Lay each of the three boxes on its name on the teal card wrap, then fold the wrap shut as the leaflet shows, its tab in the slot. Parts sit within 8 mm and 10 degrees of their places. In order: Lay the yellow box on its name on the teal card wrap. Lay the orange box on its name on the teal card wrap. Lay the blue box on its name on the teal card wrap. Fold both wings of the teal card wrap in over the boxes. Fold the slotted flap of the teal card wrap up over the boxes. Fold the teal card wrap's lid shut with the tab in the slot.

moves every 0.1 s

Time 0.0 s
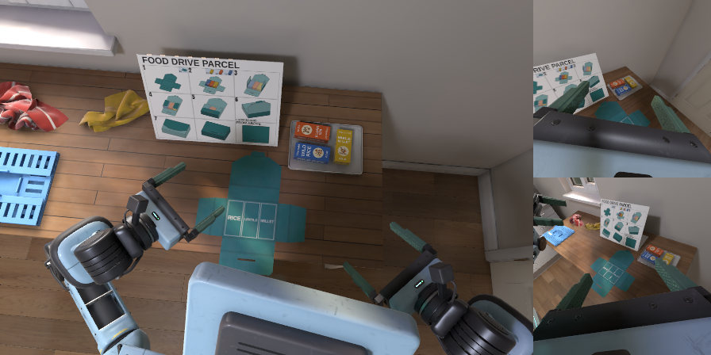C573 R549665267450554568578495562110e627693220 L468666297566537565567510426110e384707266

R500500500500500500491 L500500500500500500486
R502509511500504500500 L499507501497498502500
R505524528499510500490 L496519502492494504477
R507533538499513501500 L495530503489492506500
R507535540499512501494 L494537503488492506488
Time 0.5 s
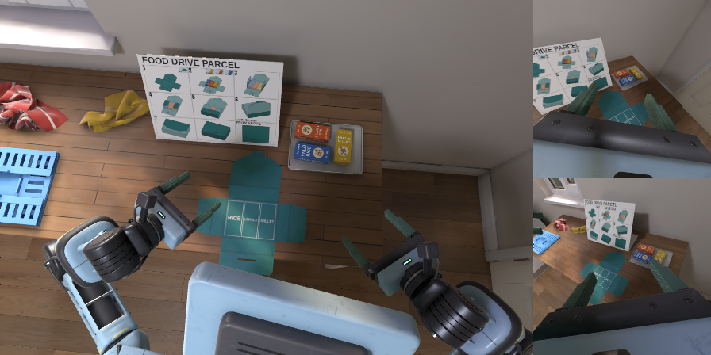C573 R551676279459554574586497550089e626697221 L466675298558549565573505431075e383706266

R507535540499511500500 L493541502488491506500
R507536540499510500495 L493541502488491507500
R506536540499509500500 L493538502487492507500
R507536540500509500496 L494532502488492506500
R507536540500508501500 L496521501491493505500
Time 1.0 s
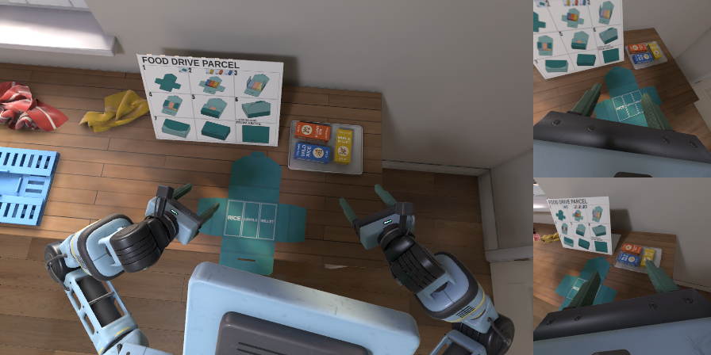C573 R555695301472555579594498535080e623708224 L463695299541569560582500443070e383709265

R507535540500508501495
R507535539500508500500
R506535539499508500495
R506535540499508500500
R506536540500508500496
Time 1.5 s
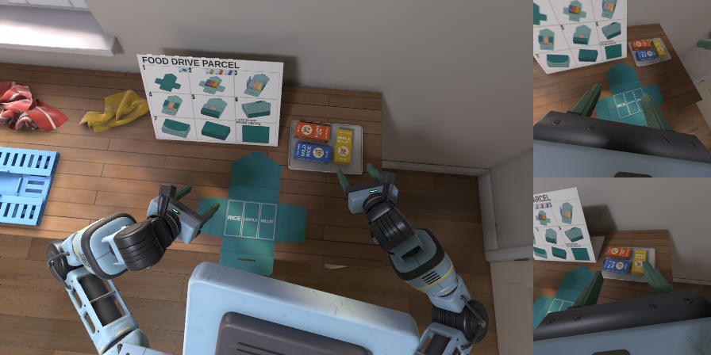C573 R558713321483557581598499522070e616718229 L462696299539571559583500445070e384709266

R507536539500508500500
R507536539500508500500
R506535539500509501500
R506535539499509501500e477507515
R507535539499509500500
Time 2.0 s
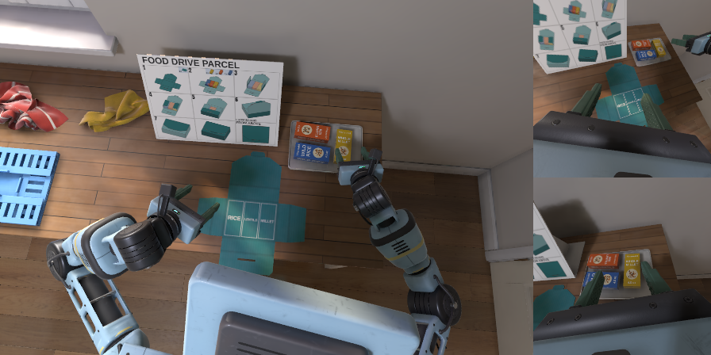C573 R562735344496558582600499505066e605724237 L463696299539571559583500445070e384709266

R507535539500510500500
R506535538500512501500
R507534537499514501500
R505525527499511500500e467493517
R502511512500506500500e485493508
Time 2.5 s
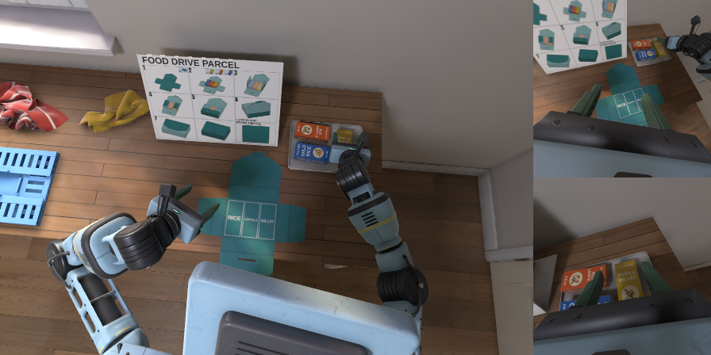C573 R565751362512559580599500485066e586725246 L462696299539571559583500445070e384709266

hold
hold
hold
R500517498500499500497e505503497
R501532495500497500500e508508494
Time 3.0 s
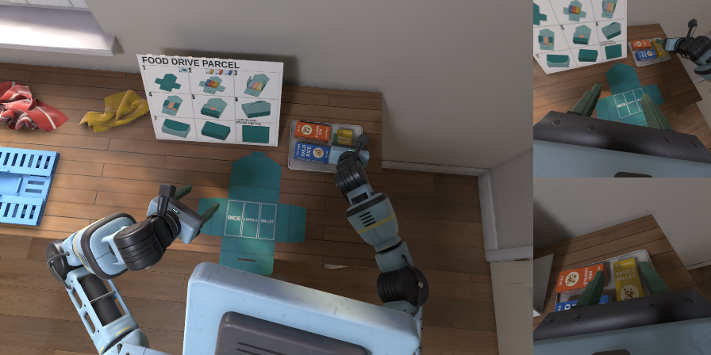C573 R565754362512559580599500485063e586724246 L462696299539571559583500445070e384709266

R502532495 L500500500
R501523498
R500516500
R500509500
hold
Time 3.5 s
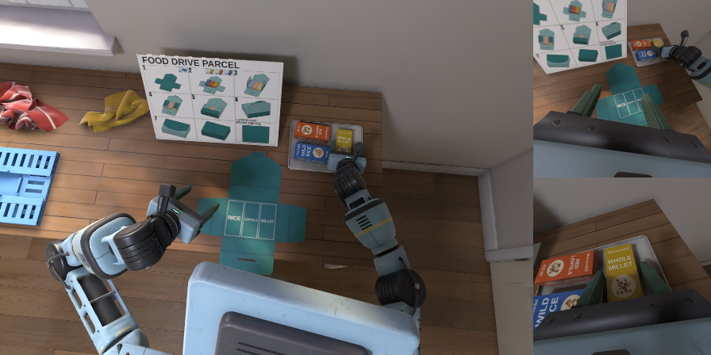C573 R566766360511559580599500487063e586729244 L462696299539571559583500445070e383709266

R500501500
hold
R499500500500500500477
hold
hold
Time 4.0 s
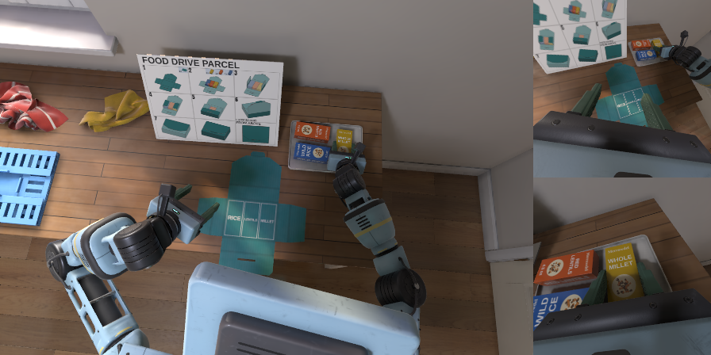C573 R566766361511559580599500487052e586729244 L462696299539571559583500445070e383709266

R500500500
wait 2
R500485500
R499471498
R494464489
R487468478500499500500
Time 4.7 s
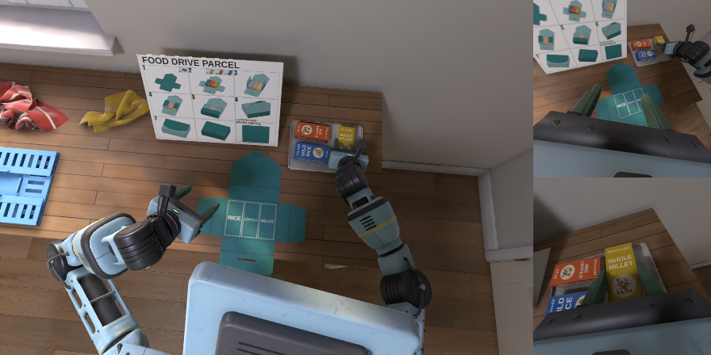C573 R565756358511559580599500487052e590726244 L462696299539571559583500445070e383709266

R477475469
R468486464
R462493462
R461496462500499500500
R460499462e497505499
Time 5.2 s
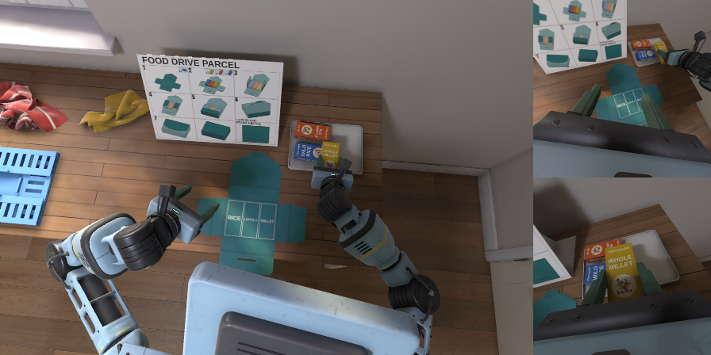C573 R548748339509559580599500488052e595729241 L462696299539571559583500445070e383709266

R459499463e497493504
R459500464e495485509
R458502464e491484511
R457504464500499500500e487481513
R457505464e482477515 L500500500
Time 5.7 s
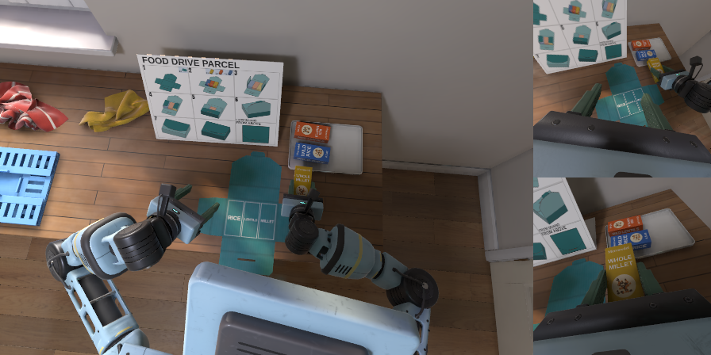C573 R525749319509559581599500489052e591723245 L462696299539571559583500445070e383709266

R458507465e476475516
R458508466500499500500e470474516
R457510466e465474515
R461511469e463478512
R476507481e475486507
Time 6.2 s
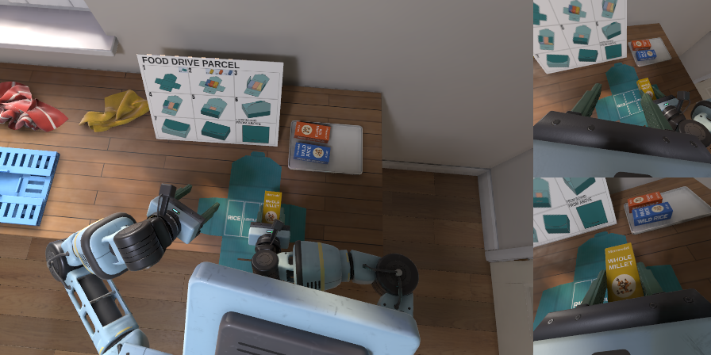C573 R503754301508559581600500490052e574709253 L462696299539571559583500445070e383709266

R492502494
hold
hold
hold
hold
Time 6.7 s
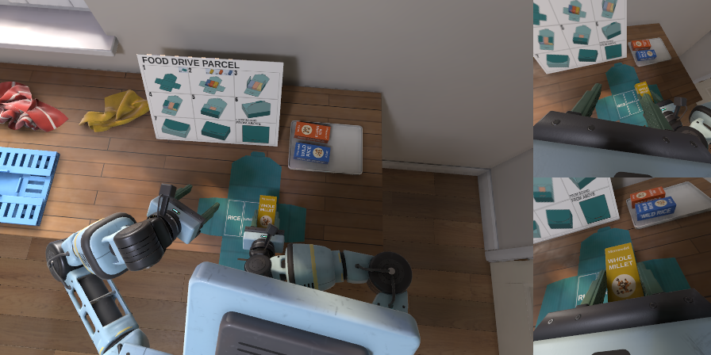C573 R501754299508559580599500490052e572708254 L462696299539571559583500445070e383709266

R502511497e499499500
R503522495e495497501
R502524496501500500500e494500501
R500520499e493501501
R500514499e493498501
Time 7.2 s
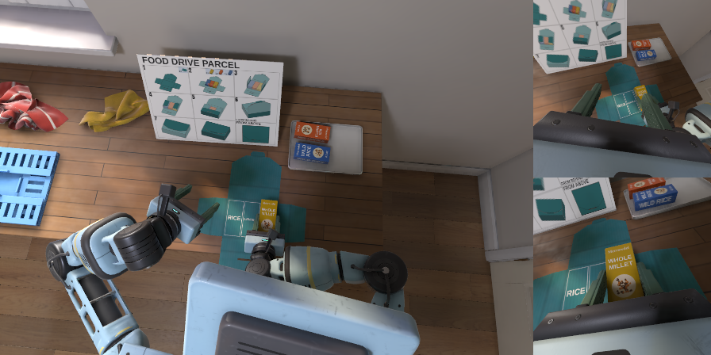C573 R502763298509558581599500490052e570708254 L462696299539571559583500445070e383709266

R500509500e495496501
R500504500
R500502500500500500514
R500501500500500500510
hold
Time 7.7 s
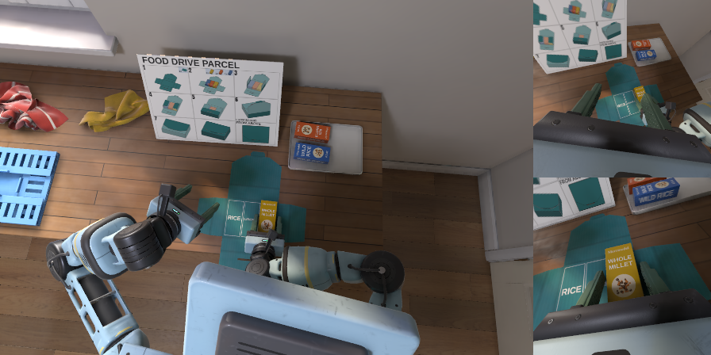C573 R502767298509559581599500490063e569707254 L462696299539571559583500445070e383709266

hold
hold
hold
R500483498
R500469496
R500476497
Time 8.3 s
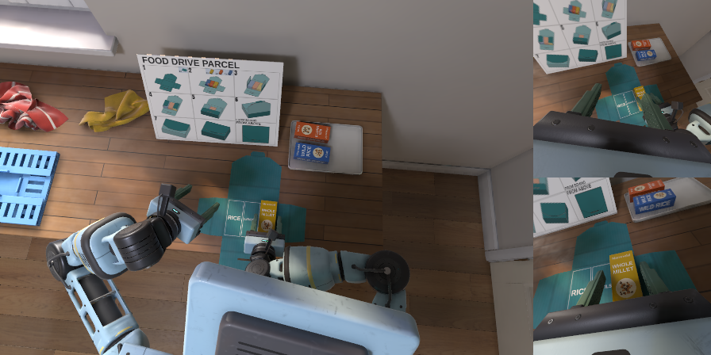C573 R502758297508558581599500490062e570704254 L462696299539571559583500445070e383709266

hold
hold
hold
B501500499
B504497491
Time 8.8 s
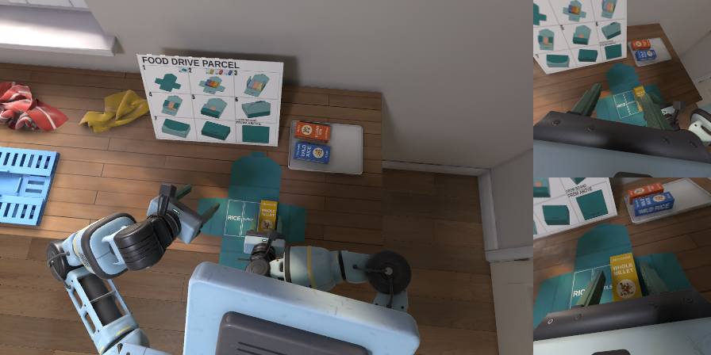C573 R502758297509558581599500489062e570703255 L463696300539571559583500444070e384709266

R500500500 B511492476
B519487459
B525482446
B529479437
B531478434
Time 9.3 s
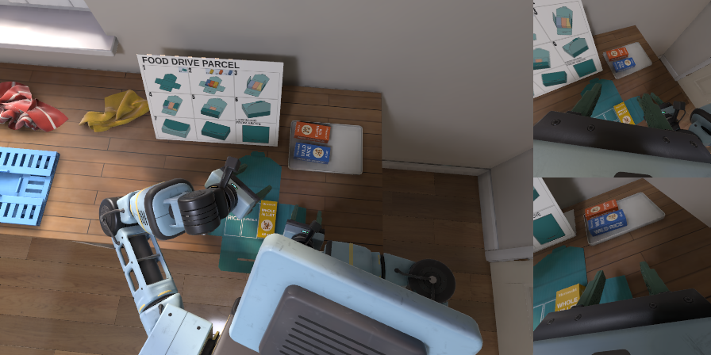C573 R538758302524559578596500471062e593703249 L500696312550571550571500430070e411709291

B529479435
B526481441
B522485452
B515490468
B507495485
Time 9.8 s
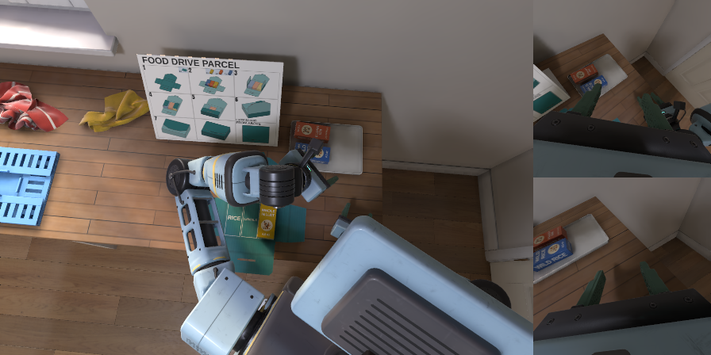C573 R573758302537559572589500454062e620703237 L537696318557571541558500418070e450709315

hold
hold
hold
hold
hold
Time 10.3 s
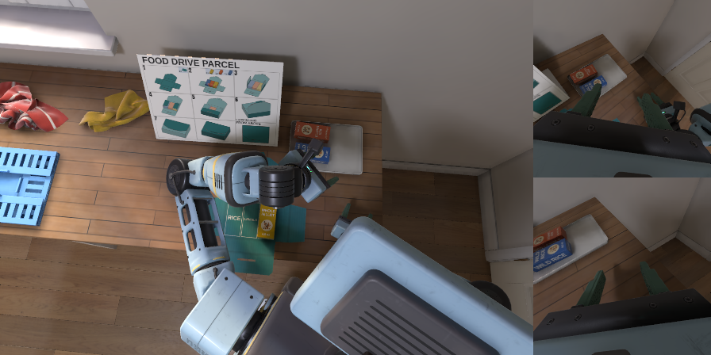C573 R572758301537559572589500454062e621703237 L536696318558571541558500418070e451709315

hold
hold
R515485498499499500503 L502510508499506504500
R529470496498498501500 L504521518498513507497
R534465493498497501500 L505529525498514509500
R533466489498497500500e533474473 L504533530498513509500
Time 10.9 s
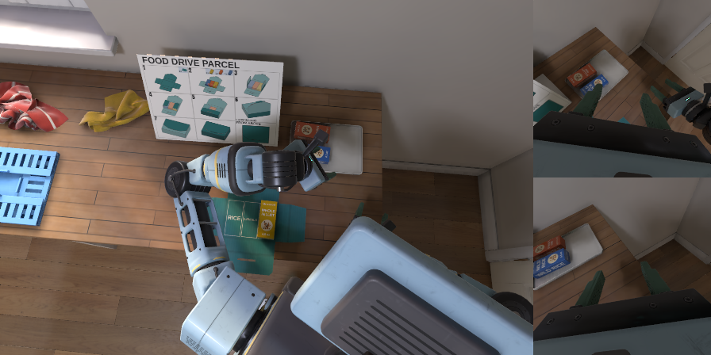C573 R582748299535560572590500457065e631695230 L538704325556577531545503411067e449713314

R533466486498497500500e531473470 L504535533498513508500
R533468484498498501500e531477466 L503535533499512507500
R533468482498498501503e530479462 L503535532499511507500
R532468480498498501500e526480461 L504535533499510507497
R532470478498498500500e525483458 L504536534499510507500
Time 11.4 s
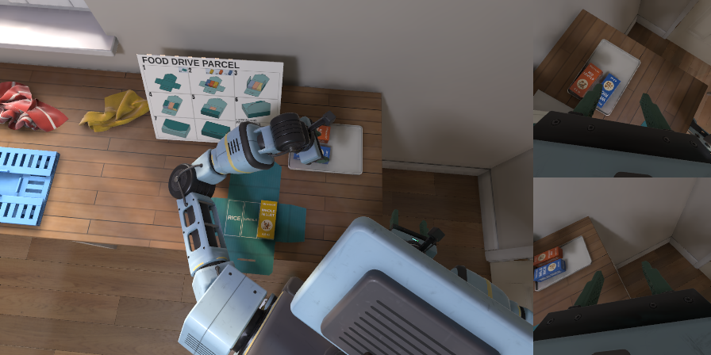C573 R600729290530563571592500461068e648683211 L540723343550585516523505403064e451719313

R532470477498498500500e522485456 L503535534499510507500
R531469476498498501500e519486454 L503534534499511507500
R530471475498498501500e517490453 L503535533498511507500
R530473474498498500500e514491452 L503534533498512508500
R530473472498498500503 L503533533499513508500
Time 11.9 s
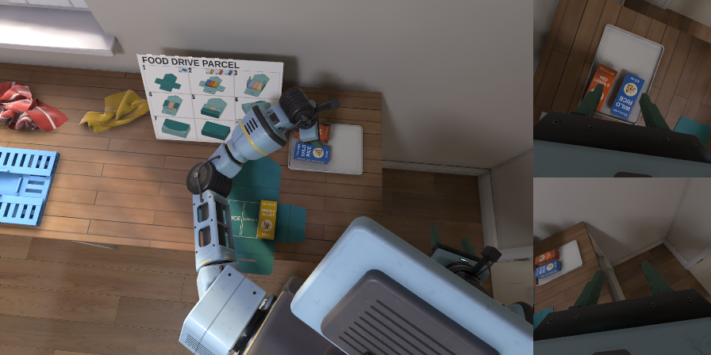C573 R617713276527566570594499465068e658676185 L542743362540592503501503400064e463721316

R530473470498498501500 L503530529499514509500
R528475469498497501500 L501523523499513509500
R527476467498497501500 L501512513499508505500
R525478464497497501500e500504452 L500503504
R521482460497497501500e498507450
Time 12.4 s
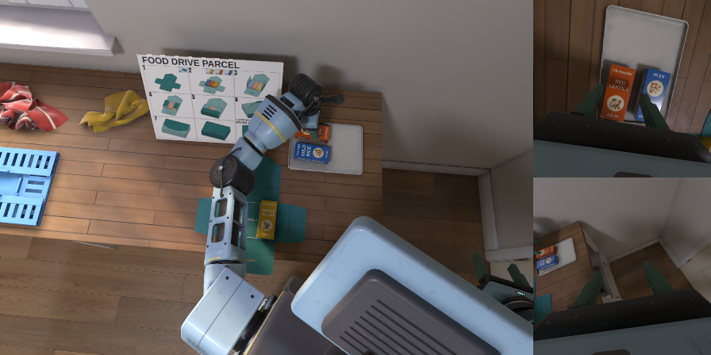C573 R632700258522569569596500470071e661677157 L543753372529595494483499402064e477718318

R517488460497497501500
R510494474
R503499491499499500500
hold
hold
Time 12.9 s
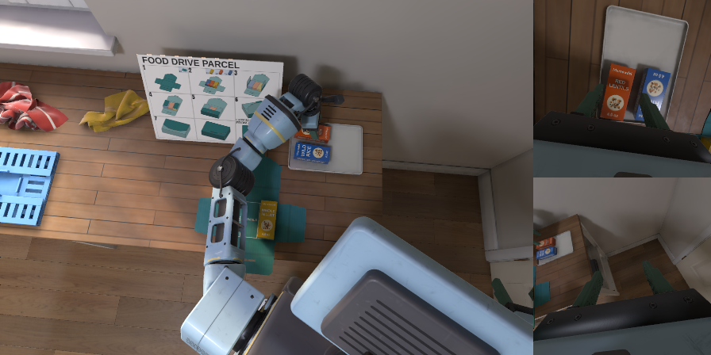C573 R636696247519571568596500474071e659681145 L543753372529595495483500401064e477718318

L499513503501501501500
L499525505
L499525503
R500500501 L499519501
L500513500
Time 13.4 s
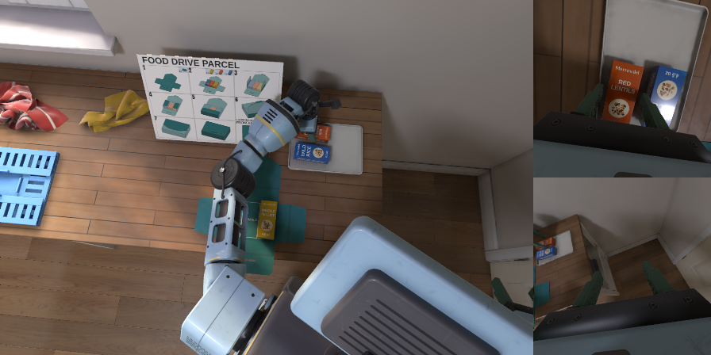C573 R636696247519571568596500474071e659681145 L542762373529596495482500402064e478721317

L500508500
L500504500
hold
hold
L500499501500500500476
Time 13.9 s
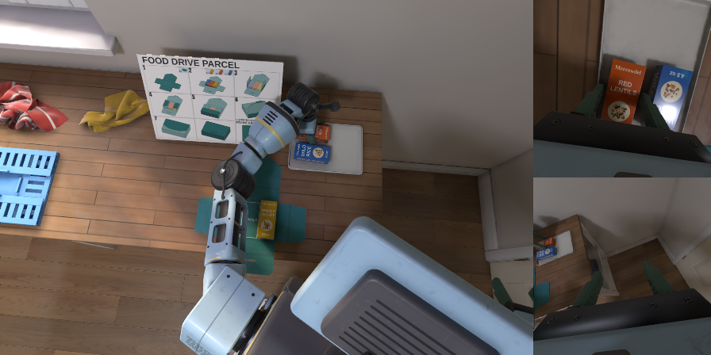C573 R636696247519571568596500474071e659681145 L542765373529596495482501402064e478722317

hold
L500500500
hold
hold
hold
L500487500
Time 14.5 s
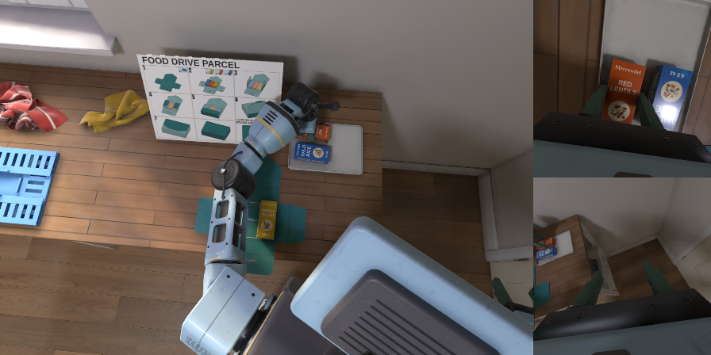C573 R636696247519571568596500474071e659681145 L542765373528596495482500402051e478722317

L501474499500499500500
L507468496500494500500
L514471490500489500500
L523480479500488500500
L530487469500488500500
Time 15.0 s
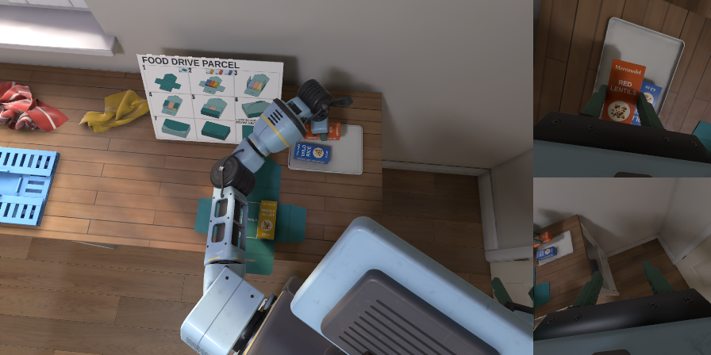C573 R636696247519571568596500474071e659681145 L550751366529596500498501400051e478719318

L532493464500490500500
L532496462500492500500
L532498462499493500500
L532499461499493500500
L532500461500493500500e519511495
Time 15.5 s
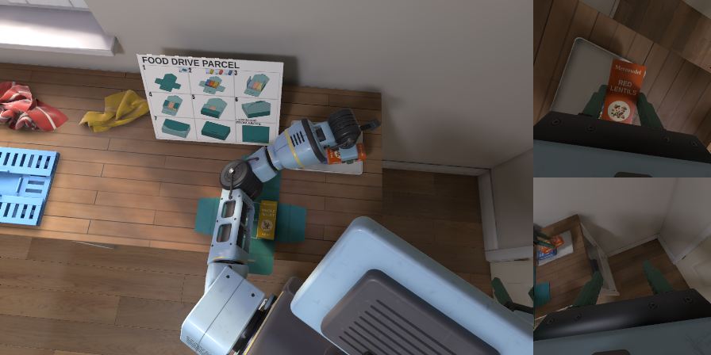C573 R636696247519571568596500474071e659681145 L567749345528596504513500401051e483723316

L532501461500493499500
L531502461500494499500
L530503462500494500500
L531504461499494500500
L528503463499494500500
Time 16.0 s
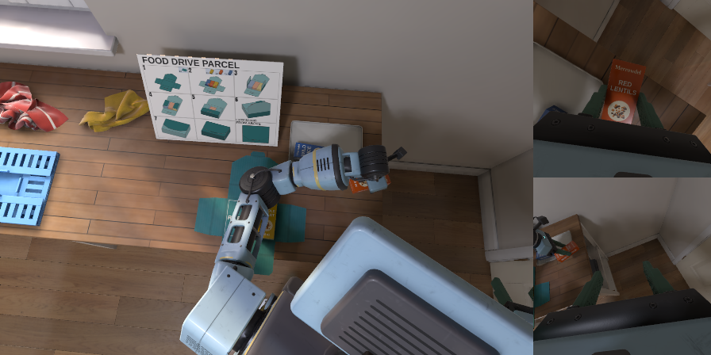C573 R636696247519571568596500473071e659681145 L584751324528596507525500403051e496727313

L517502477500496500500
hold
hold
hold
hold
hold
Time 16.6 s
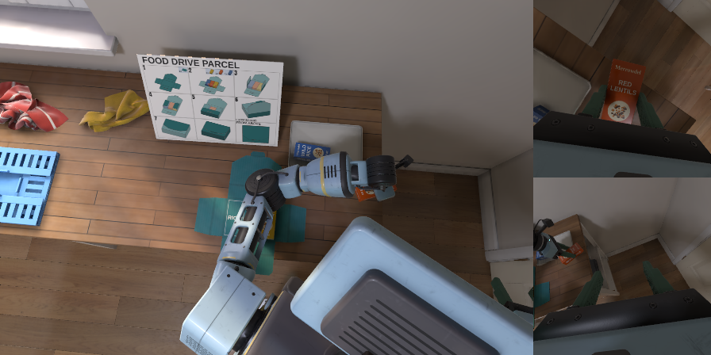C573 R636696247519571568596500474071e659681145 L587751320528596508528500404051e500728311

L500499500 B500500502
B499499509
B498497518
B497496528
B496494536
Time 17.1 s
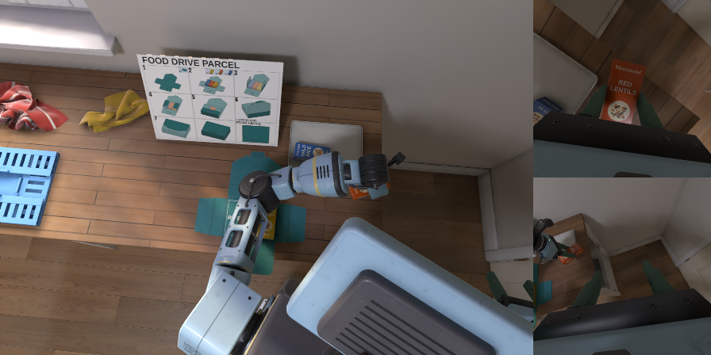C573 R634696251516571569597500477071e662681151 L582751322527596509531500405051e494728309

B495493545
B494492552
B494491559
B493490565
B493489570
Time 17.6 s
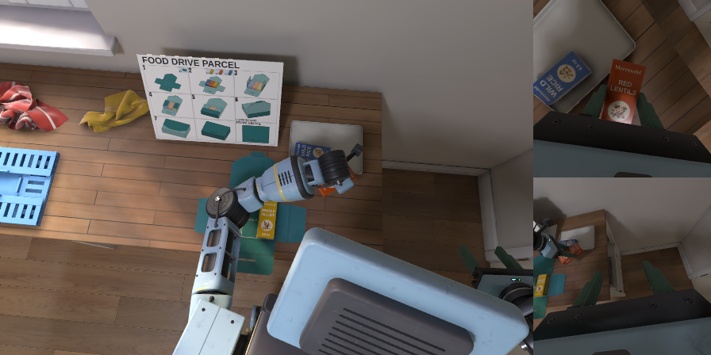C573 R621696267503571571600500497071e668681176 L556751327525596514549500413051e471728296

B493488575
B492488578
B492488579
B492488580
B492487580
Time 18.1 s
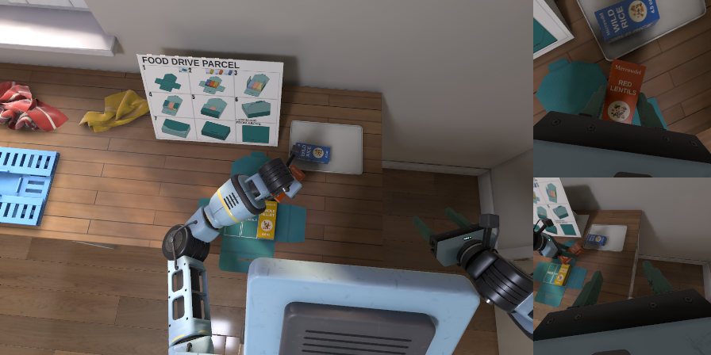C573 R593696288480571568596500529071e667681214 L513751324520596521574500433051e444728270

B492488577
B493488574
B493489572
B493490566
B494491560
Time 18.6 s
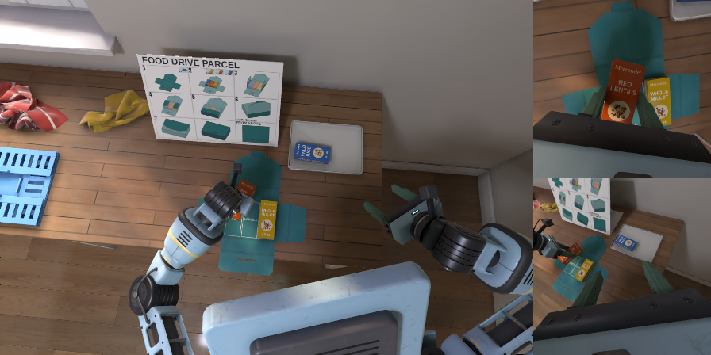C573 R565696299462571559584500554071e657681248 L478751311513596526590500456051e427728240

B495492553
B495493546
B496494539
B497495529
B498497520
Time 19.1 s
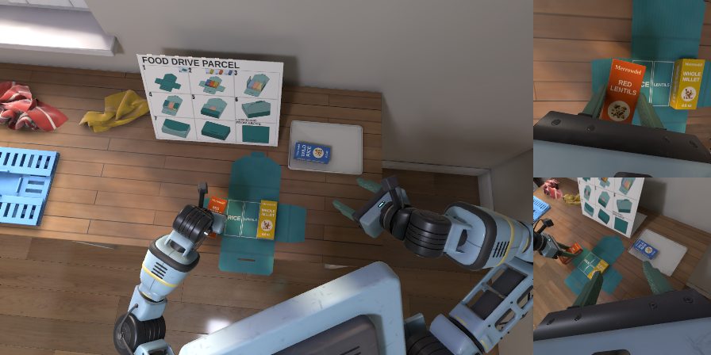C573 R548696301452571552574500567071e646681266 L460751298508596528596500472051e421728220

B499499510
hold
hold
hold
hold
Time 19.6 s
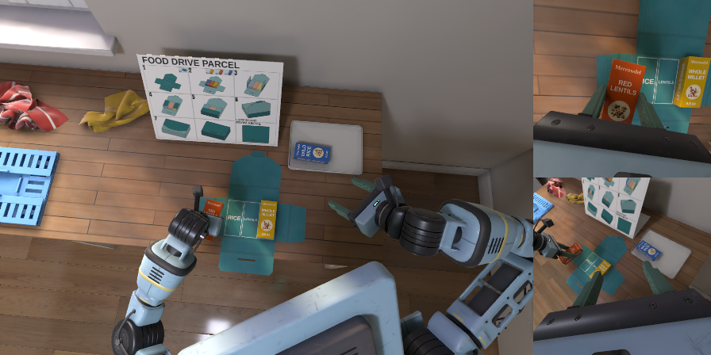C573 R546696301452571551573500569071e645681268 L458751297508596528596500474051e420728218

L513503500500495500500
L527506501501490500500
L536508502501490501500
L539508504500493501500
L539509504500494500500
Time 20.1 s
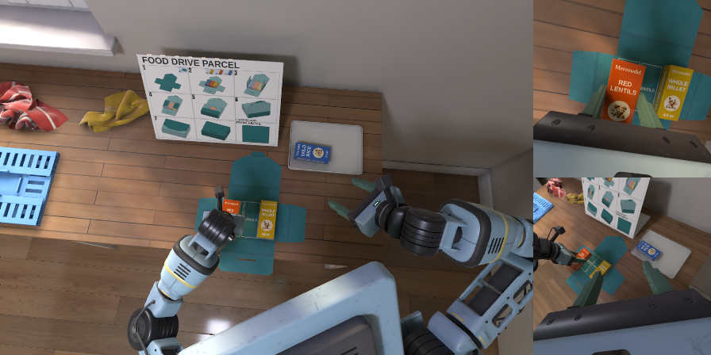C573 R546696301452571551573500569071e645681268 L474755298503596529599501488051e429731223

L536509504500494499500
L522505503500496500500
L508501501
hold
L499499499500500499500
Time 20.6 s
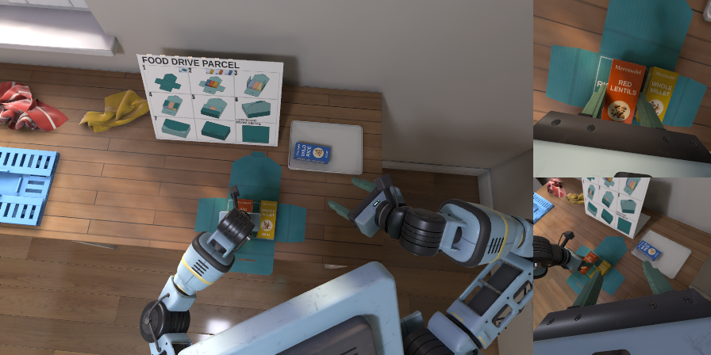C573 R545696301452571551573500569071e645681268 L482757299502596529600501493051e435732227

hold
L501501501
L504511504500501500500
L505520506500502500500
L503518504
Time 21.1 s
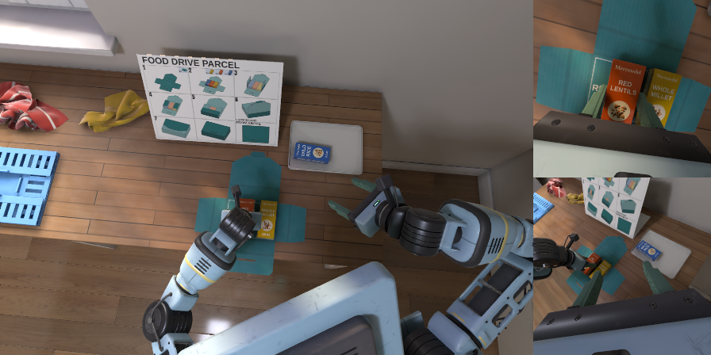C573 R546696301452571551573500569071e645681268 L483762300503596529600500491051e437733226

L501511501
L500504500
L500502500500500500514
L500501500500500500506
hold
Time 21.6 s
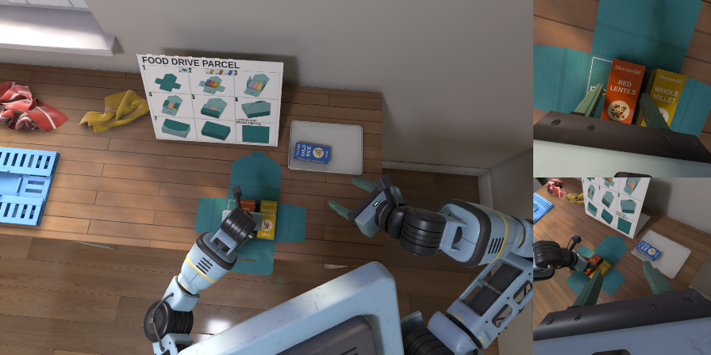C573 R546696301452571551573500569071e645681268 L484765301503596529600500491058e437735226

hold
L500499500500500499500
L500497501499500492500
L499496502499501485500
L499495501499501482500
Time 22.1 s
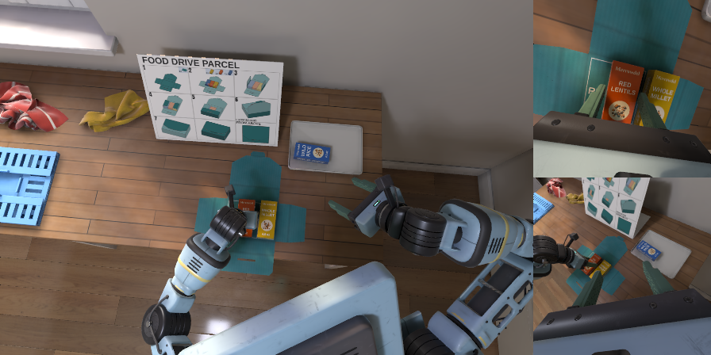C573 R546696301451571551573500569071e645681268 L483764301514595528599488490057e435736224

L501494500499500483500
L506496499499500489500
L511499499
L512500499
L508500499
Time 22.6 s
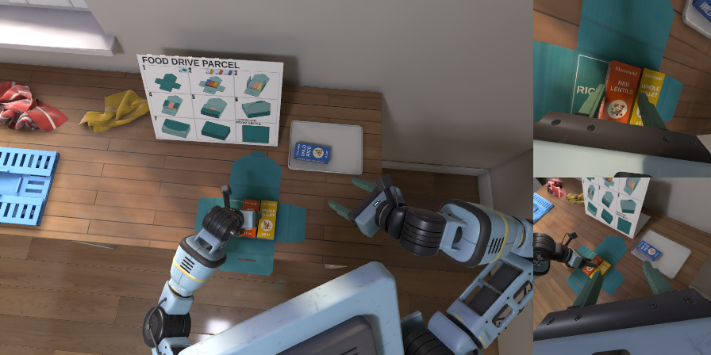C573 R546696301451571551573500569071e645681268 L487762301530592527595472490057e435738223

hold
L501500500
hold
hold
R496514514500493500497 L492481498501499501500
R493529528500486500500 L482463494502498501503
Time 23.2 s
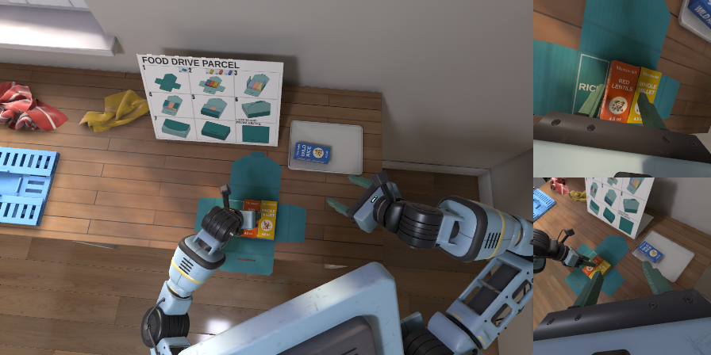C573 R545699303449571549570500572070e645682268 L487759300529592527596473491057e434737223

R492536535500486500500 L470463490505498502500e478491491
R491537536500487500500 L462471485507497504503
R491537536500488499500 L459473481508496505500
R492537536500490500500 L461472479507496504500
R492537536500490500500 L465471478506497504500
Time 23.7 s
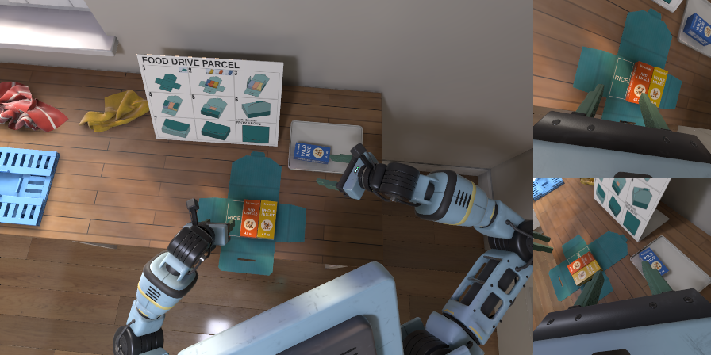C573 R540720324439571534549500587068e643691272 L465740290520589542598481494062e419733214

R492537537500490500497e485508515 L466470477506497504503
R492536536501490500500e483508514 L468469476506497503500
R492536535501490500500 L468469474505497503500e471480474
R492537535500489500500 L470469473505497503500e472477473
R492537535500488500500 L471467472506497504504
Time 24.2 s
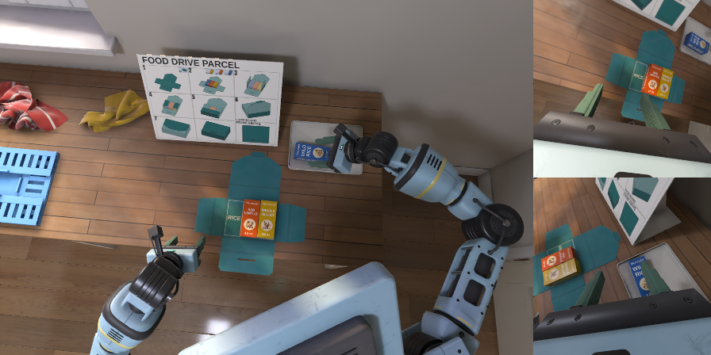C573 R536740344433571521530500595065e632697281 L448722276511584553599488498070e404724201

R492535534500487500500 L473467472506498504500e477478470
R493531530500486500500 L474467472506497504500e477474467
R495519517500491501500 L476466470507496504500e482477469
L479465468508496504500e486482470
R501499500501500500500 L486464467509496505500
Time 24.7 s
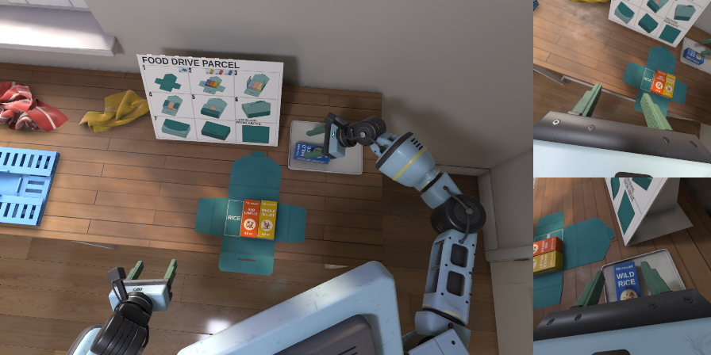C573 R533751354430571510515501599065e618705288 L436705261502577563600495503069e393713184

L493468470510496506500
L497481482506497504500
L499494494
hold
L500500501500500500500
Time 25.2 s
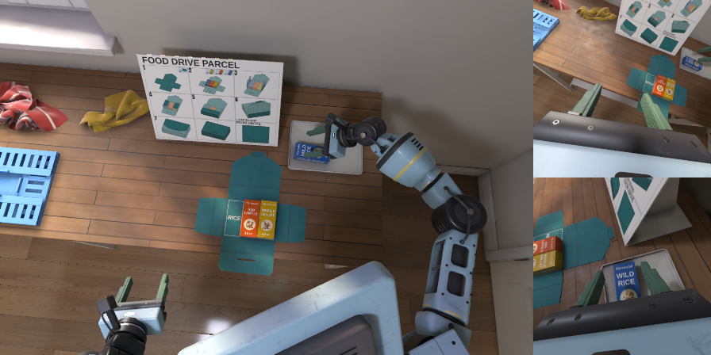C573 R533751354430571511515500599065e618705287 L434696253495571570600500507069e391709177

R501503500
R506518499500502500500
R511533499500503500500
R510535499
R505527499500501500500
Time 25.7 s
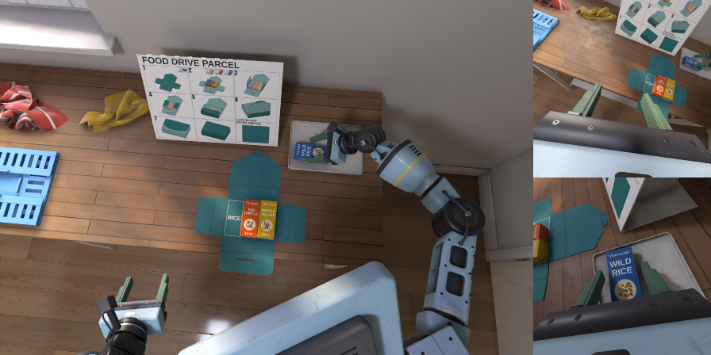C573 R537764354430571513518500598065e620710286 L434696253495571570600500507069e391709178

R501516500
R500509500
R500504500
hold
hold
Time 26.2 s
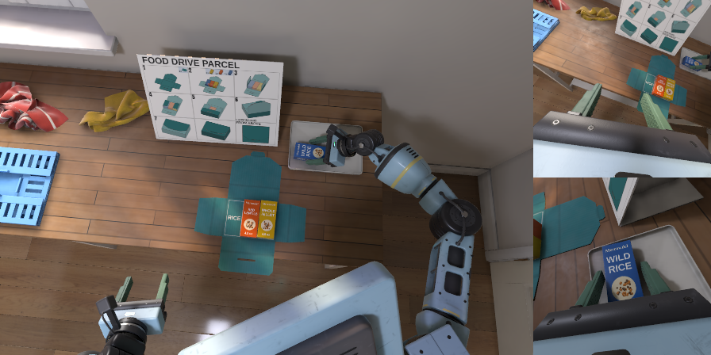C573 R537767354430571513518500598065e620712286 L434696253495571570600500507069e391709178

R500500500500500500475
hold
hold
hold
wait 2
R500486500
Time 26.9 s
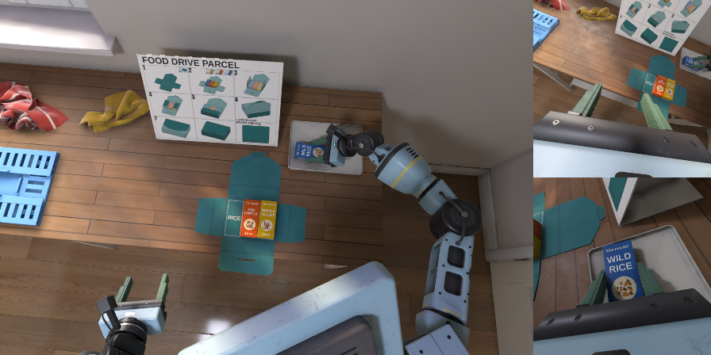C573 R537767354430571513518500598052e620713286 L434696253495571570600500507069e391709178

R500472500500501500500
R500464501500506500500
R500466500500512500500
R498468498501516500500e514475495
R494471495500518500500
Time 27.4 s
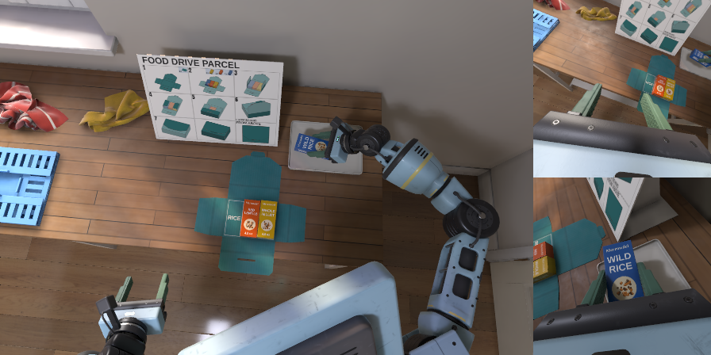C573 R537751353434571524534500594052e625703284 L434696253495571570600500507069e391708177

R488473491500518500500
R483478486500518500500
R479481484500518500500
R476484482500518501500
R473487479500518501500
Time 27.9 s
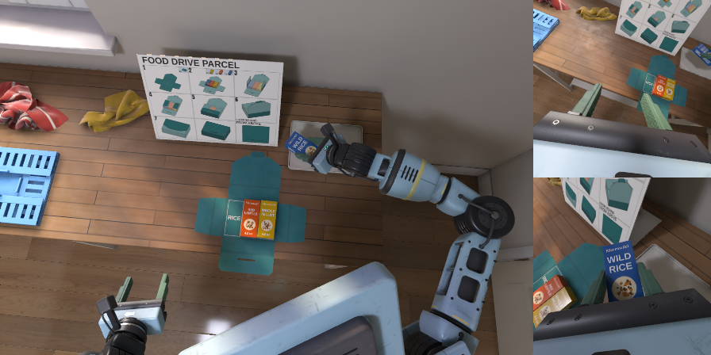C573 R529740347444571543560499580052e624692285 L434696253495571570600500507069e391708177

R469490476500519501500
R464492473500519501500
R462496471500519501500
R462500470500519501500
R461502469500518501500e443497510
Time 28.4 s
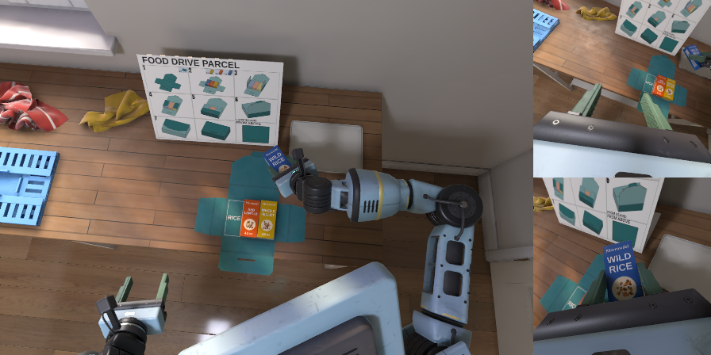C573 R508736331464570561586500551052e604690291 L434696253495571570600500507069e391708177

R461506469500518500500e440497506
R462509469499518500500e435500501
R461512469499517501500e435504496
R463515470500517500500
R464519471500517500500
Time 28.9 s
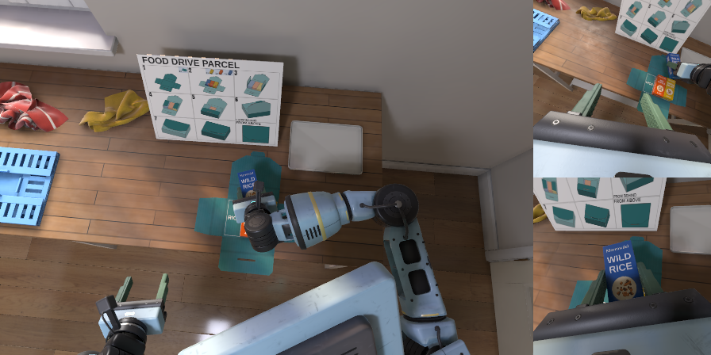C573 R489741316483571569597500524052e569691291 L434697253495571570600500507069e391709178

R464521471500517501500
R467524473500517500500
R470525475500516500500
R480518483500511500500
hold
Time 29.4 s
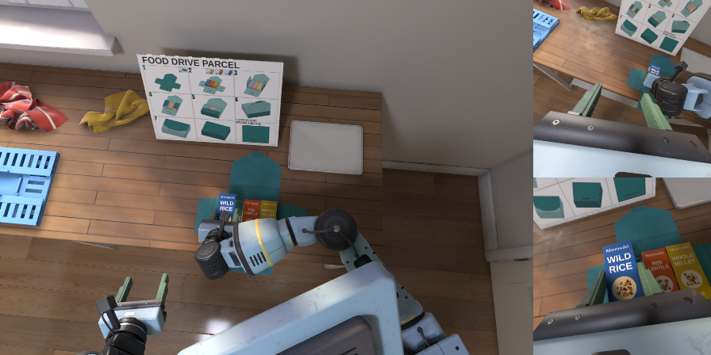C573 R470754302507571571600499491052e540701279 L433697253495571570600500507069e391709178

R500500500
hold
R500501500
R501510501500501500500
R502522502500502500500
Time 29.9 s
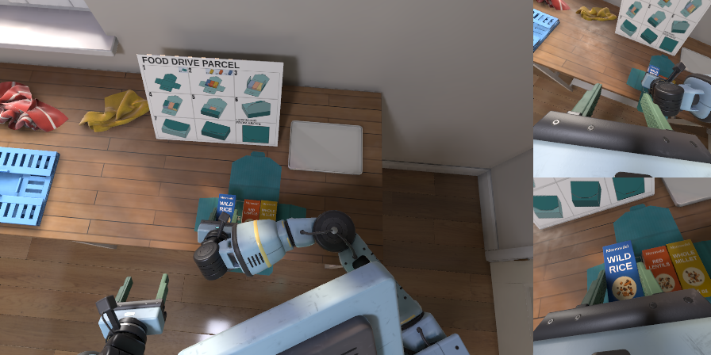C573 R470756302507571570599500490052e540702279 L434696253495571570600500507069e391709177

R501526501
R500522500
R500516500
R501510500
R501505500
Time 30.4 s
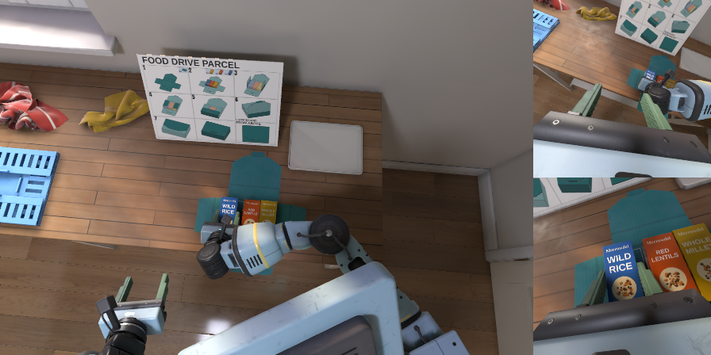C573 R471767302508571570599500489052e539709277 L434696253495571570600500507069e391709177

R500502500500500500515
R500501500500500500505
hold
R500500500
hold
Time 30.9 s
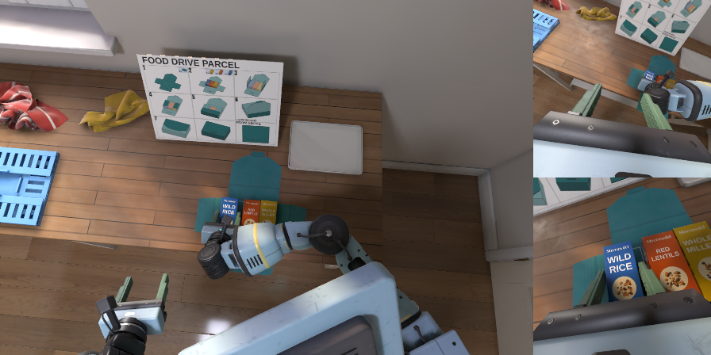C573 R471767302508571570599500489057e539709277 L434696253495571570600500507069e391709177

R499497499499499494500
R499493498498499487500
R498492498498499483500
R499494499498499482500
R505496498499500488500
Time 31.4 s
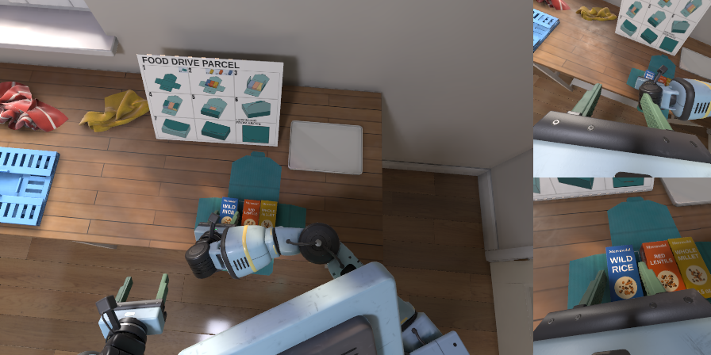C573 R470764302523569569597477491057e531707271 L434697253495571570600500507069e391709177

R511498499
R511500500
R508500500500500500500
R504500499
hold
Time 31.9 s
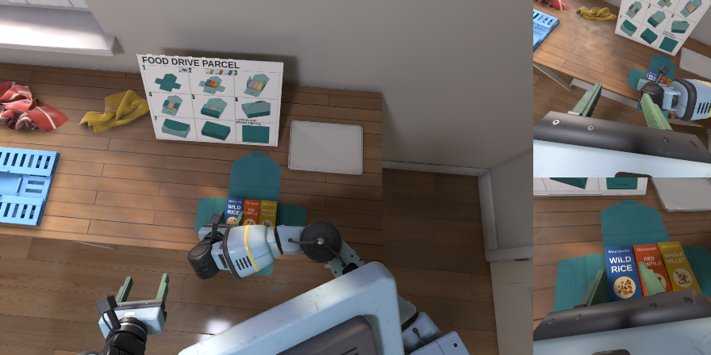C573 R474764301526568568596473491057e534706273 L434696253495571570600500507069e391709177

hold
R496479500500499502503 L505516513500502499500
R495461500500498505507 L509532526499503498500
R510468502500497509500e525476520 L510536530499503498500
R528483504500496513503 L510535529500503498500
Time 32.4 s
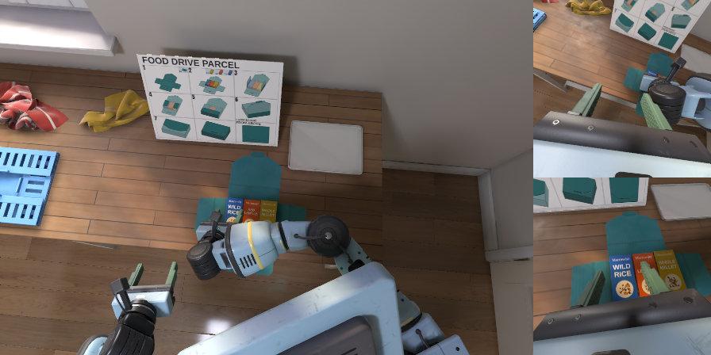C573 R474754301520569569597478493064e539699278 L436705260498572570600498504069e393715181

R541494504500496513500 L511535530500503498500
R548501502500496512503 L511536531500502499500
R551506500500497510500 L510537530500502499500
R552510499500497509500 L510538530500502499500
R551513498500497508500 L510537530500502499500
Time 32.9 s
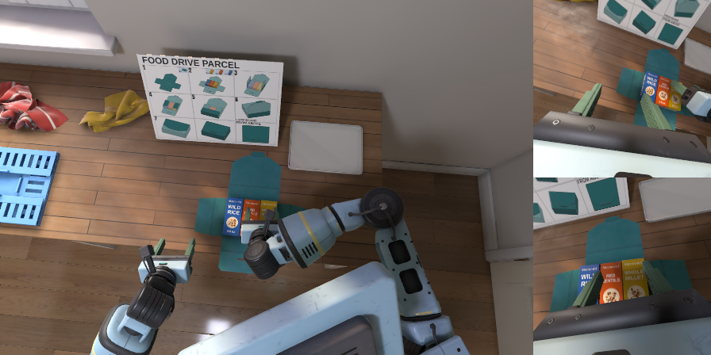C573 R498752302500571570600500500070e571698292 L442725277504572569600495499069e399727188

R551515497500497508500e560507507 L510536530500502499500
R549518496500497509500e560507502 L510536530500502498500
R547520496500498508500 L510537531500502498500
R531514497499499505500 L510536531500502499500
R512506498500499502500 L510537530500502499500
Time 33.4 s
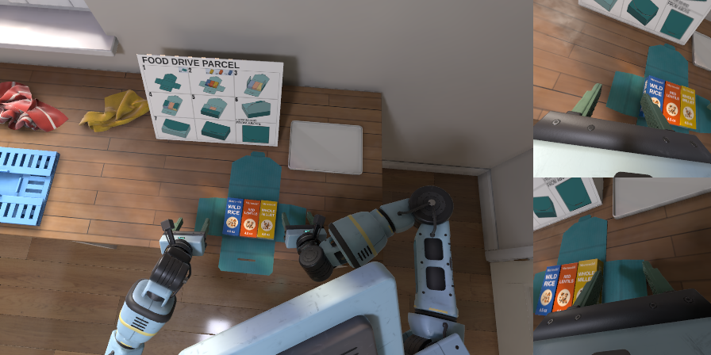C573 R524761299485570569599516505070e601703292 L447746294508573568600493495069e407737196

L510538530500503498500
L510536529499504497500
L507523520
L503508508
R500499500
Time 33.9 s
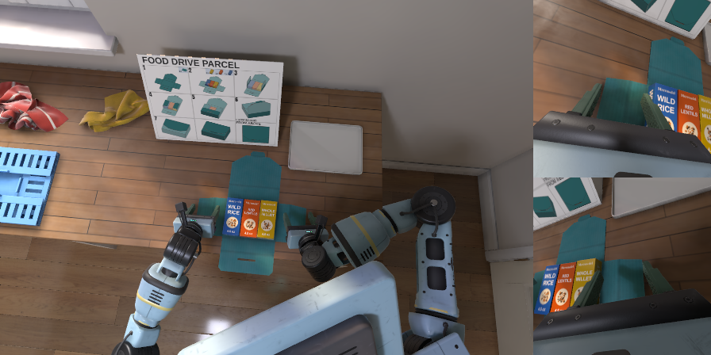C573 R525762299484570569598517506070e601703292 L452762307514573567599490491069e415742202

L499499499
hold
hold
R502511498 L498506501
R504522496499500500500 L496513502500501500500
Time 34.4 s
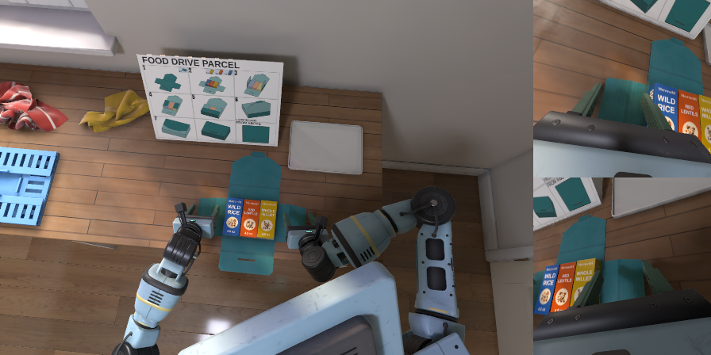C573 R526763298484570570598517506070e601705292 L452763307514573567599489491069e415743201

R503521497 L497515502
R499514500 L500511501
R494507500e493502501 L505506500
R491506500e492500502 L508504499
R490505500 L509503499
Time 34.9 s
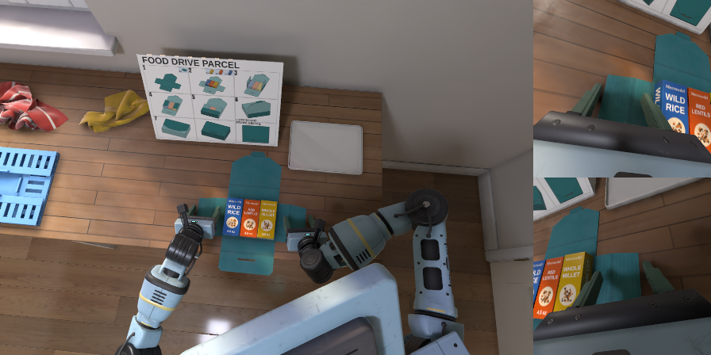C573 R526769298486570570599515505072e599708292 L452767308514573567599490490070e416744201

R489502500 L508501500
R490496501 L506495501
R493489501 L504488501
R493484501 L507484500
R491484500 L510485499
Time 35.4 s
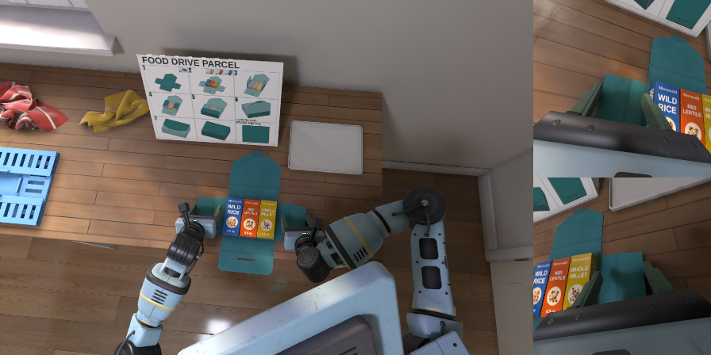C573 R524765298486571569599515505071e598706292 L453763308513573567599491491071e416743202

R489486500 L512488499
R487488500 L513489499
R486489500e490493501 L514490499
R489492500500500502500e493493501 L511493499500501498500e500496504
R504498500499499502500e509497499 L496499499
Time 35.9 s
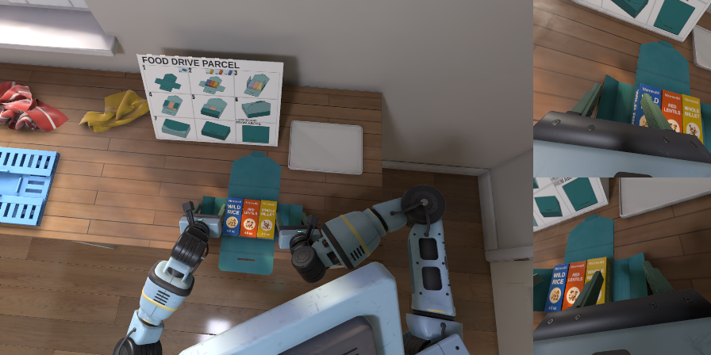C573 R520759299485570570599515505070e594702293 L458757307513573567599491491070e416741205

R521505501e525501497 L479506499
R521517502500499501500e525508497 L478516491
R513525504e514513497 L485525485
R506518504 L493519489
R502506502 L498506496
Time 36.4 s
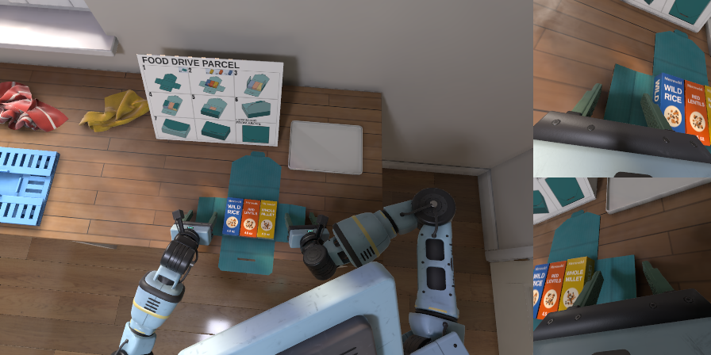C573 R527767300484571569598517506070e603706292 L450765303515573567599489490069e412743197

hold
hold
R494502500501500504500 L504503497499500497500
R488501501501499507507 L509502494499500492500
R486492501499499506500 L511492493499500488500
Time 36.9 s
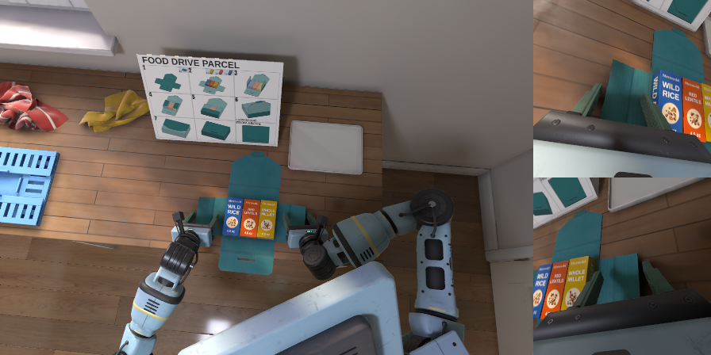C573 R524767300479569569597522507070e603708292 L452766301519572566598484490069e412744195

R485481501496499503513 L510479495499500486500
R481474501494499502500e490482502 L513472495499500488500
R477472502493501501506e483480503 L518471495499500492492
R473474504493503500500e476484503 L520473495499500494500
R470478504493504500507e473487503 L521479495499500494490
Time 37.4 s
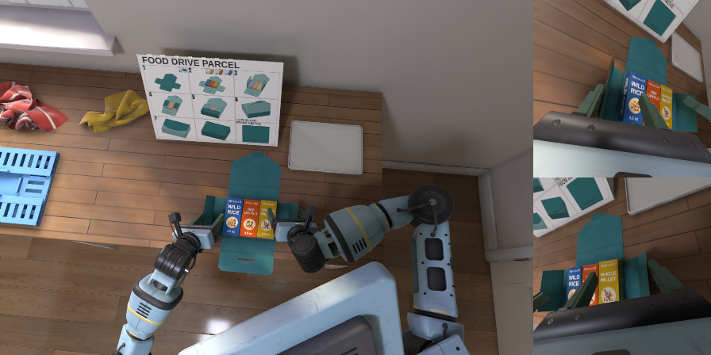C573 R515756301478574563597526503089e596700293 L459753298532569565594466491062e412742197

R469483505492505500500e471490502 L522485495499500494500
R468489505492505500506e471494501 L524491494500500494492
R468495505493504501500 L524496494500500494500
R470501504493502501500 L522502494499500494491
R475507503493500501500 L518508495499500494500
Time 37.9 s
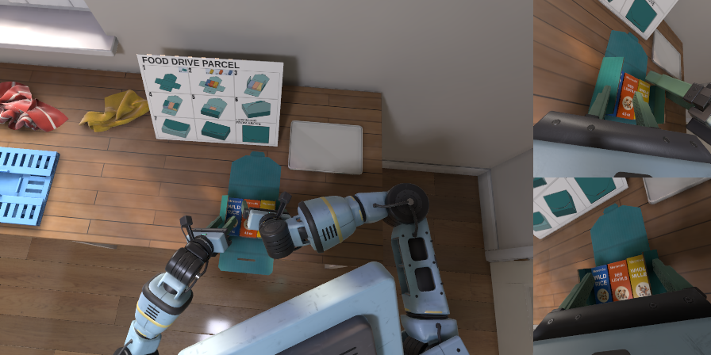C573 R498750304483583554596526492102e580697293 L471748295539566565589456491040e415745199

R482510502494498501500 L513511496500500494500
R489511501495498501500 L508512498500500495500
R494511501495498501500 L504510499499500495500
R498511501495498501500 L501508500499500494500
R499511501495499500500 L499506501499500494500
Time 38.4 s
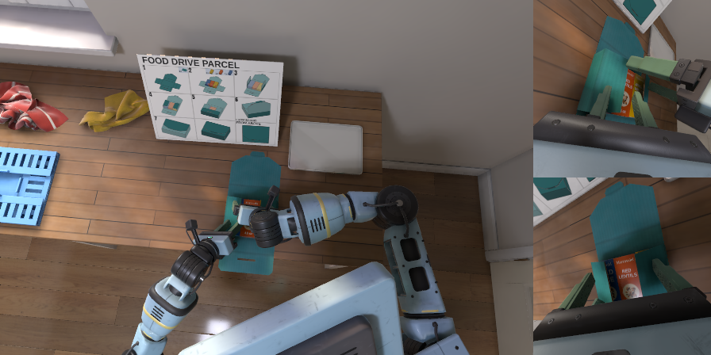C573 R490755305480588543596526491102e577701293 L477753294547561564583445492037e417750196

R499511501496500493500 L498504501
R498511500497500487500
R499507500499500490500
hold
R501501500500500500500
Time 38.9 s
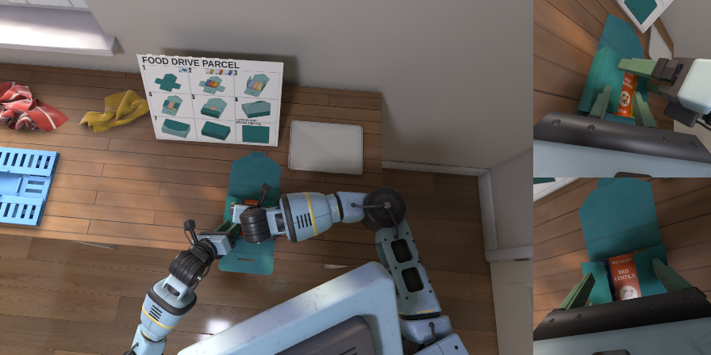C573 R490759305492592539599512491102e570701292 L476754294548560564582443492037e417750195

hold
hold
R500505501499501493500 L499498498502504501497
R500509501498501488503 L500495495505507502493
R500506500498500492500 L499493493505508502500
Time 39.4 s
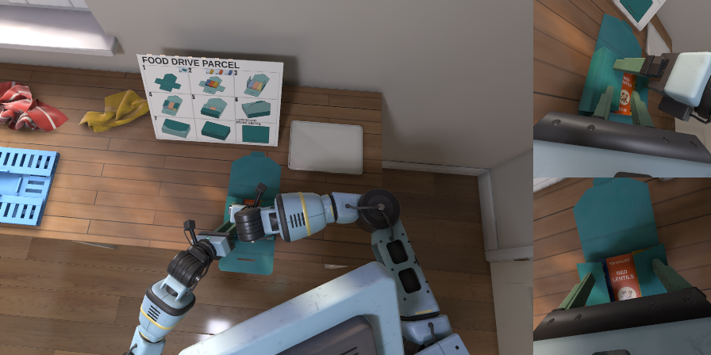C573 R490760305499593538599505490102e565701290 L476753293550559563582444488030e416750194

R501503500499500497505 L499492491505508502495
R502502500 L498496484507511503500
L494504476509513503496
R500504500e501498500 L492506472510514503500
R500506500 L493506471509514504495
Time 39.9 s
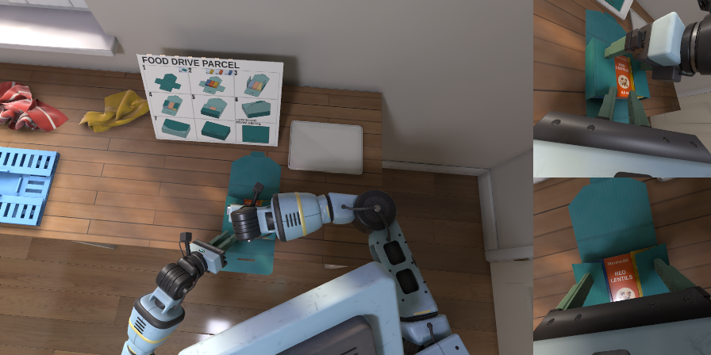C573 R490761305504593537600500490108e564701290 L474752282561553559579453461021e410749183

R500507500 L493506472509514504500
R500508499 L493507472509515504496
R500508495 L492507472509515504500
R499507489 L493507472509515504496
R499507483 L493506471510515504500
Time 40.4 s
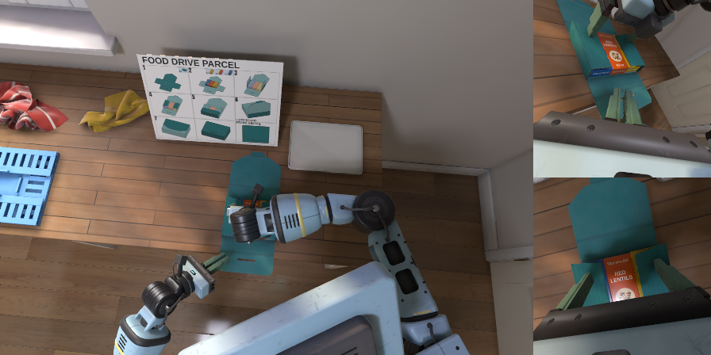C573 R490762304505592538600499490107e563700290 L470756267571549550568468434007e404746168

R498508482 L492506471510514504500
R498507488 L492507472509514504500
L493509473509515504493
L494513477509515504500
L495520481509514504500
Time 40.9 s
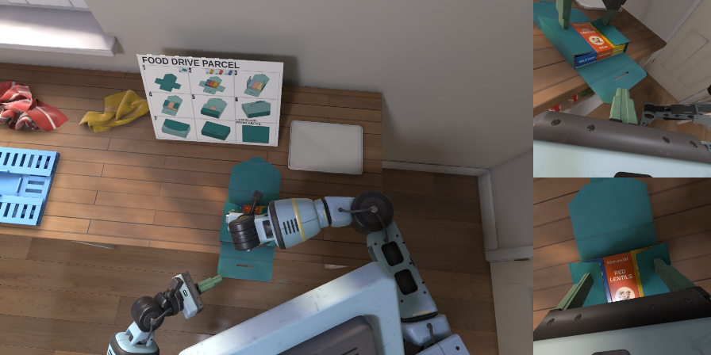C573 R490762300505592538600498491108e562701290 L466760252580547538549487414000e402744156

L498532490509514504500
L499538497509514504500
L500525500505509502500
L500508501
L500501501500500501500
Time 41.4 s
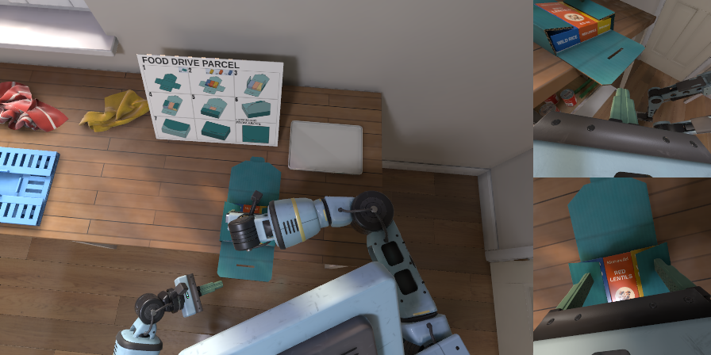C573 R490762300505592538600498491108e562701290 L465774249584546529532500405000e406750157

L500500500
hold
L500500501
R500507499 L500501508
R500507501 L501502514
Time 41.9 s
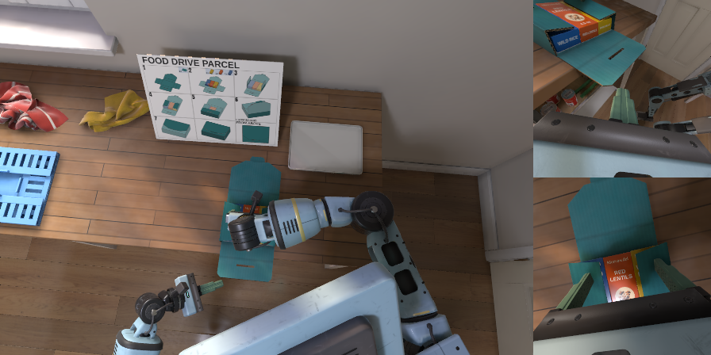C573 R490762300505593538600498491108e562701290 L465774250583547529533500406000e406750158

L501498511
L500493505
L500486503
L500480505500499500500
L499479512501495500500
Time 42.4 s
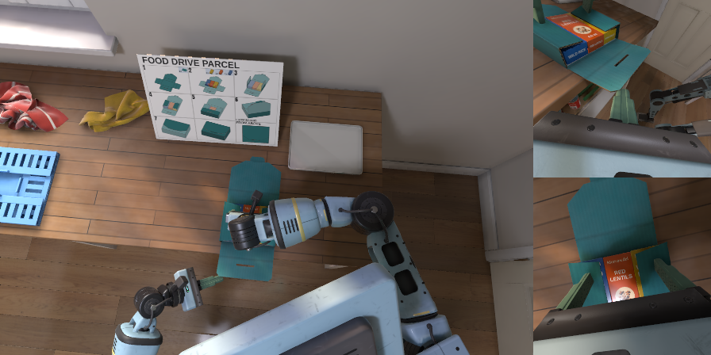C573 R490762300505593537600498490108e562701290 L466768254583547529533500406000e406749162

L497482517500491500500
L496482519500489500500
L497482519500488500500
L499480522500488500500
L501479526500488500500
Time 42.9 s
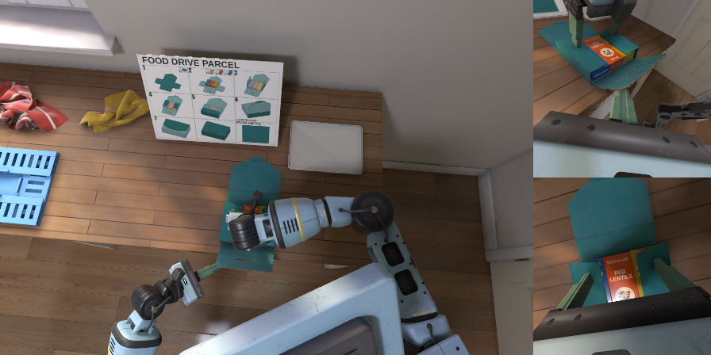C573 R490762300505593537600498490108e562701290 L465757264576547545551500414000e404747165

L502483530500488500500
L503489533500488500500
L505496532500489500500
L508502527501489499500
L506504521501488499500
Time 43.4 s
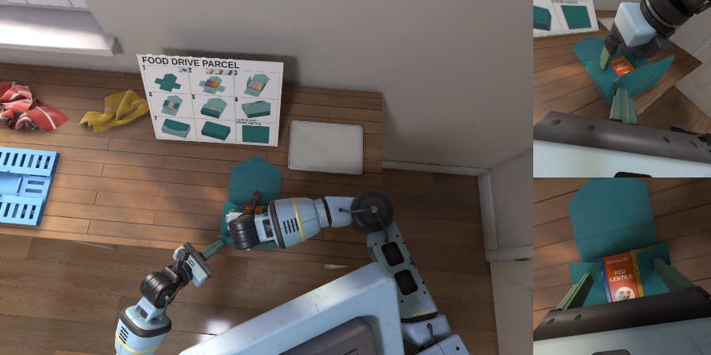C573 R490762300505593537600498490108e562701290 L467752278565547559567500426000e407748176

L503505516500488500500
R500507501500500502500 L502506513500489500500
L502508510500489500500
L502509508500489500500
L501509506500490500500
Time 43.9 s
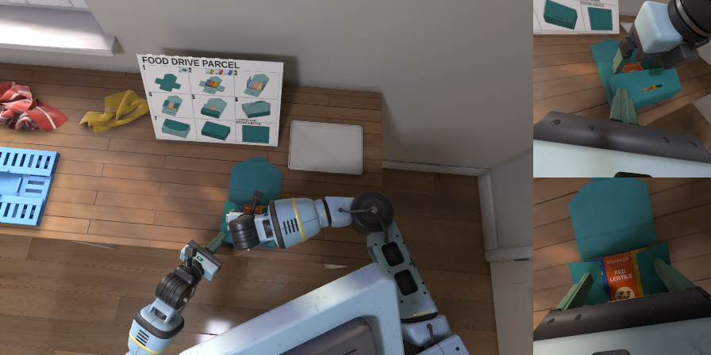C573 R490762300505593537599499490108e562701290 L468755285549547573583500444000e411753177

L501509503500494500500
L500510501500498500500
hold
L499507500
hold
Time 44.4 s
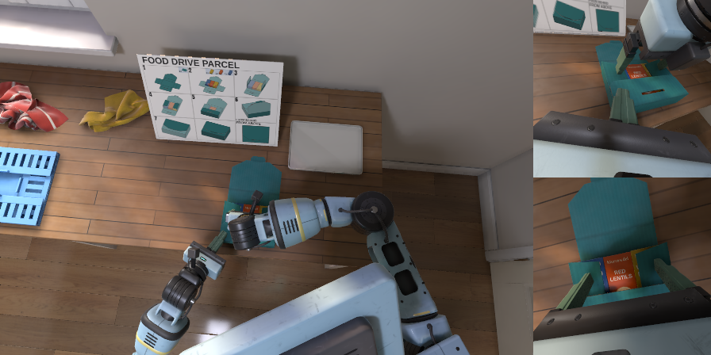C573 R490762300505593537599499490108e562701290 L468756286545545577586501449000e413755177

hold
R498491501501492504494 L500508500e498499499
R496477503502484506486 L500510499
R498476512503482506500 L499510499
R503487519503482505492
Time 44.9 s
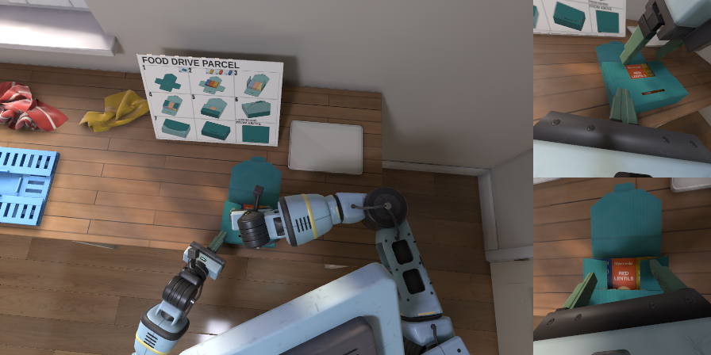C573 R490754303491591540599505511087e569697291 L468756286545545577586501449000e413755176

R504493522503482505500
R504495523503482505491
R505497522503482505500
R505498522502482505492
R505499522502482505500
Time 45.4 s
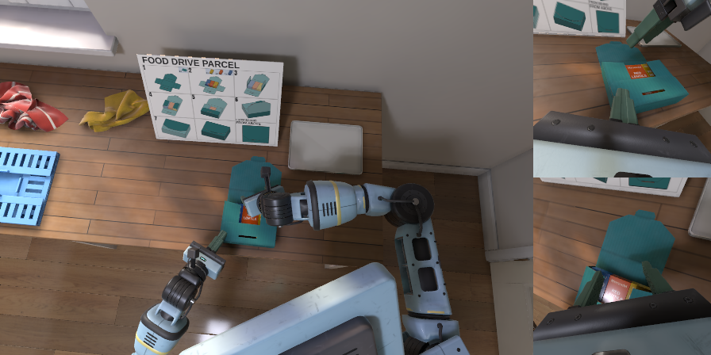C573 R492752314471588538590512542069e584698293 L468756286545545577586501449000e413755176

R505501522503482505492e526503500
R505503521503482505500
R505503521503482505491
R505505521503482504500
R505505520503482504494
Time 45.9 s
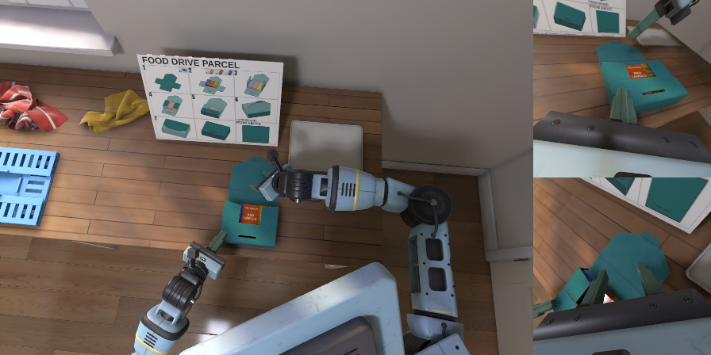C573 R495754326450582528567516573046e596701293 L468756286545545577586501449000e413755176

R505506520503482505500
R506507520503482505500
R506508519503482505500
R505509520503481505500
R505510519503481504500
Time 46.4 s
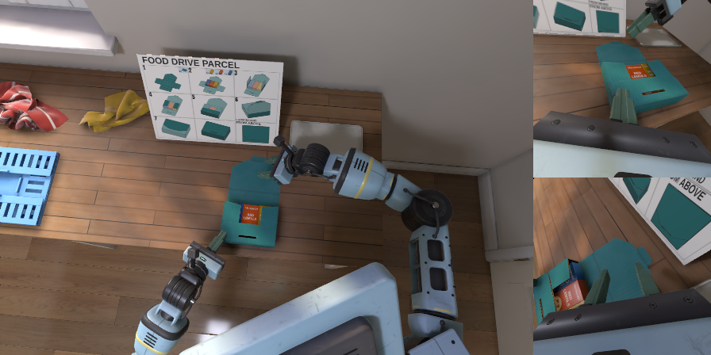C573 R498757337435575512536517592046e600709292 L468756286545545577586501449000e413755176

R506511518503482504500
R507511519503482505500
R506512517503483505500
R503508510502489503500
hold
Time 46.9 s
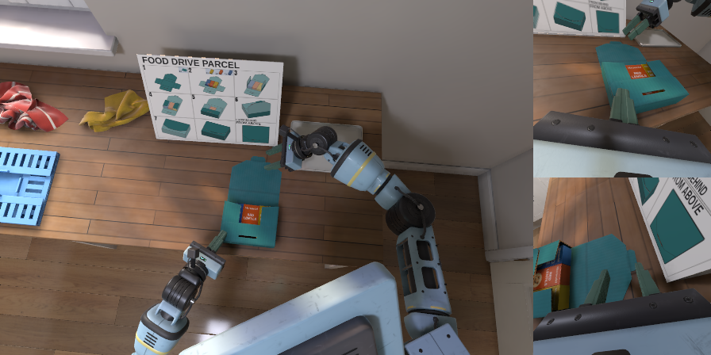C573 R501762345428570497510515598046e593717291 L468756286545545577586501449000e413755176

R499500501
hold
R497502502
R485511508500501500500
R473520513500502499500
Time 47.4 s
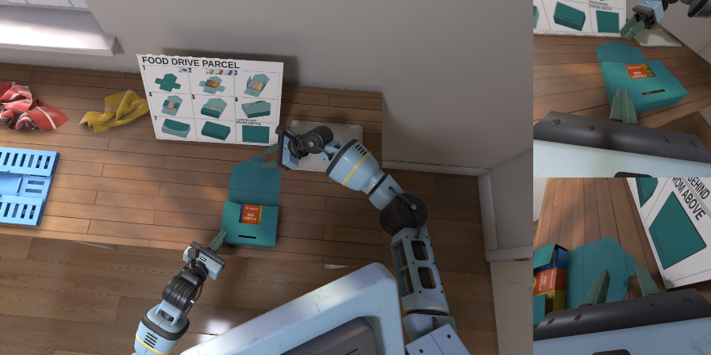C573 R497765347428570498511514598046e589718291 L468756286545545577586501449000e413755176

R478521508
R492515502
R500509497 L501510498497500501500
R500506492
R499505491
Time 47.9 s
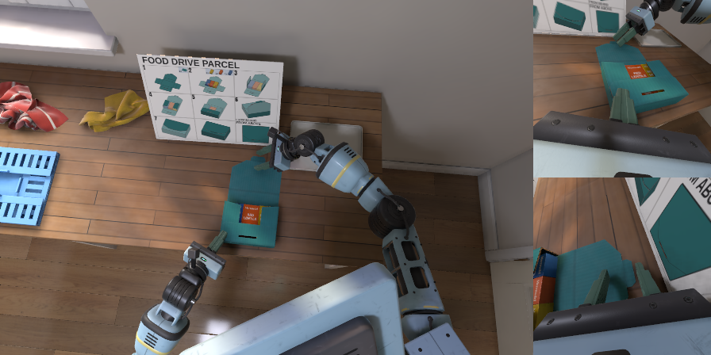C573 R493769347428570500512513598046e582720290 L468756286545544577586501449000e413755176

R499501492 L499510499
R499491494
R498479495
R497467490
R496462485
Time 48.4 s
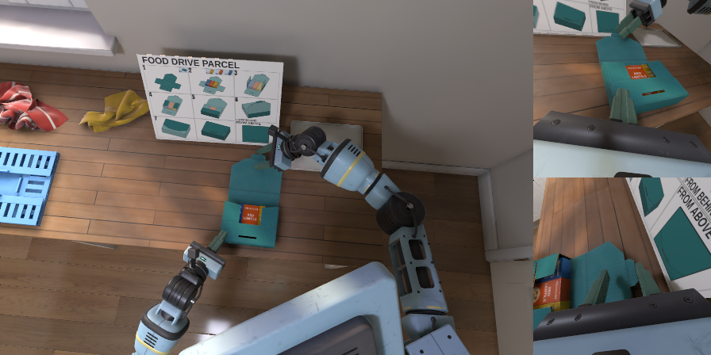C573 R493758344429570500513513598047e587716292 L468756286545544577586501449000e413755176

R495462477499499500500
R495468475
R497483491
R499500513
R501520525
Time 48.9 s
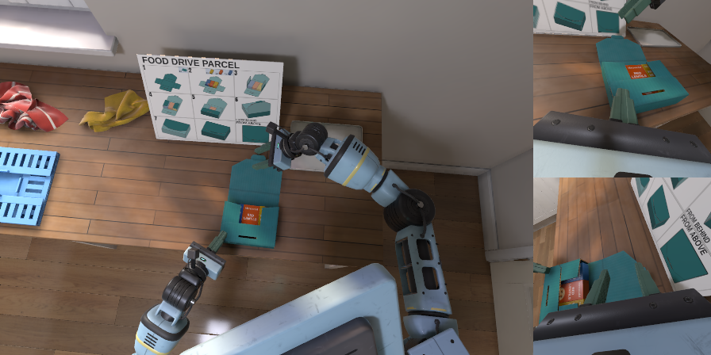C573 R492749343429570499512513598046e590710293 L468756286545544577586501449000e413755176

R502534524
R502526514
R501509505
hold
hold
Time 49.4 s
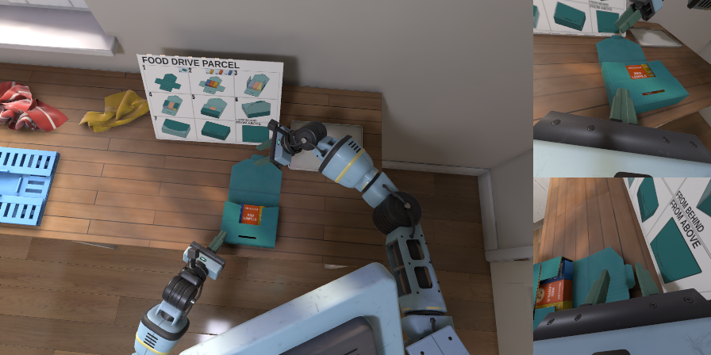C573 R493757347429570498512514598046e584715292 L468756286545544577586501449000e413755176

hold
hold
R499500502
R499501502
hold
R499501501
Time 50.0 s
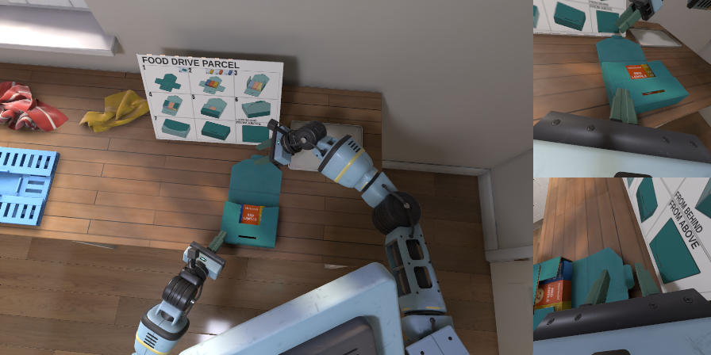C573 R493758348429570499512514598046e583715292 L468756286545544577586501449000e413755176

hold
hold
R501522501498500501500
R502539501496501501500
R500532495497501501500
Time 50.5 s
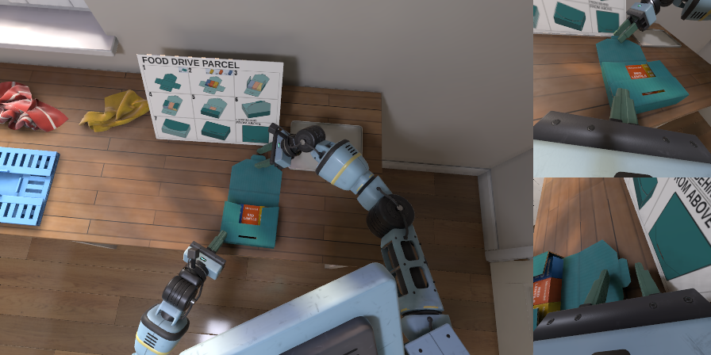C573 R494766348429570497512517598046e581719291 L468756286545544577586501449000e413755176

R498510491501500501500
R499503491508500499500
R500502495515501497495e525494502
R499502496518500497500e522491502
R499501496518499497491
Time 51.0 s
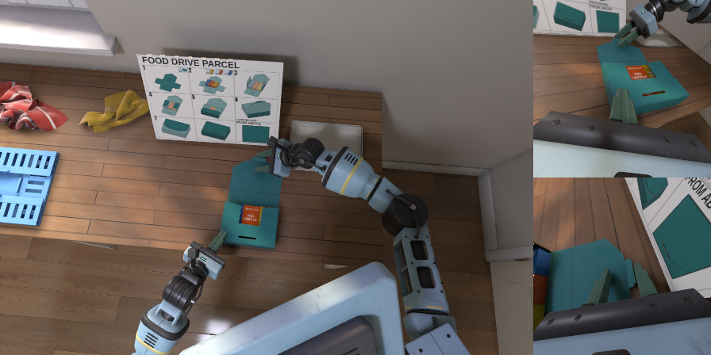C573 R494768345430570514514494599035e591718291 L468756286545544577586501449000e413755176

R498500495518499497500
R497499492516499498492
R497500491
R497502492499499500495
R498506495491499501500
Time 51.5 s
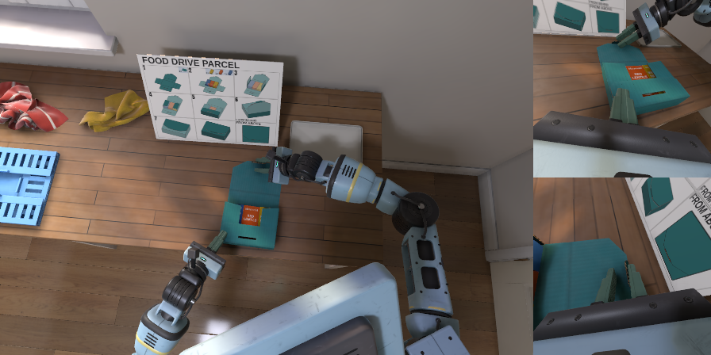C573 R493768342431569524513479597022e596715291 L468756286545544577586501449000e413755176

R498509495484499502500
R498507496482499502500
R498508498483499501500
R499506499489500500500
R500503500495500500515
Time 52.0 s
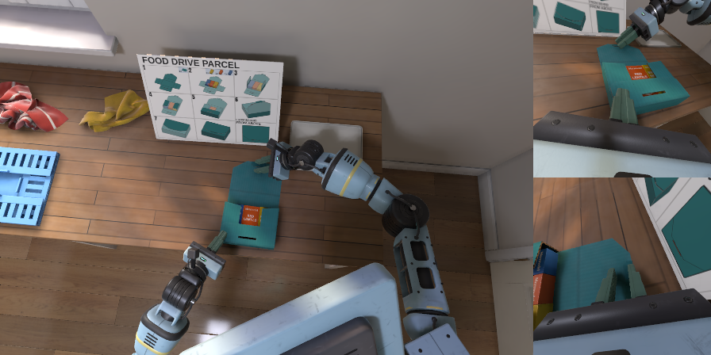C573 R493769342429570507513503599021e591719291 L468756286545544577586501449000e413755176

R500500502497500500500
R500496503495500500532
R500494503490499500500
R500496501487499501500
R499499500491500501500
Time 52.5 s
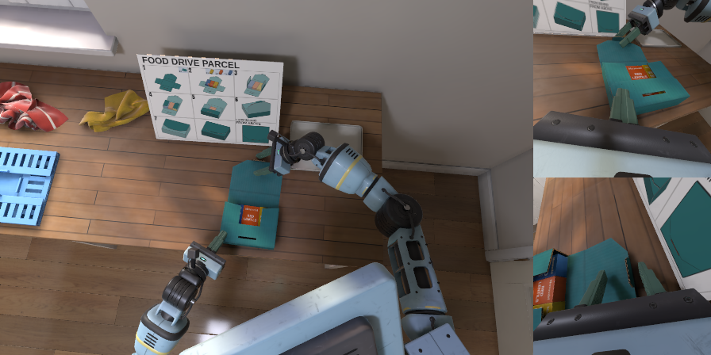C573 R493767343428569496512518598056e586719291 L468756286545544577586501449000e413755176

hold
hold
hold
hold
hold
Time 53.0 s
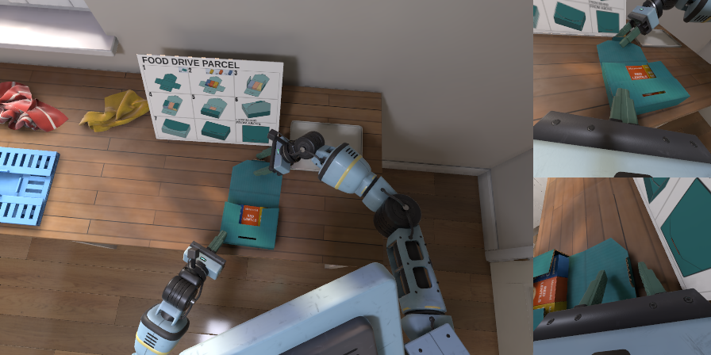C573 R493767343428569496512519597056e586719291 L468756286545544577586501449000e413755176

R500498493493500501509
R500494486487501502519
R500480483491501501500
R500467482497500500508
R502471479498499500500
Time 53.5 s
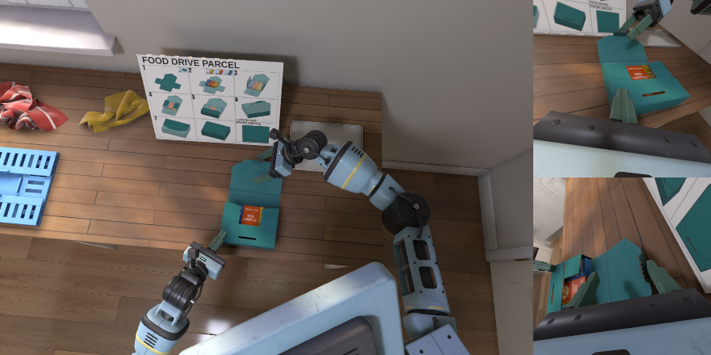C573 R493756335427567488513531594083e590716292 L468756286545544577586501449000e413755176

R503483476497499500507
R503488474496499500500
R504489473495500501513
R507497464e526497497
R509506455499499500504e528497496
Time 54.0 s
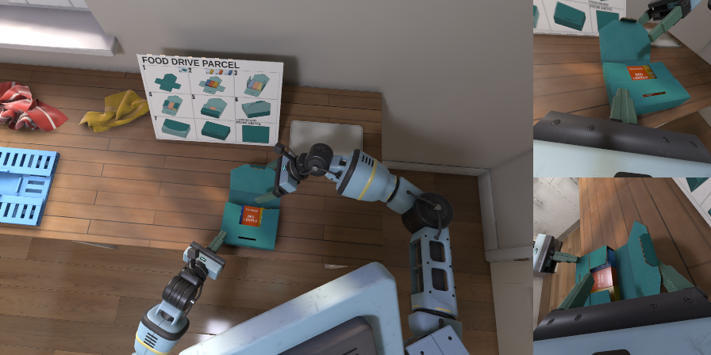C573 R496752318426566485513536593108e603713291 L468756286545544577586501449000e413755176

R508508452505499499500
R504506455512500498500
R498503461515500498500
R491501467516500498500
R486502473516500498500
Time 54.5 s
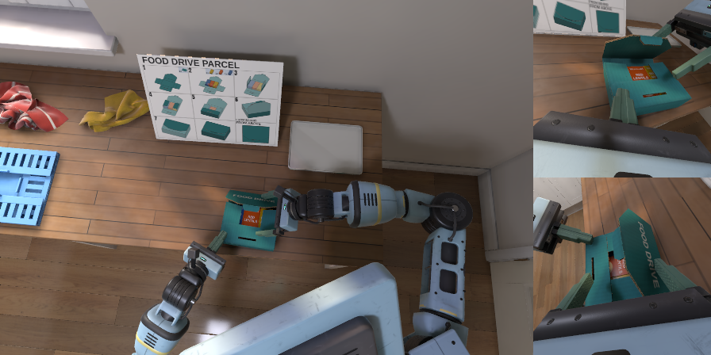C573 R496754296429570502514511598108e611708289 L468756286545545577586501449000e413755176

R484504476516499497500
R483503478516499497500
R484500481516500498500
R490499489510501500500
R496500497
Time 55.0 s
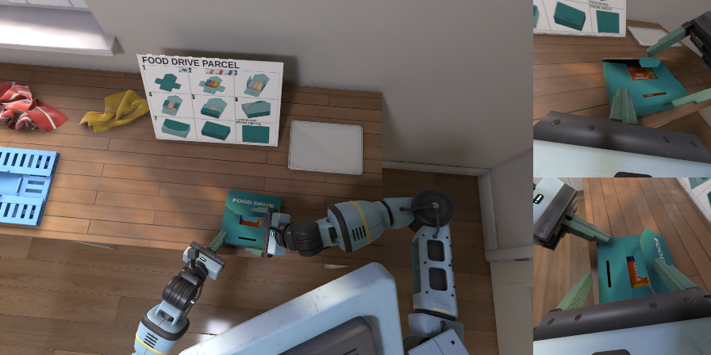C573 R489754286431570519513486598108e602709292 L468756286545544577586501449000e413755176

R499501501500500500500
R499501501500500499460
R499501501500500500460
R500501501500499500460
hold
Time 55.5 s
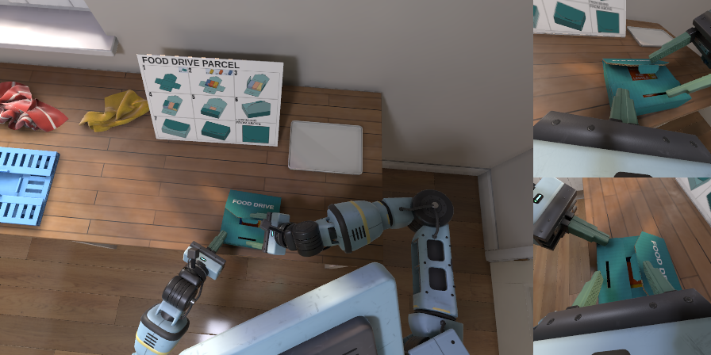C573 R489754287431569520513485598064e602709292 L468756286545545577586501449000e413755176

R500501500499500500500
hold
hold
hold
R507492511491501499518
R514483523483503500535
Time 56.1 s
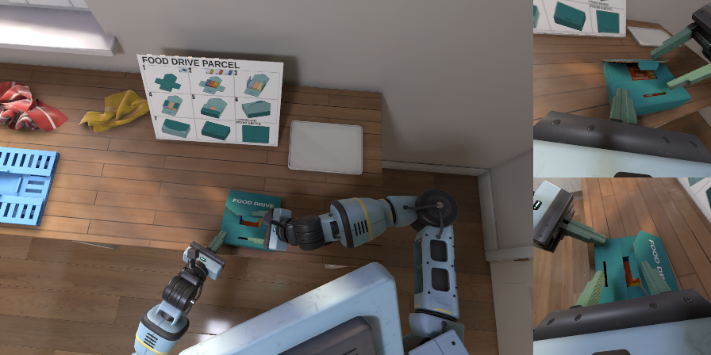C573 R491751290431571515515493599073e603708291 L468756286545544577586501449000e413755176

R518486528481502502500
R520499527481500502525e521494495
R520511527481500503500
R519520524481500503503
R515528518481500503500
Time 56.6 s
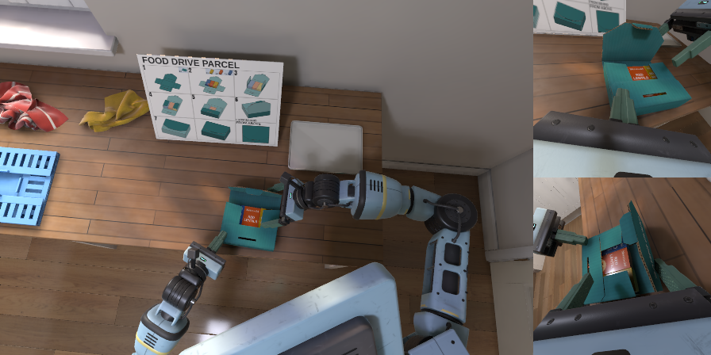C573 R501755304428568491516529594108e614708289 L468756286545545577586501449000e413755176

R509530512482500503500
R504520506489500502500
R501507502
hold
hold
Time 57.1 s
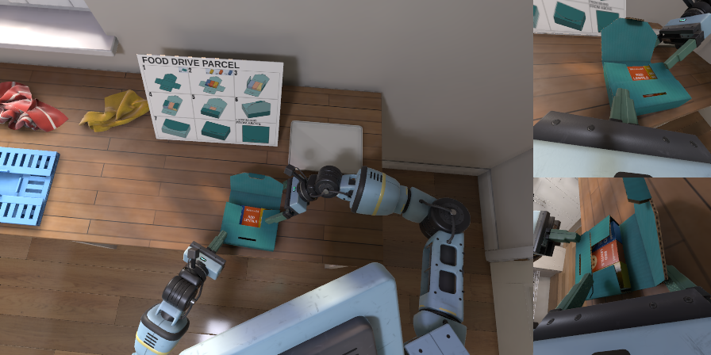C573 R503761306426565482515542590108e614715287 L468756286545545577586501449000e413755176

hold
hold
R499498501
R499495500501500500500
R499494497504500500500
R499494494506500499500
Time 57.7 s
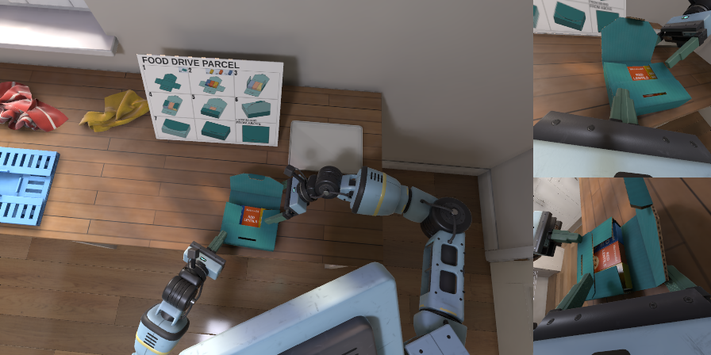C573 R503760306426565484515539591108e615714287 L468756286545544577586501449000e413755176

R498494491508500499500
R497494489509500499500
R497494488509500498500
R497494486510500498500
R497496485510500499500
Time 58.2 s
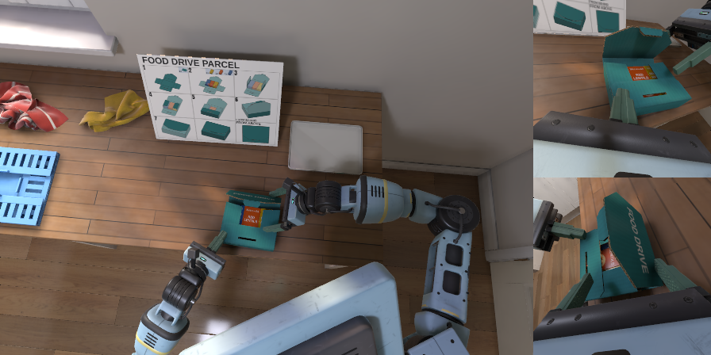C573 R502756300428569495516524596108e616708288 L468756286545545577586501449000e413755176

R497498486508500499500
R498500491505500499500
hold
hold
hold
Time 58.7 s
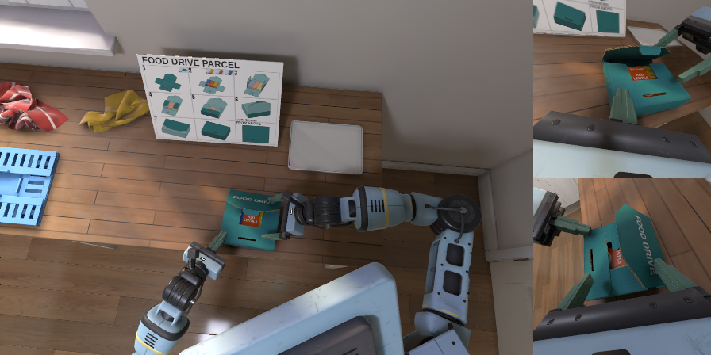C573 R501755295429570502516513598108e616707288 L468756286545544577586501449000e413755176

hold
hold
R499501500
R499502500
Re498495501
hold
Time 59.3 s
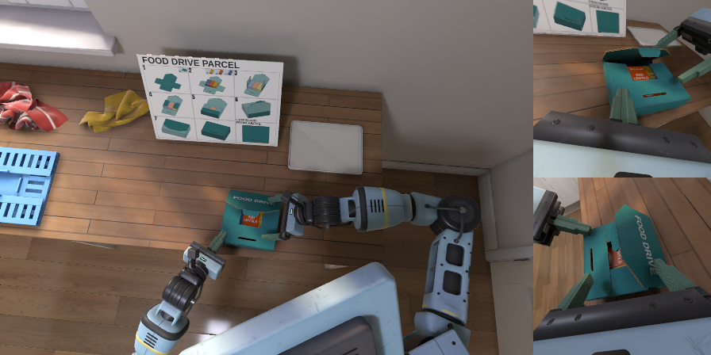C573 R501756295429570502516513598108e616706288 L468756286545545577586501449000e413755176

hold
hold
R499498501495500500495
R498496502491500501490
R498496503490500502500
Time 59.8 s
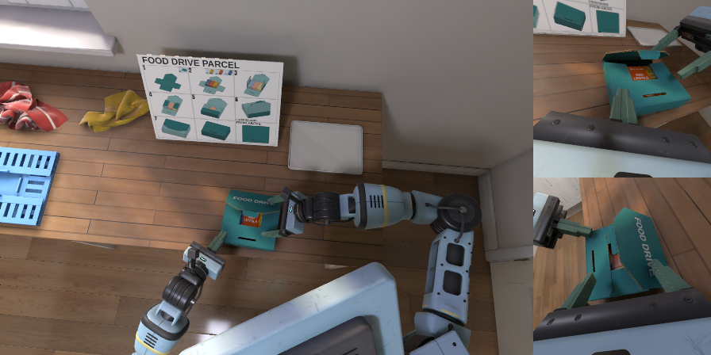C573 R501755296428570499516518597098e616706288 L468756286545544577586501449000e413755176

R498497503490499502490
R497496504487499502500
R496495505483500502490
R496496506481500503500
R496498506481500503490
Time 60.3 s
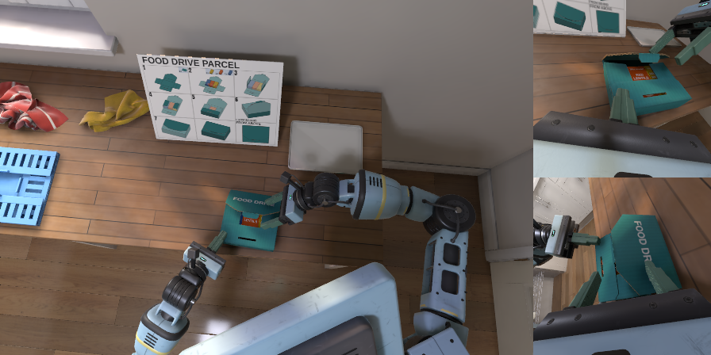C573 R499752298425563479514546588078e614710288 L468756286545545577586501449000e413755176

R496499506481500503500
R495499506482500503490
R495500506482500503500
R496501506483500503483
R497505506489500502500
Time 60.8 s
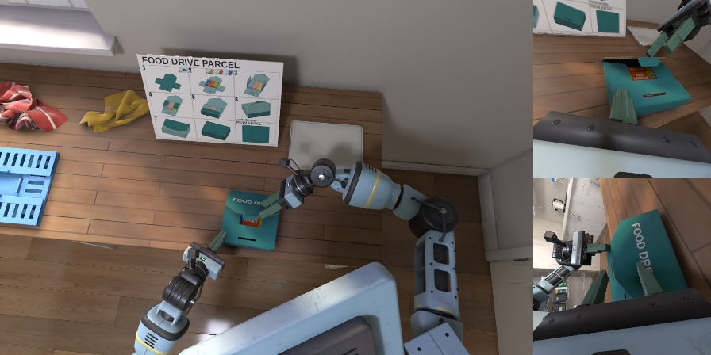C573 R497751301422548460511573567044e608719288 L468756286545545577586501449000e413755176

R498507506496500501480
R499508507
R499508506501500500500
R497506503508500498503
R495503499515500497506
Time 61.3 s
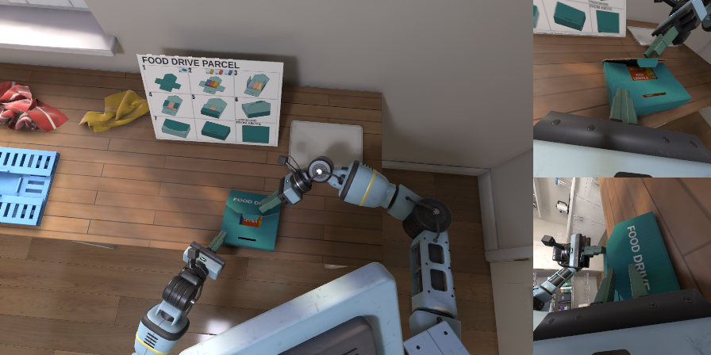C573 R497755304422549461511572568026e606720289 L468756286545545577586501449000e413755176

R494501497518500497500
R495502498518500497518
R496503502513500498500
R498504506508500499522
R499505508506500499500
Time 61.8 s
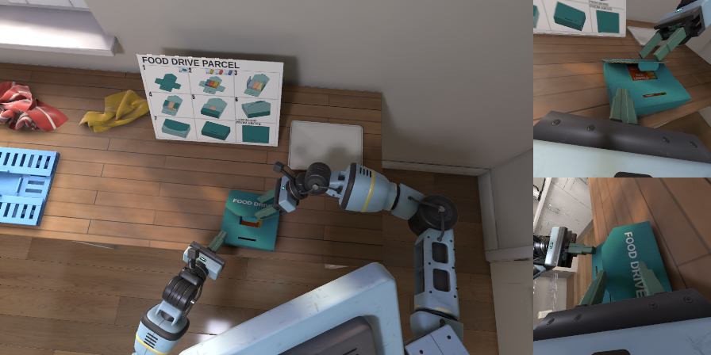C573 R495756304425561475514551585062e607715290 L468756286545544577586501449000e413755176

R500506508506500499522
R500506508505501499500
R499505507505501499522
R499506507506500499500
R498506506505499499500
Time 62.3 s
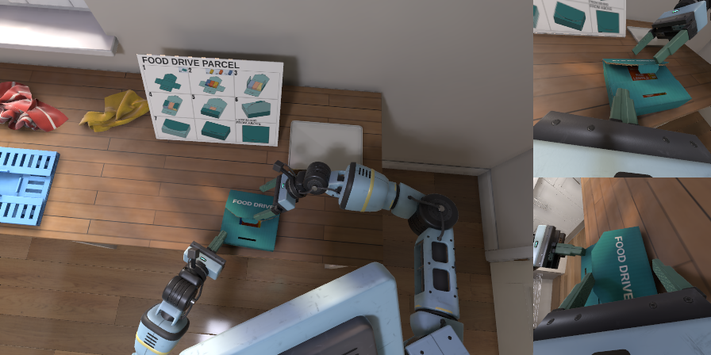C573 R495758308425564482515543589102e606714290 L468756286545545577586501449000e413755176

R499508504499500499500
R499510501493500500500
R499510499491500501500
R499510499491501501500
R499508500495501500500
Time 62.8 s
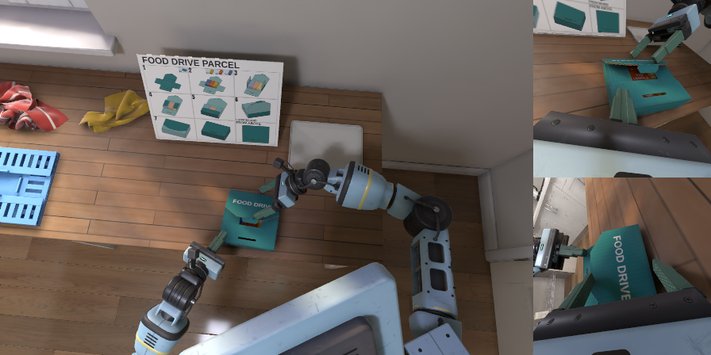C573 R494760308424559474513553584102e605718289 L468756286545545577586501449000e413755176

R499506501499500499500
hold
hold
R500506500499500499497
R500508500497500499491
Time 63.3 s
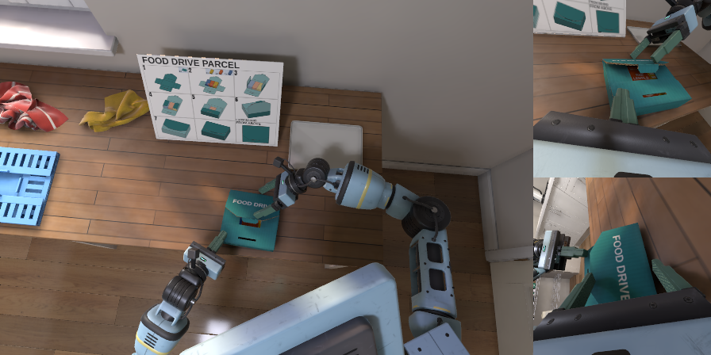C573 R494760308424558473513556582100e604719289 L468756286545544577586501449000e413755176

R499507499495500500500
R499505497496500500494
R499502497500500499500
R499497496503500499500
R498493494504500499500
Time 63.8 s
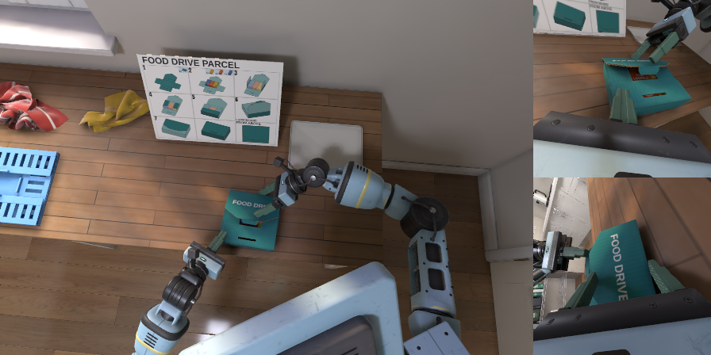C573 R494761307423557471513559580089e604720289 L468756286545545577586501449000e413755176

R498491493505500499500
R498491491506500499500e505486502
R498493490506500499500
R498495489506500499500
R498497489507500499500
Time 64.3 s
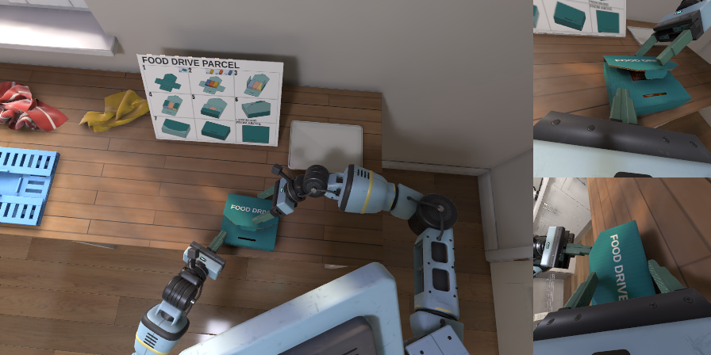C573 R493757303424561477514550585089e607714290 L468756286545545577586501449000e413755176

R498498490507500498500
R498499491506500498500
R498501493506499499500
R499502494506499499500
R499501497504500500500
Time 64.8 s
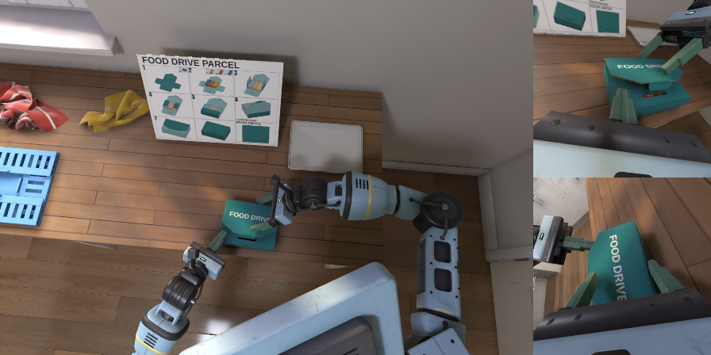C573 R493756298426566485515538591089e607709290 L468756286545545577586501449000e413755176

hold
hold
R499502499504500499500
R499503499507500498500
R499502499505500499500
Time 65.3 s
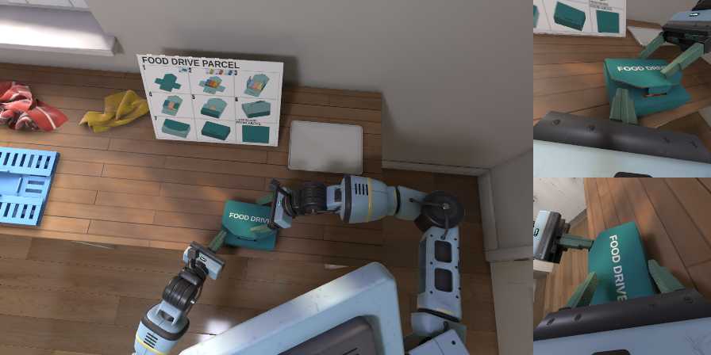C573 R492757297427568490516531594088e607708291 L468756286545545577586501449000e413755176

R500501500502500500500
R500501500
hold
hold
R500501501
R500502501501500499500
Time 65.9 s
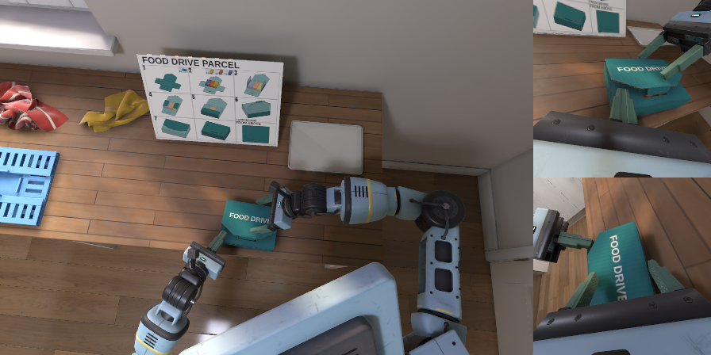C573 R492757297427568492516529594088e607707291 L468756286545545577586501449000e413755176

R500503501504500499500
R499503500506500499500
hold
hold
hold
hold
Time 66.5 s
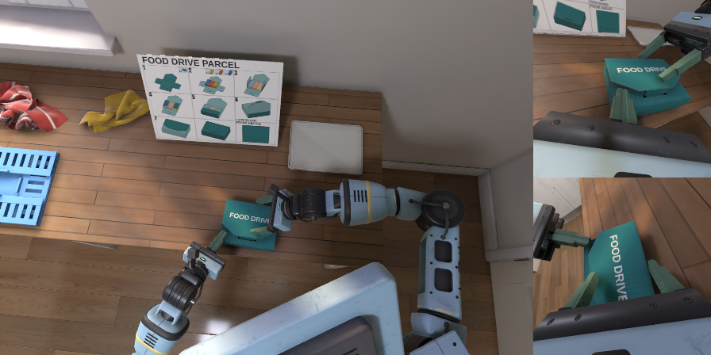C573 R492758297428569496516523596088e607706291 L468756286545545577586501449000e413755176

hold
R499499500
Re498495501
hold
hold
hold
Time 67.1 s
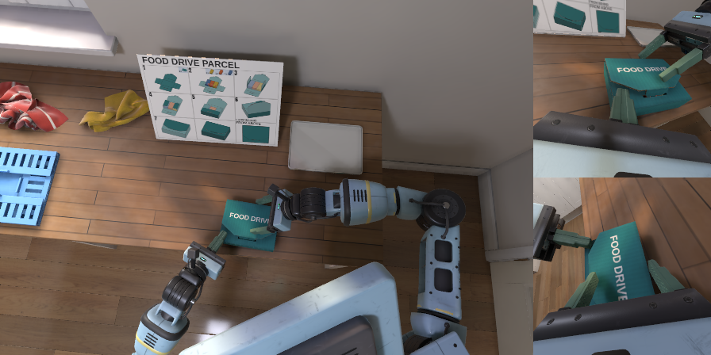C573 R492758297428569496516523596089e607705291 L468756286545545577586501449000e413755176

R500501500503500500500
R499502499505500499500
R499503499507500499500
R499504498507500499500
R500505498507500499500
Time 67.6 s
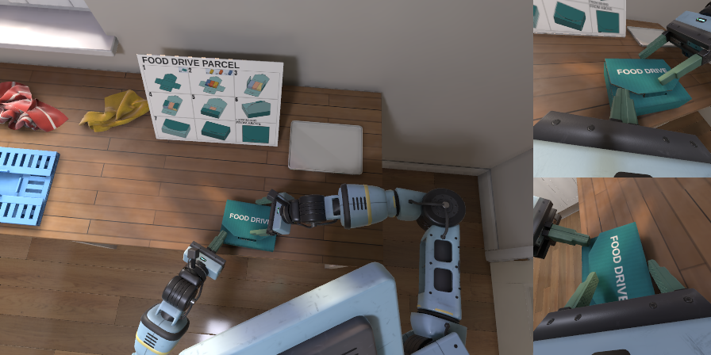C573 R492758296429570502516513598089e606704291 L468756286545545577586501449000e413755176

R500506499506500499500
hold
hold
hold
R504488500500500499511 L497494495
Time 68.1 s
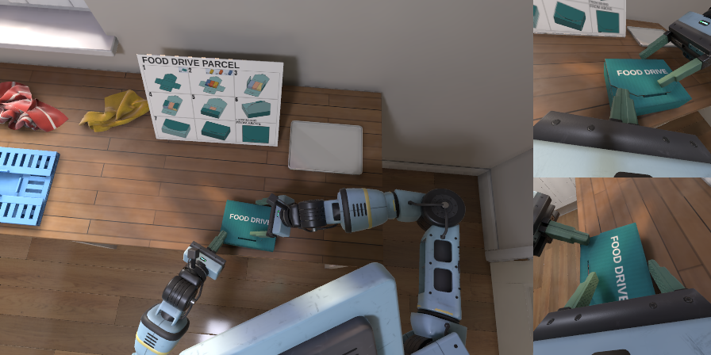C573 R492759296429570506516508598089e606704291 L468756286545545577586501449000e413755176

R509472499 L494479491497500501530
R514461499e516477496 L491467486
R518463498e519477494 L489468480499500500540
R519464499 L487470478500500500540
R518468499 L488474480500501500529
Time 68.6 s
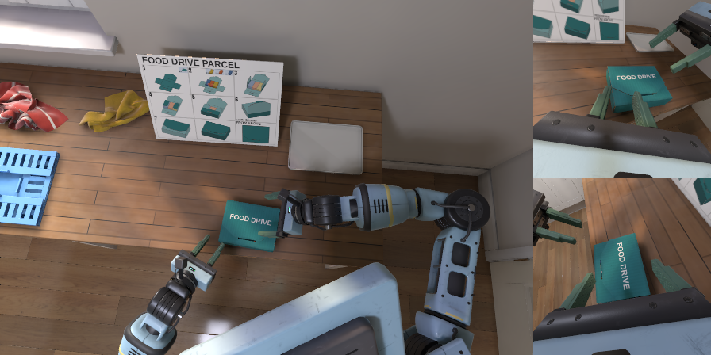C573 R500740295429570506517508598100e615694289 L463741277545546577586500450045e406747172

R511481499 L493485488
L498495496
L500500500
hold
R500500500
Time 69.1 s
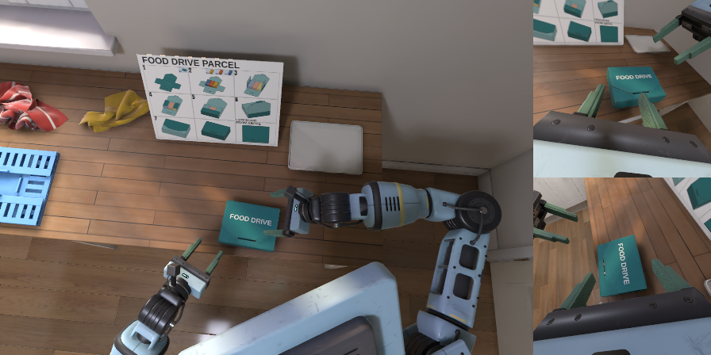C573 R503736295429570506517508598100e618693287 L461737274545547576586500449059e403744170

hold
hold
hold
hold
hold
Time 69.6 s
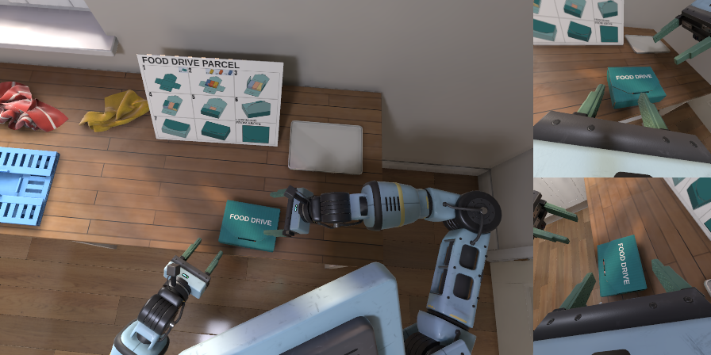C573 R503735295429570506517508598100e618693287 L461737274545547576586500449059e403744170

hold
hold
hold
hold
hold
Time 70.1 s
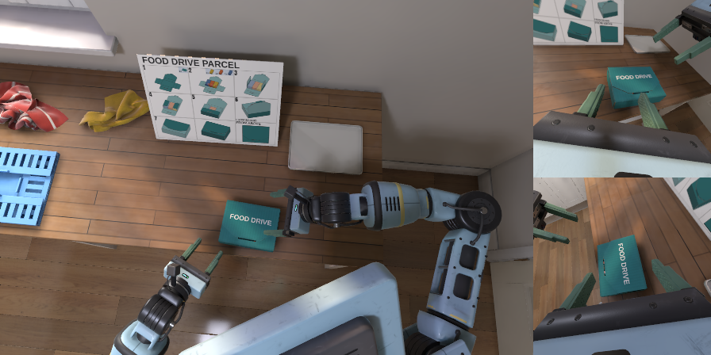C573 R503735295429570506517508598100e618693287 L461737274545547576586500449059e403744170

done
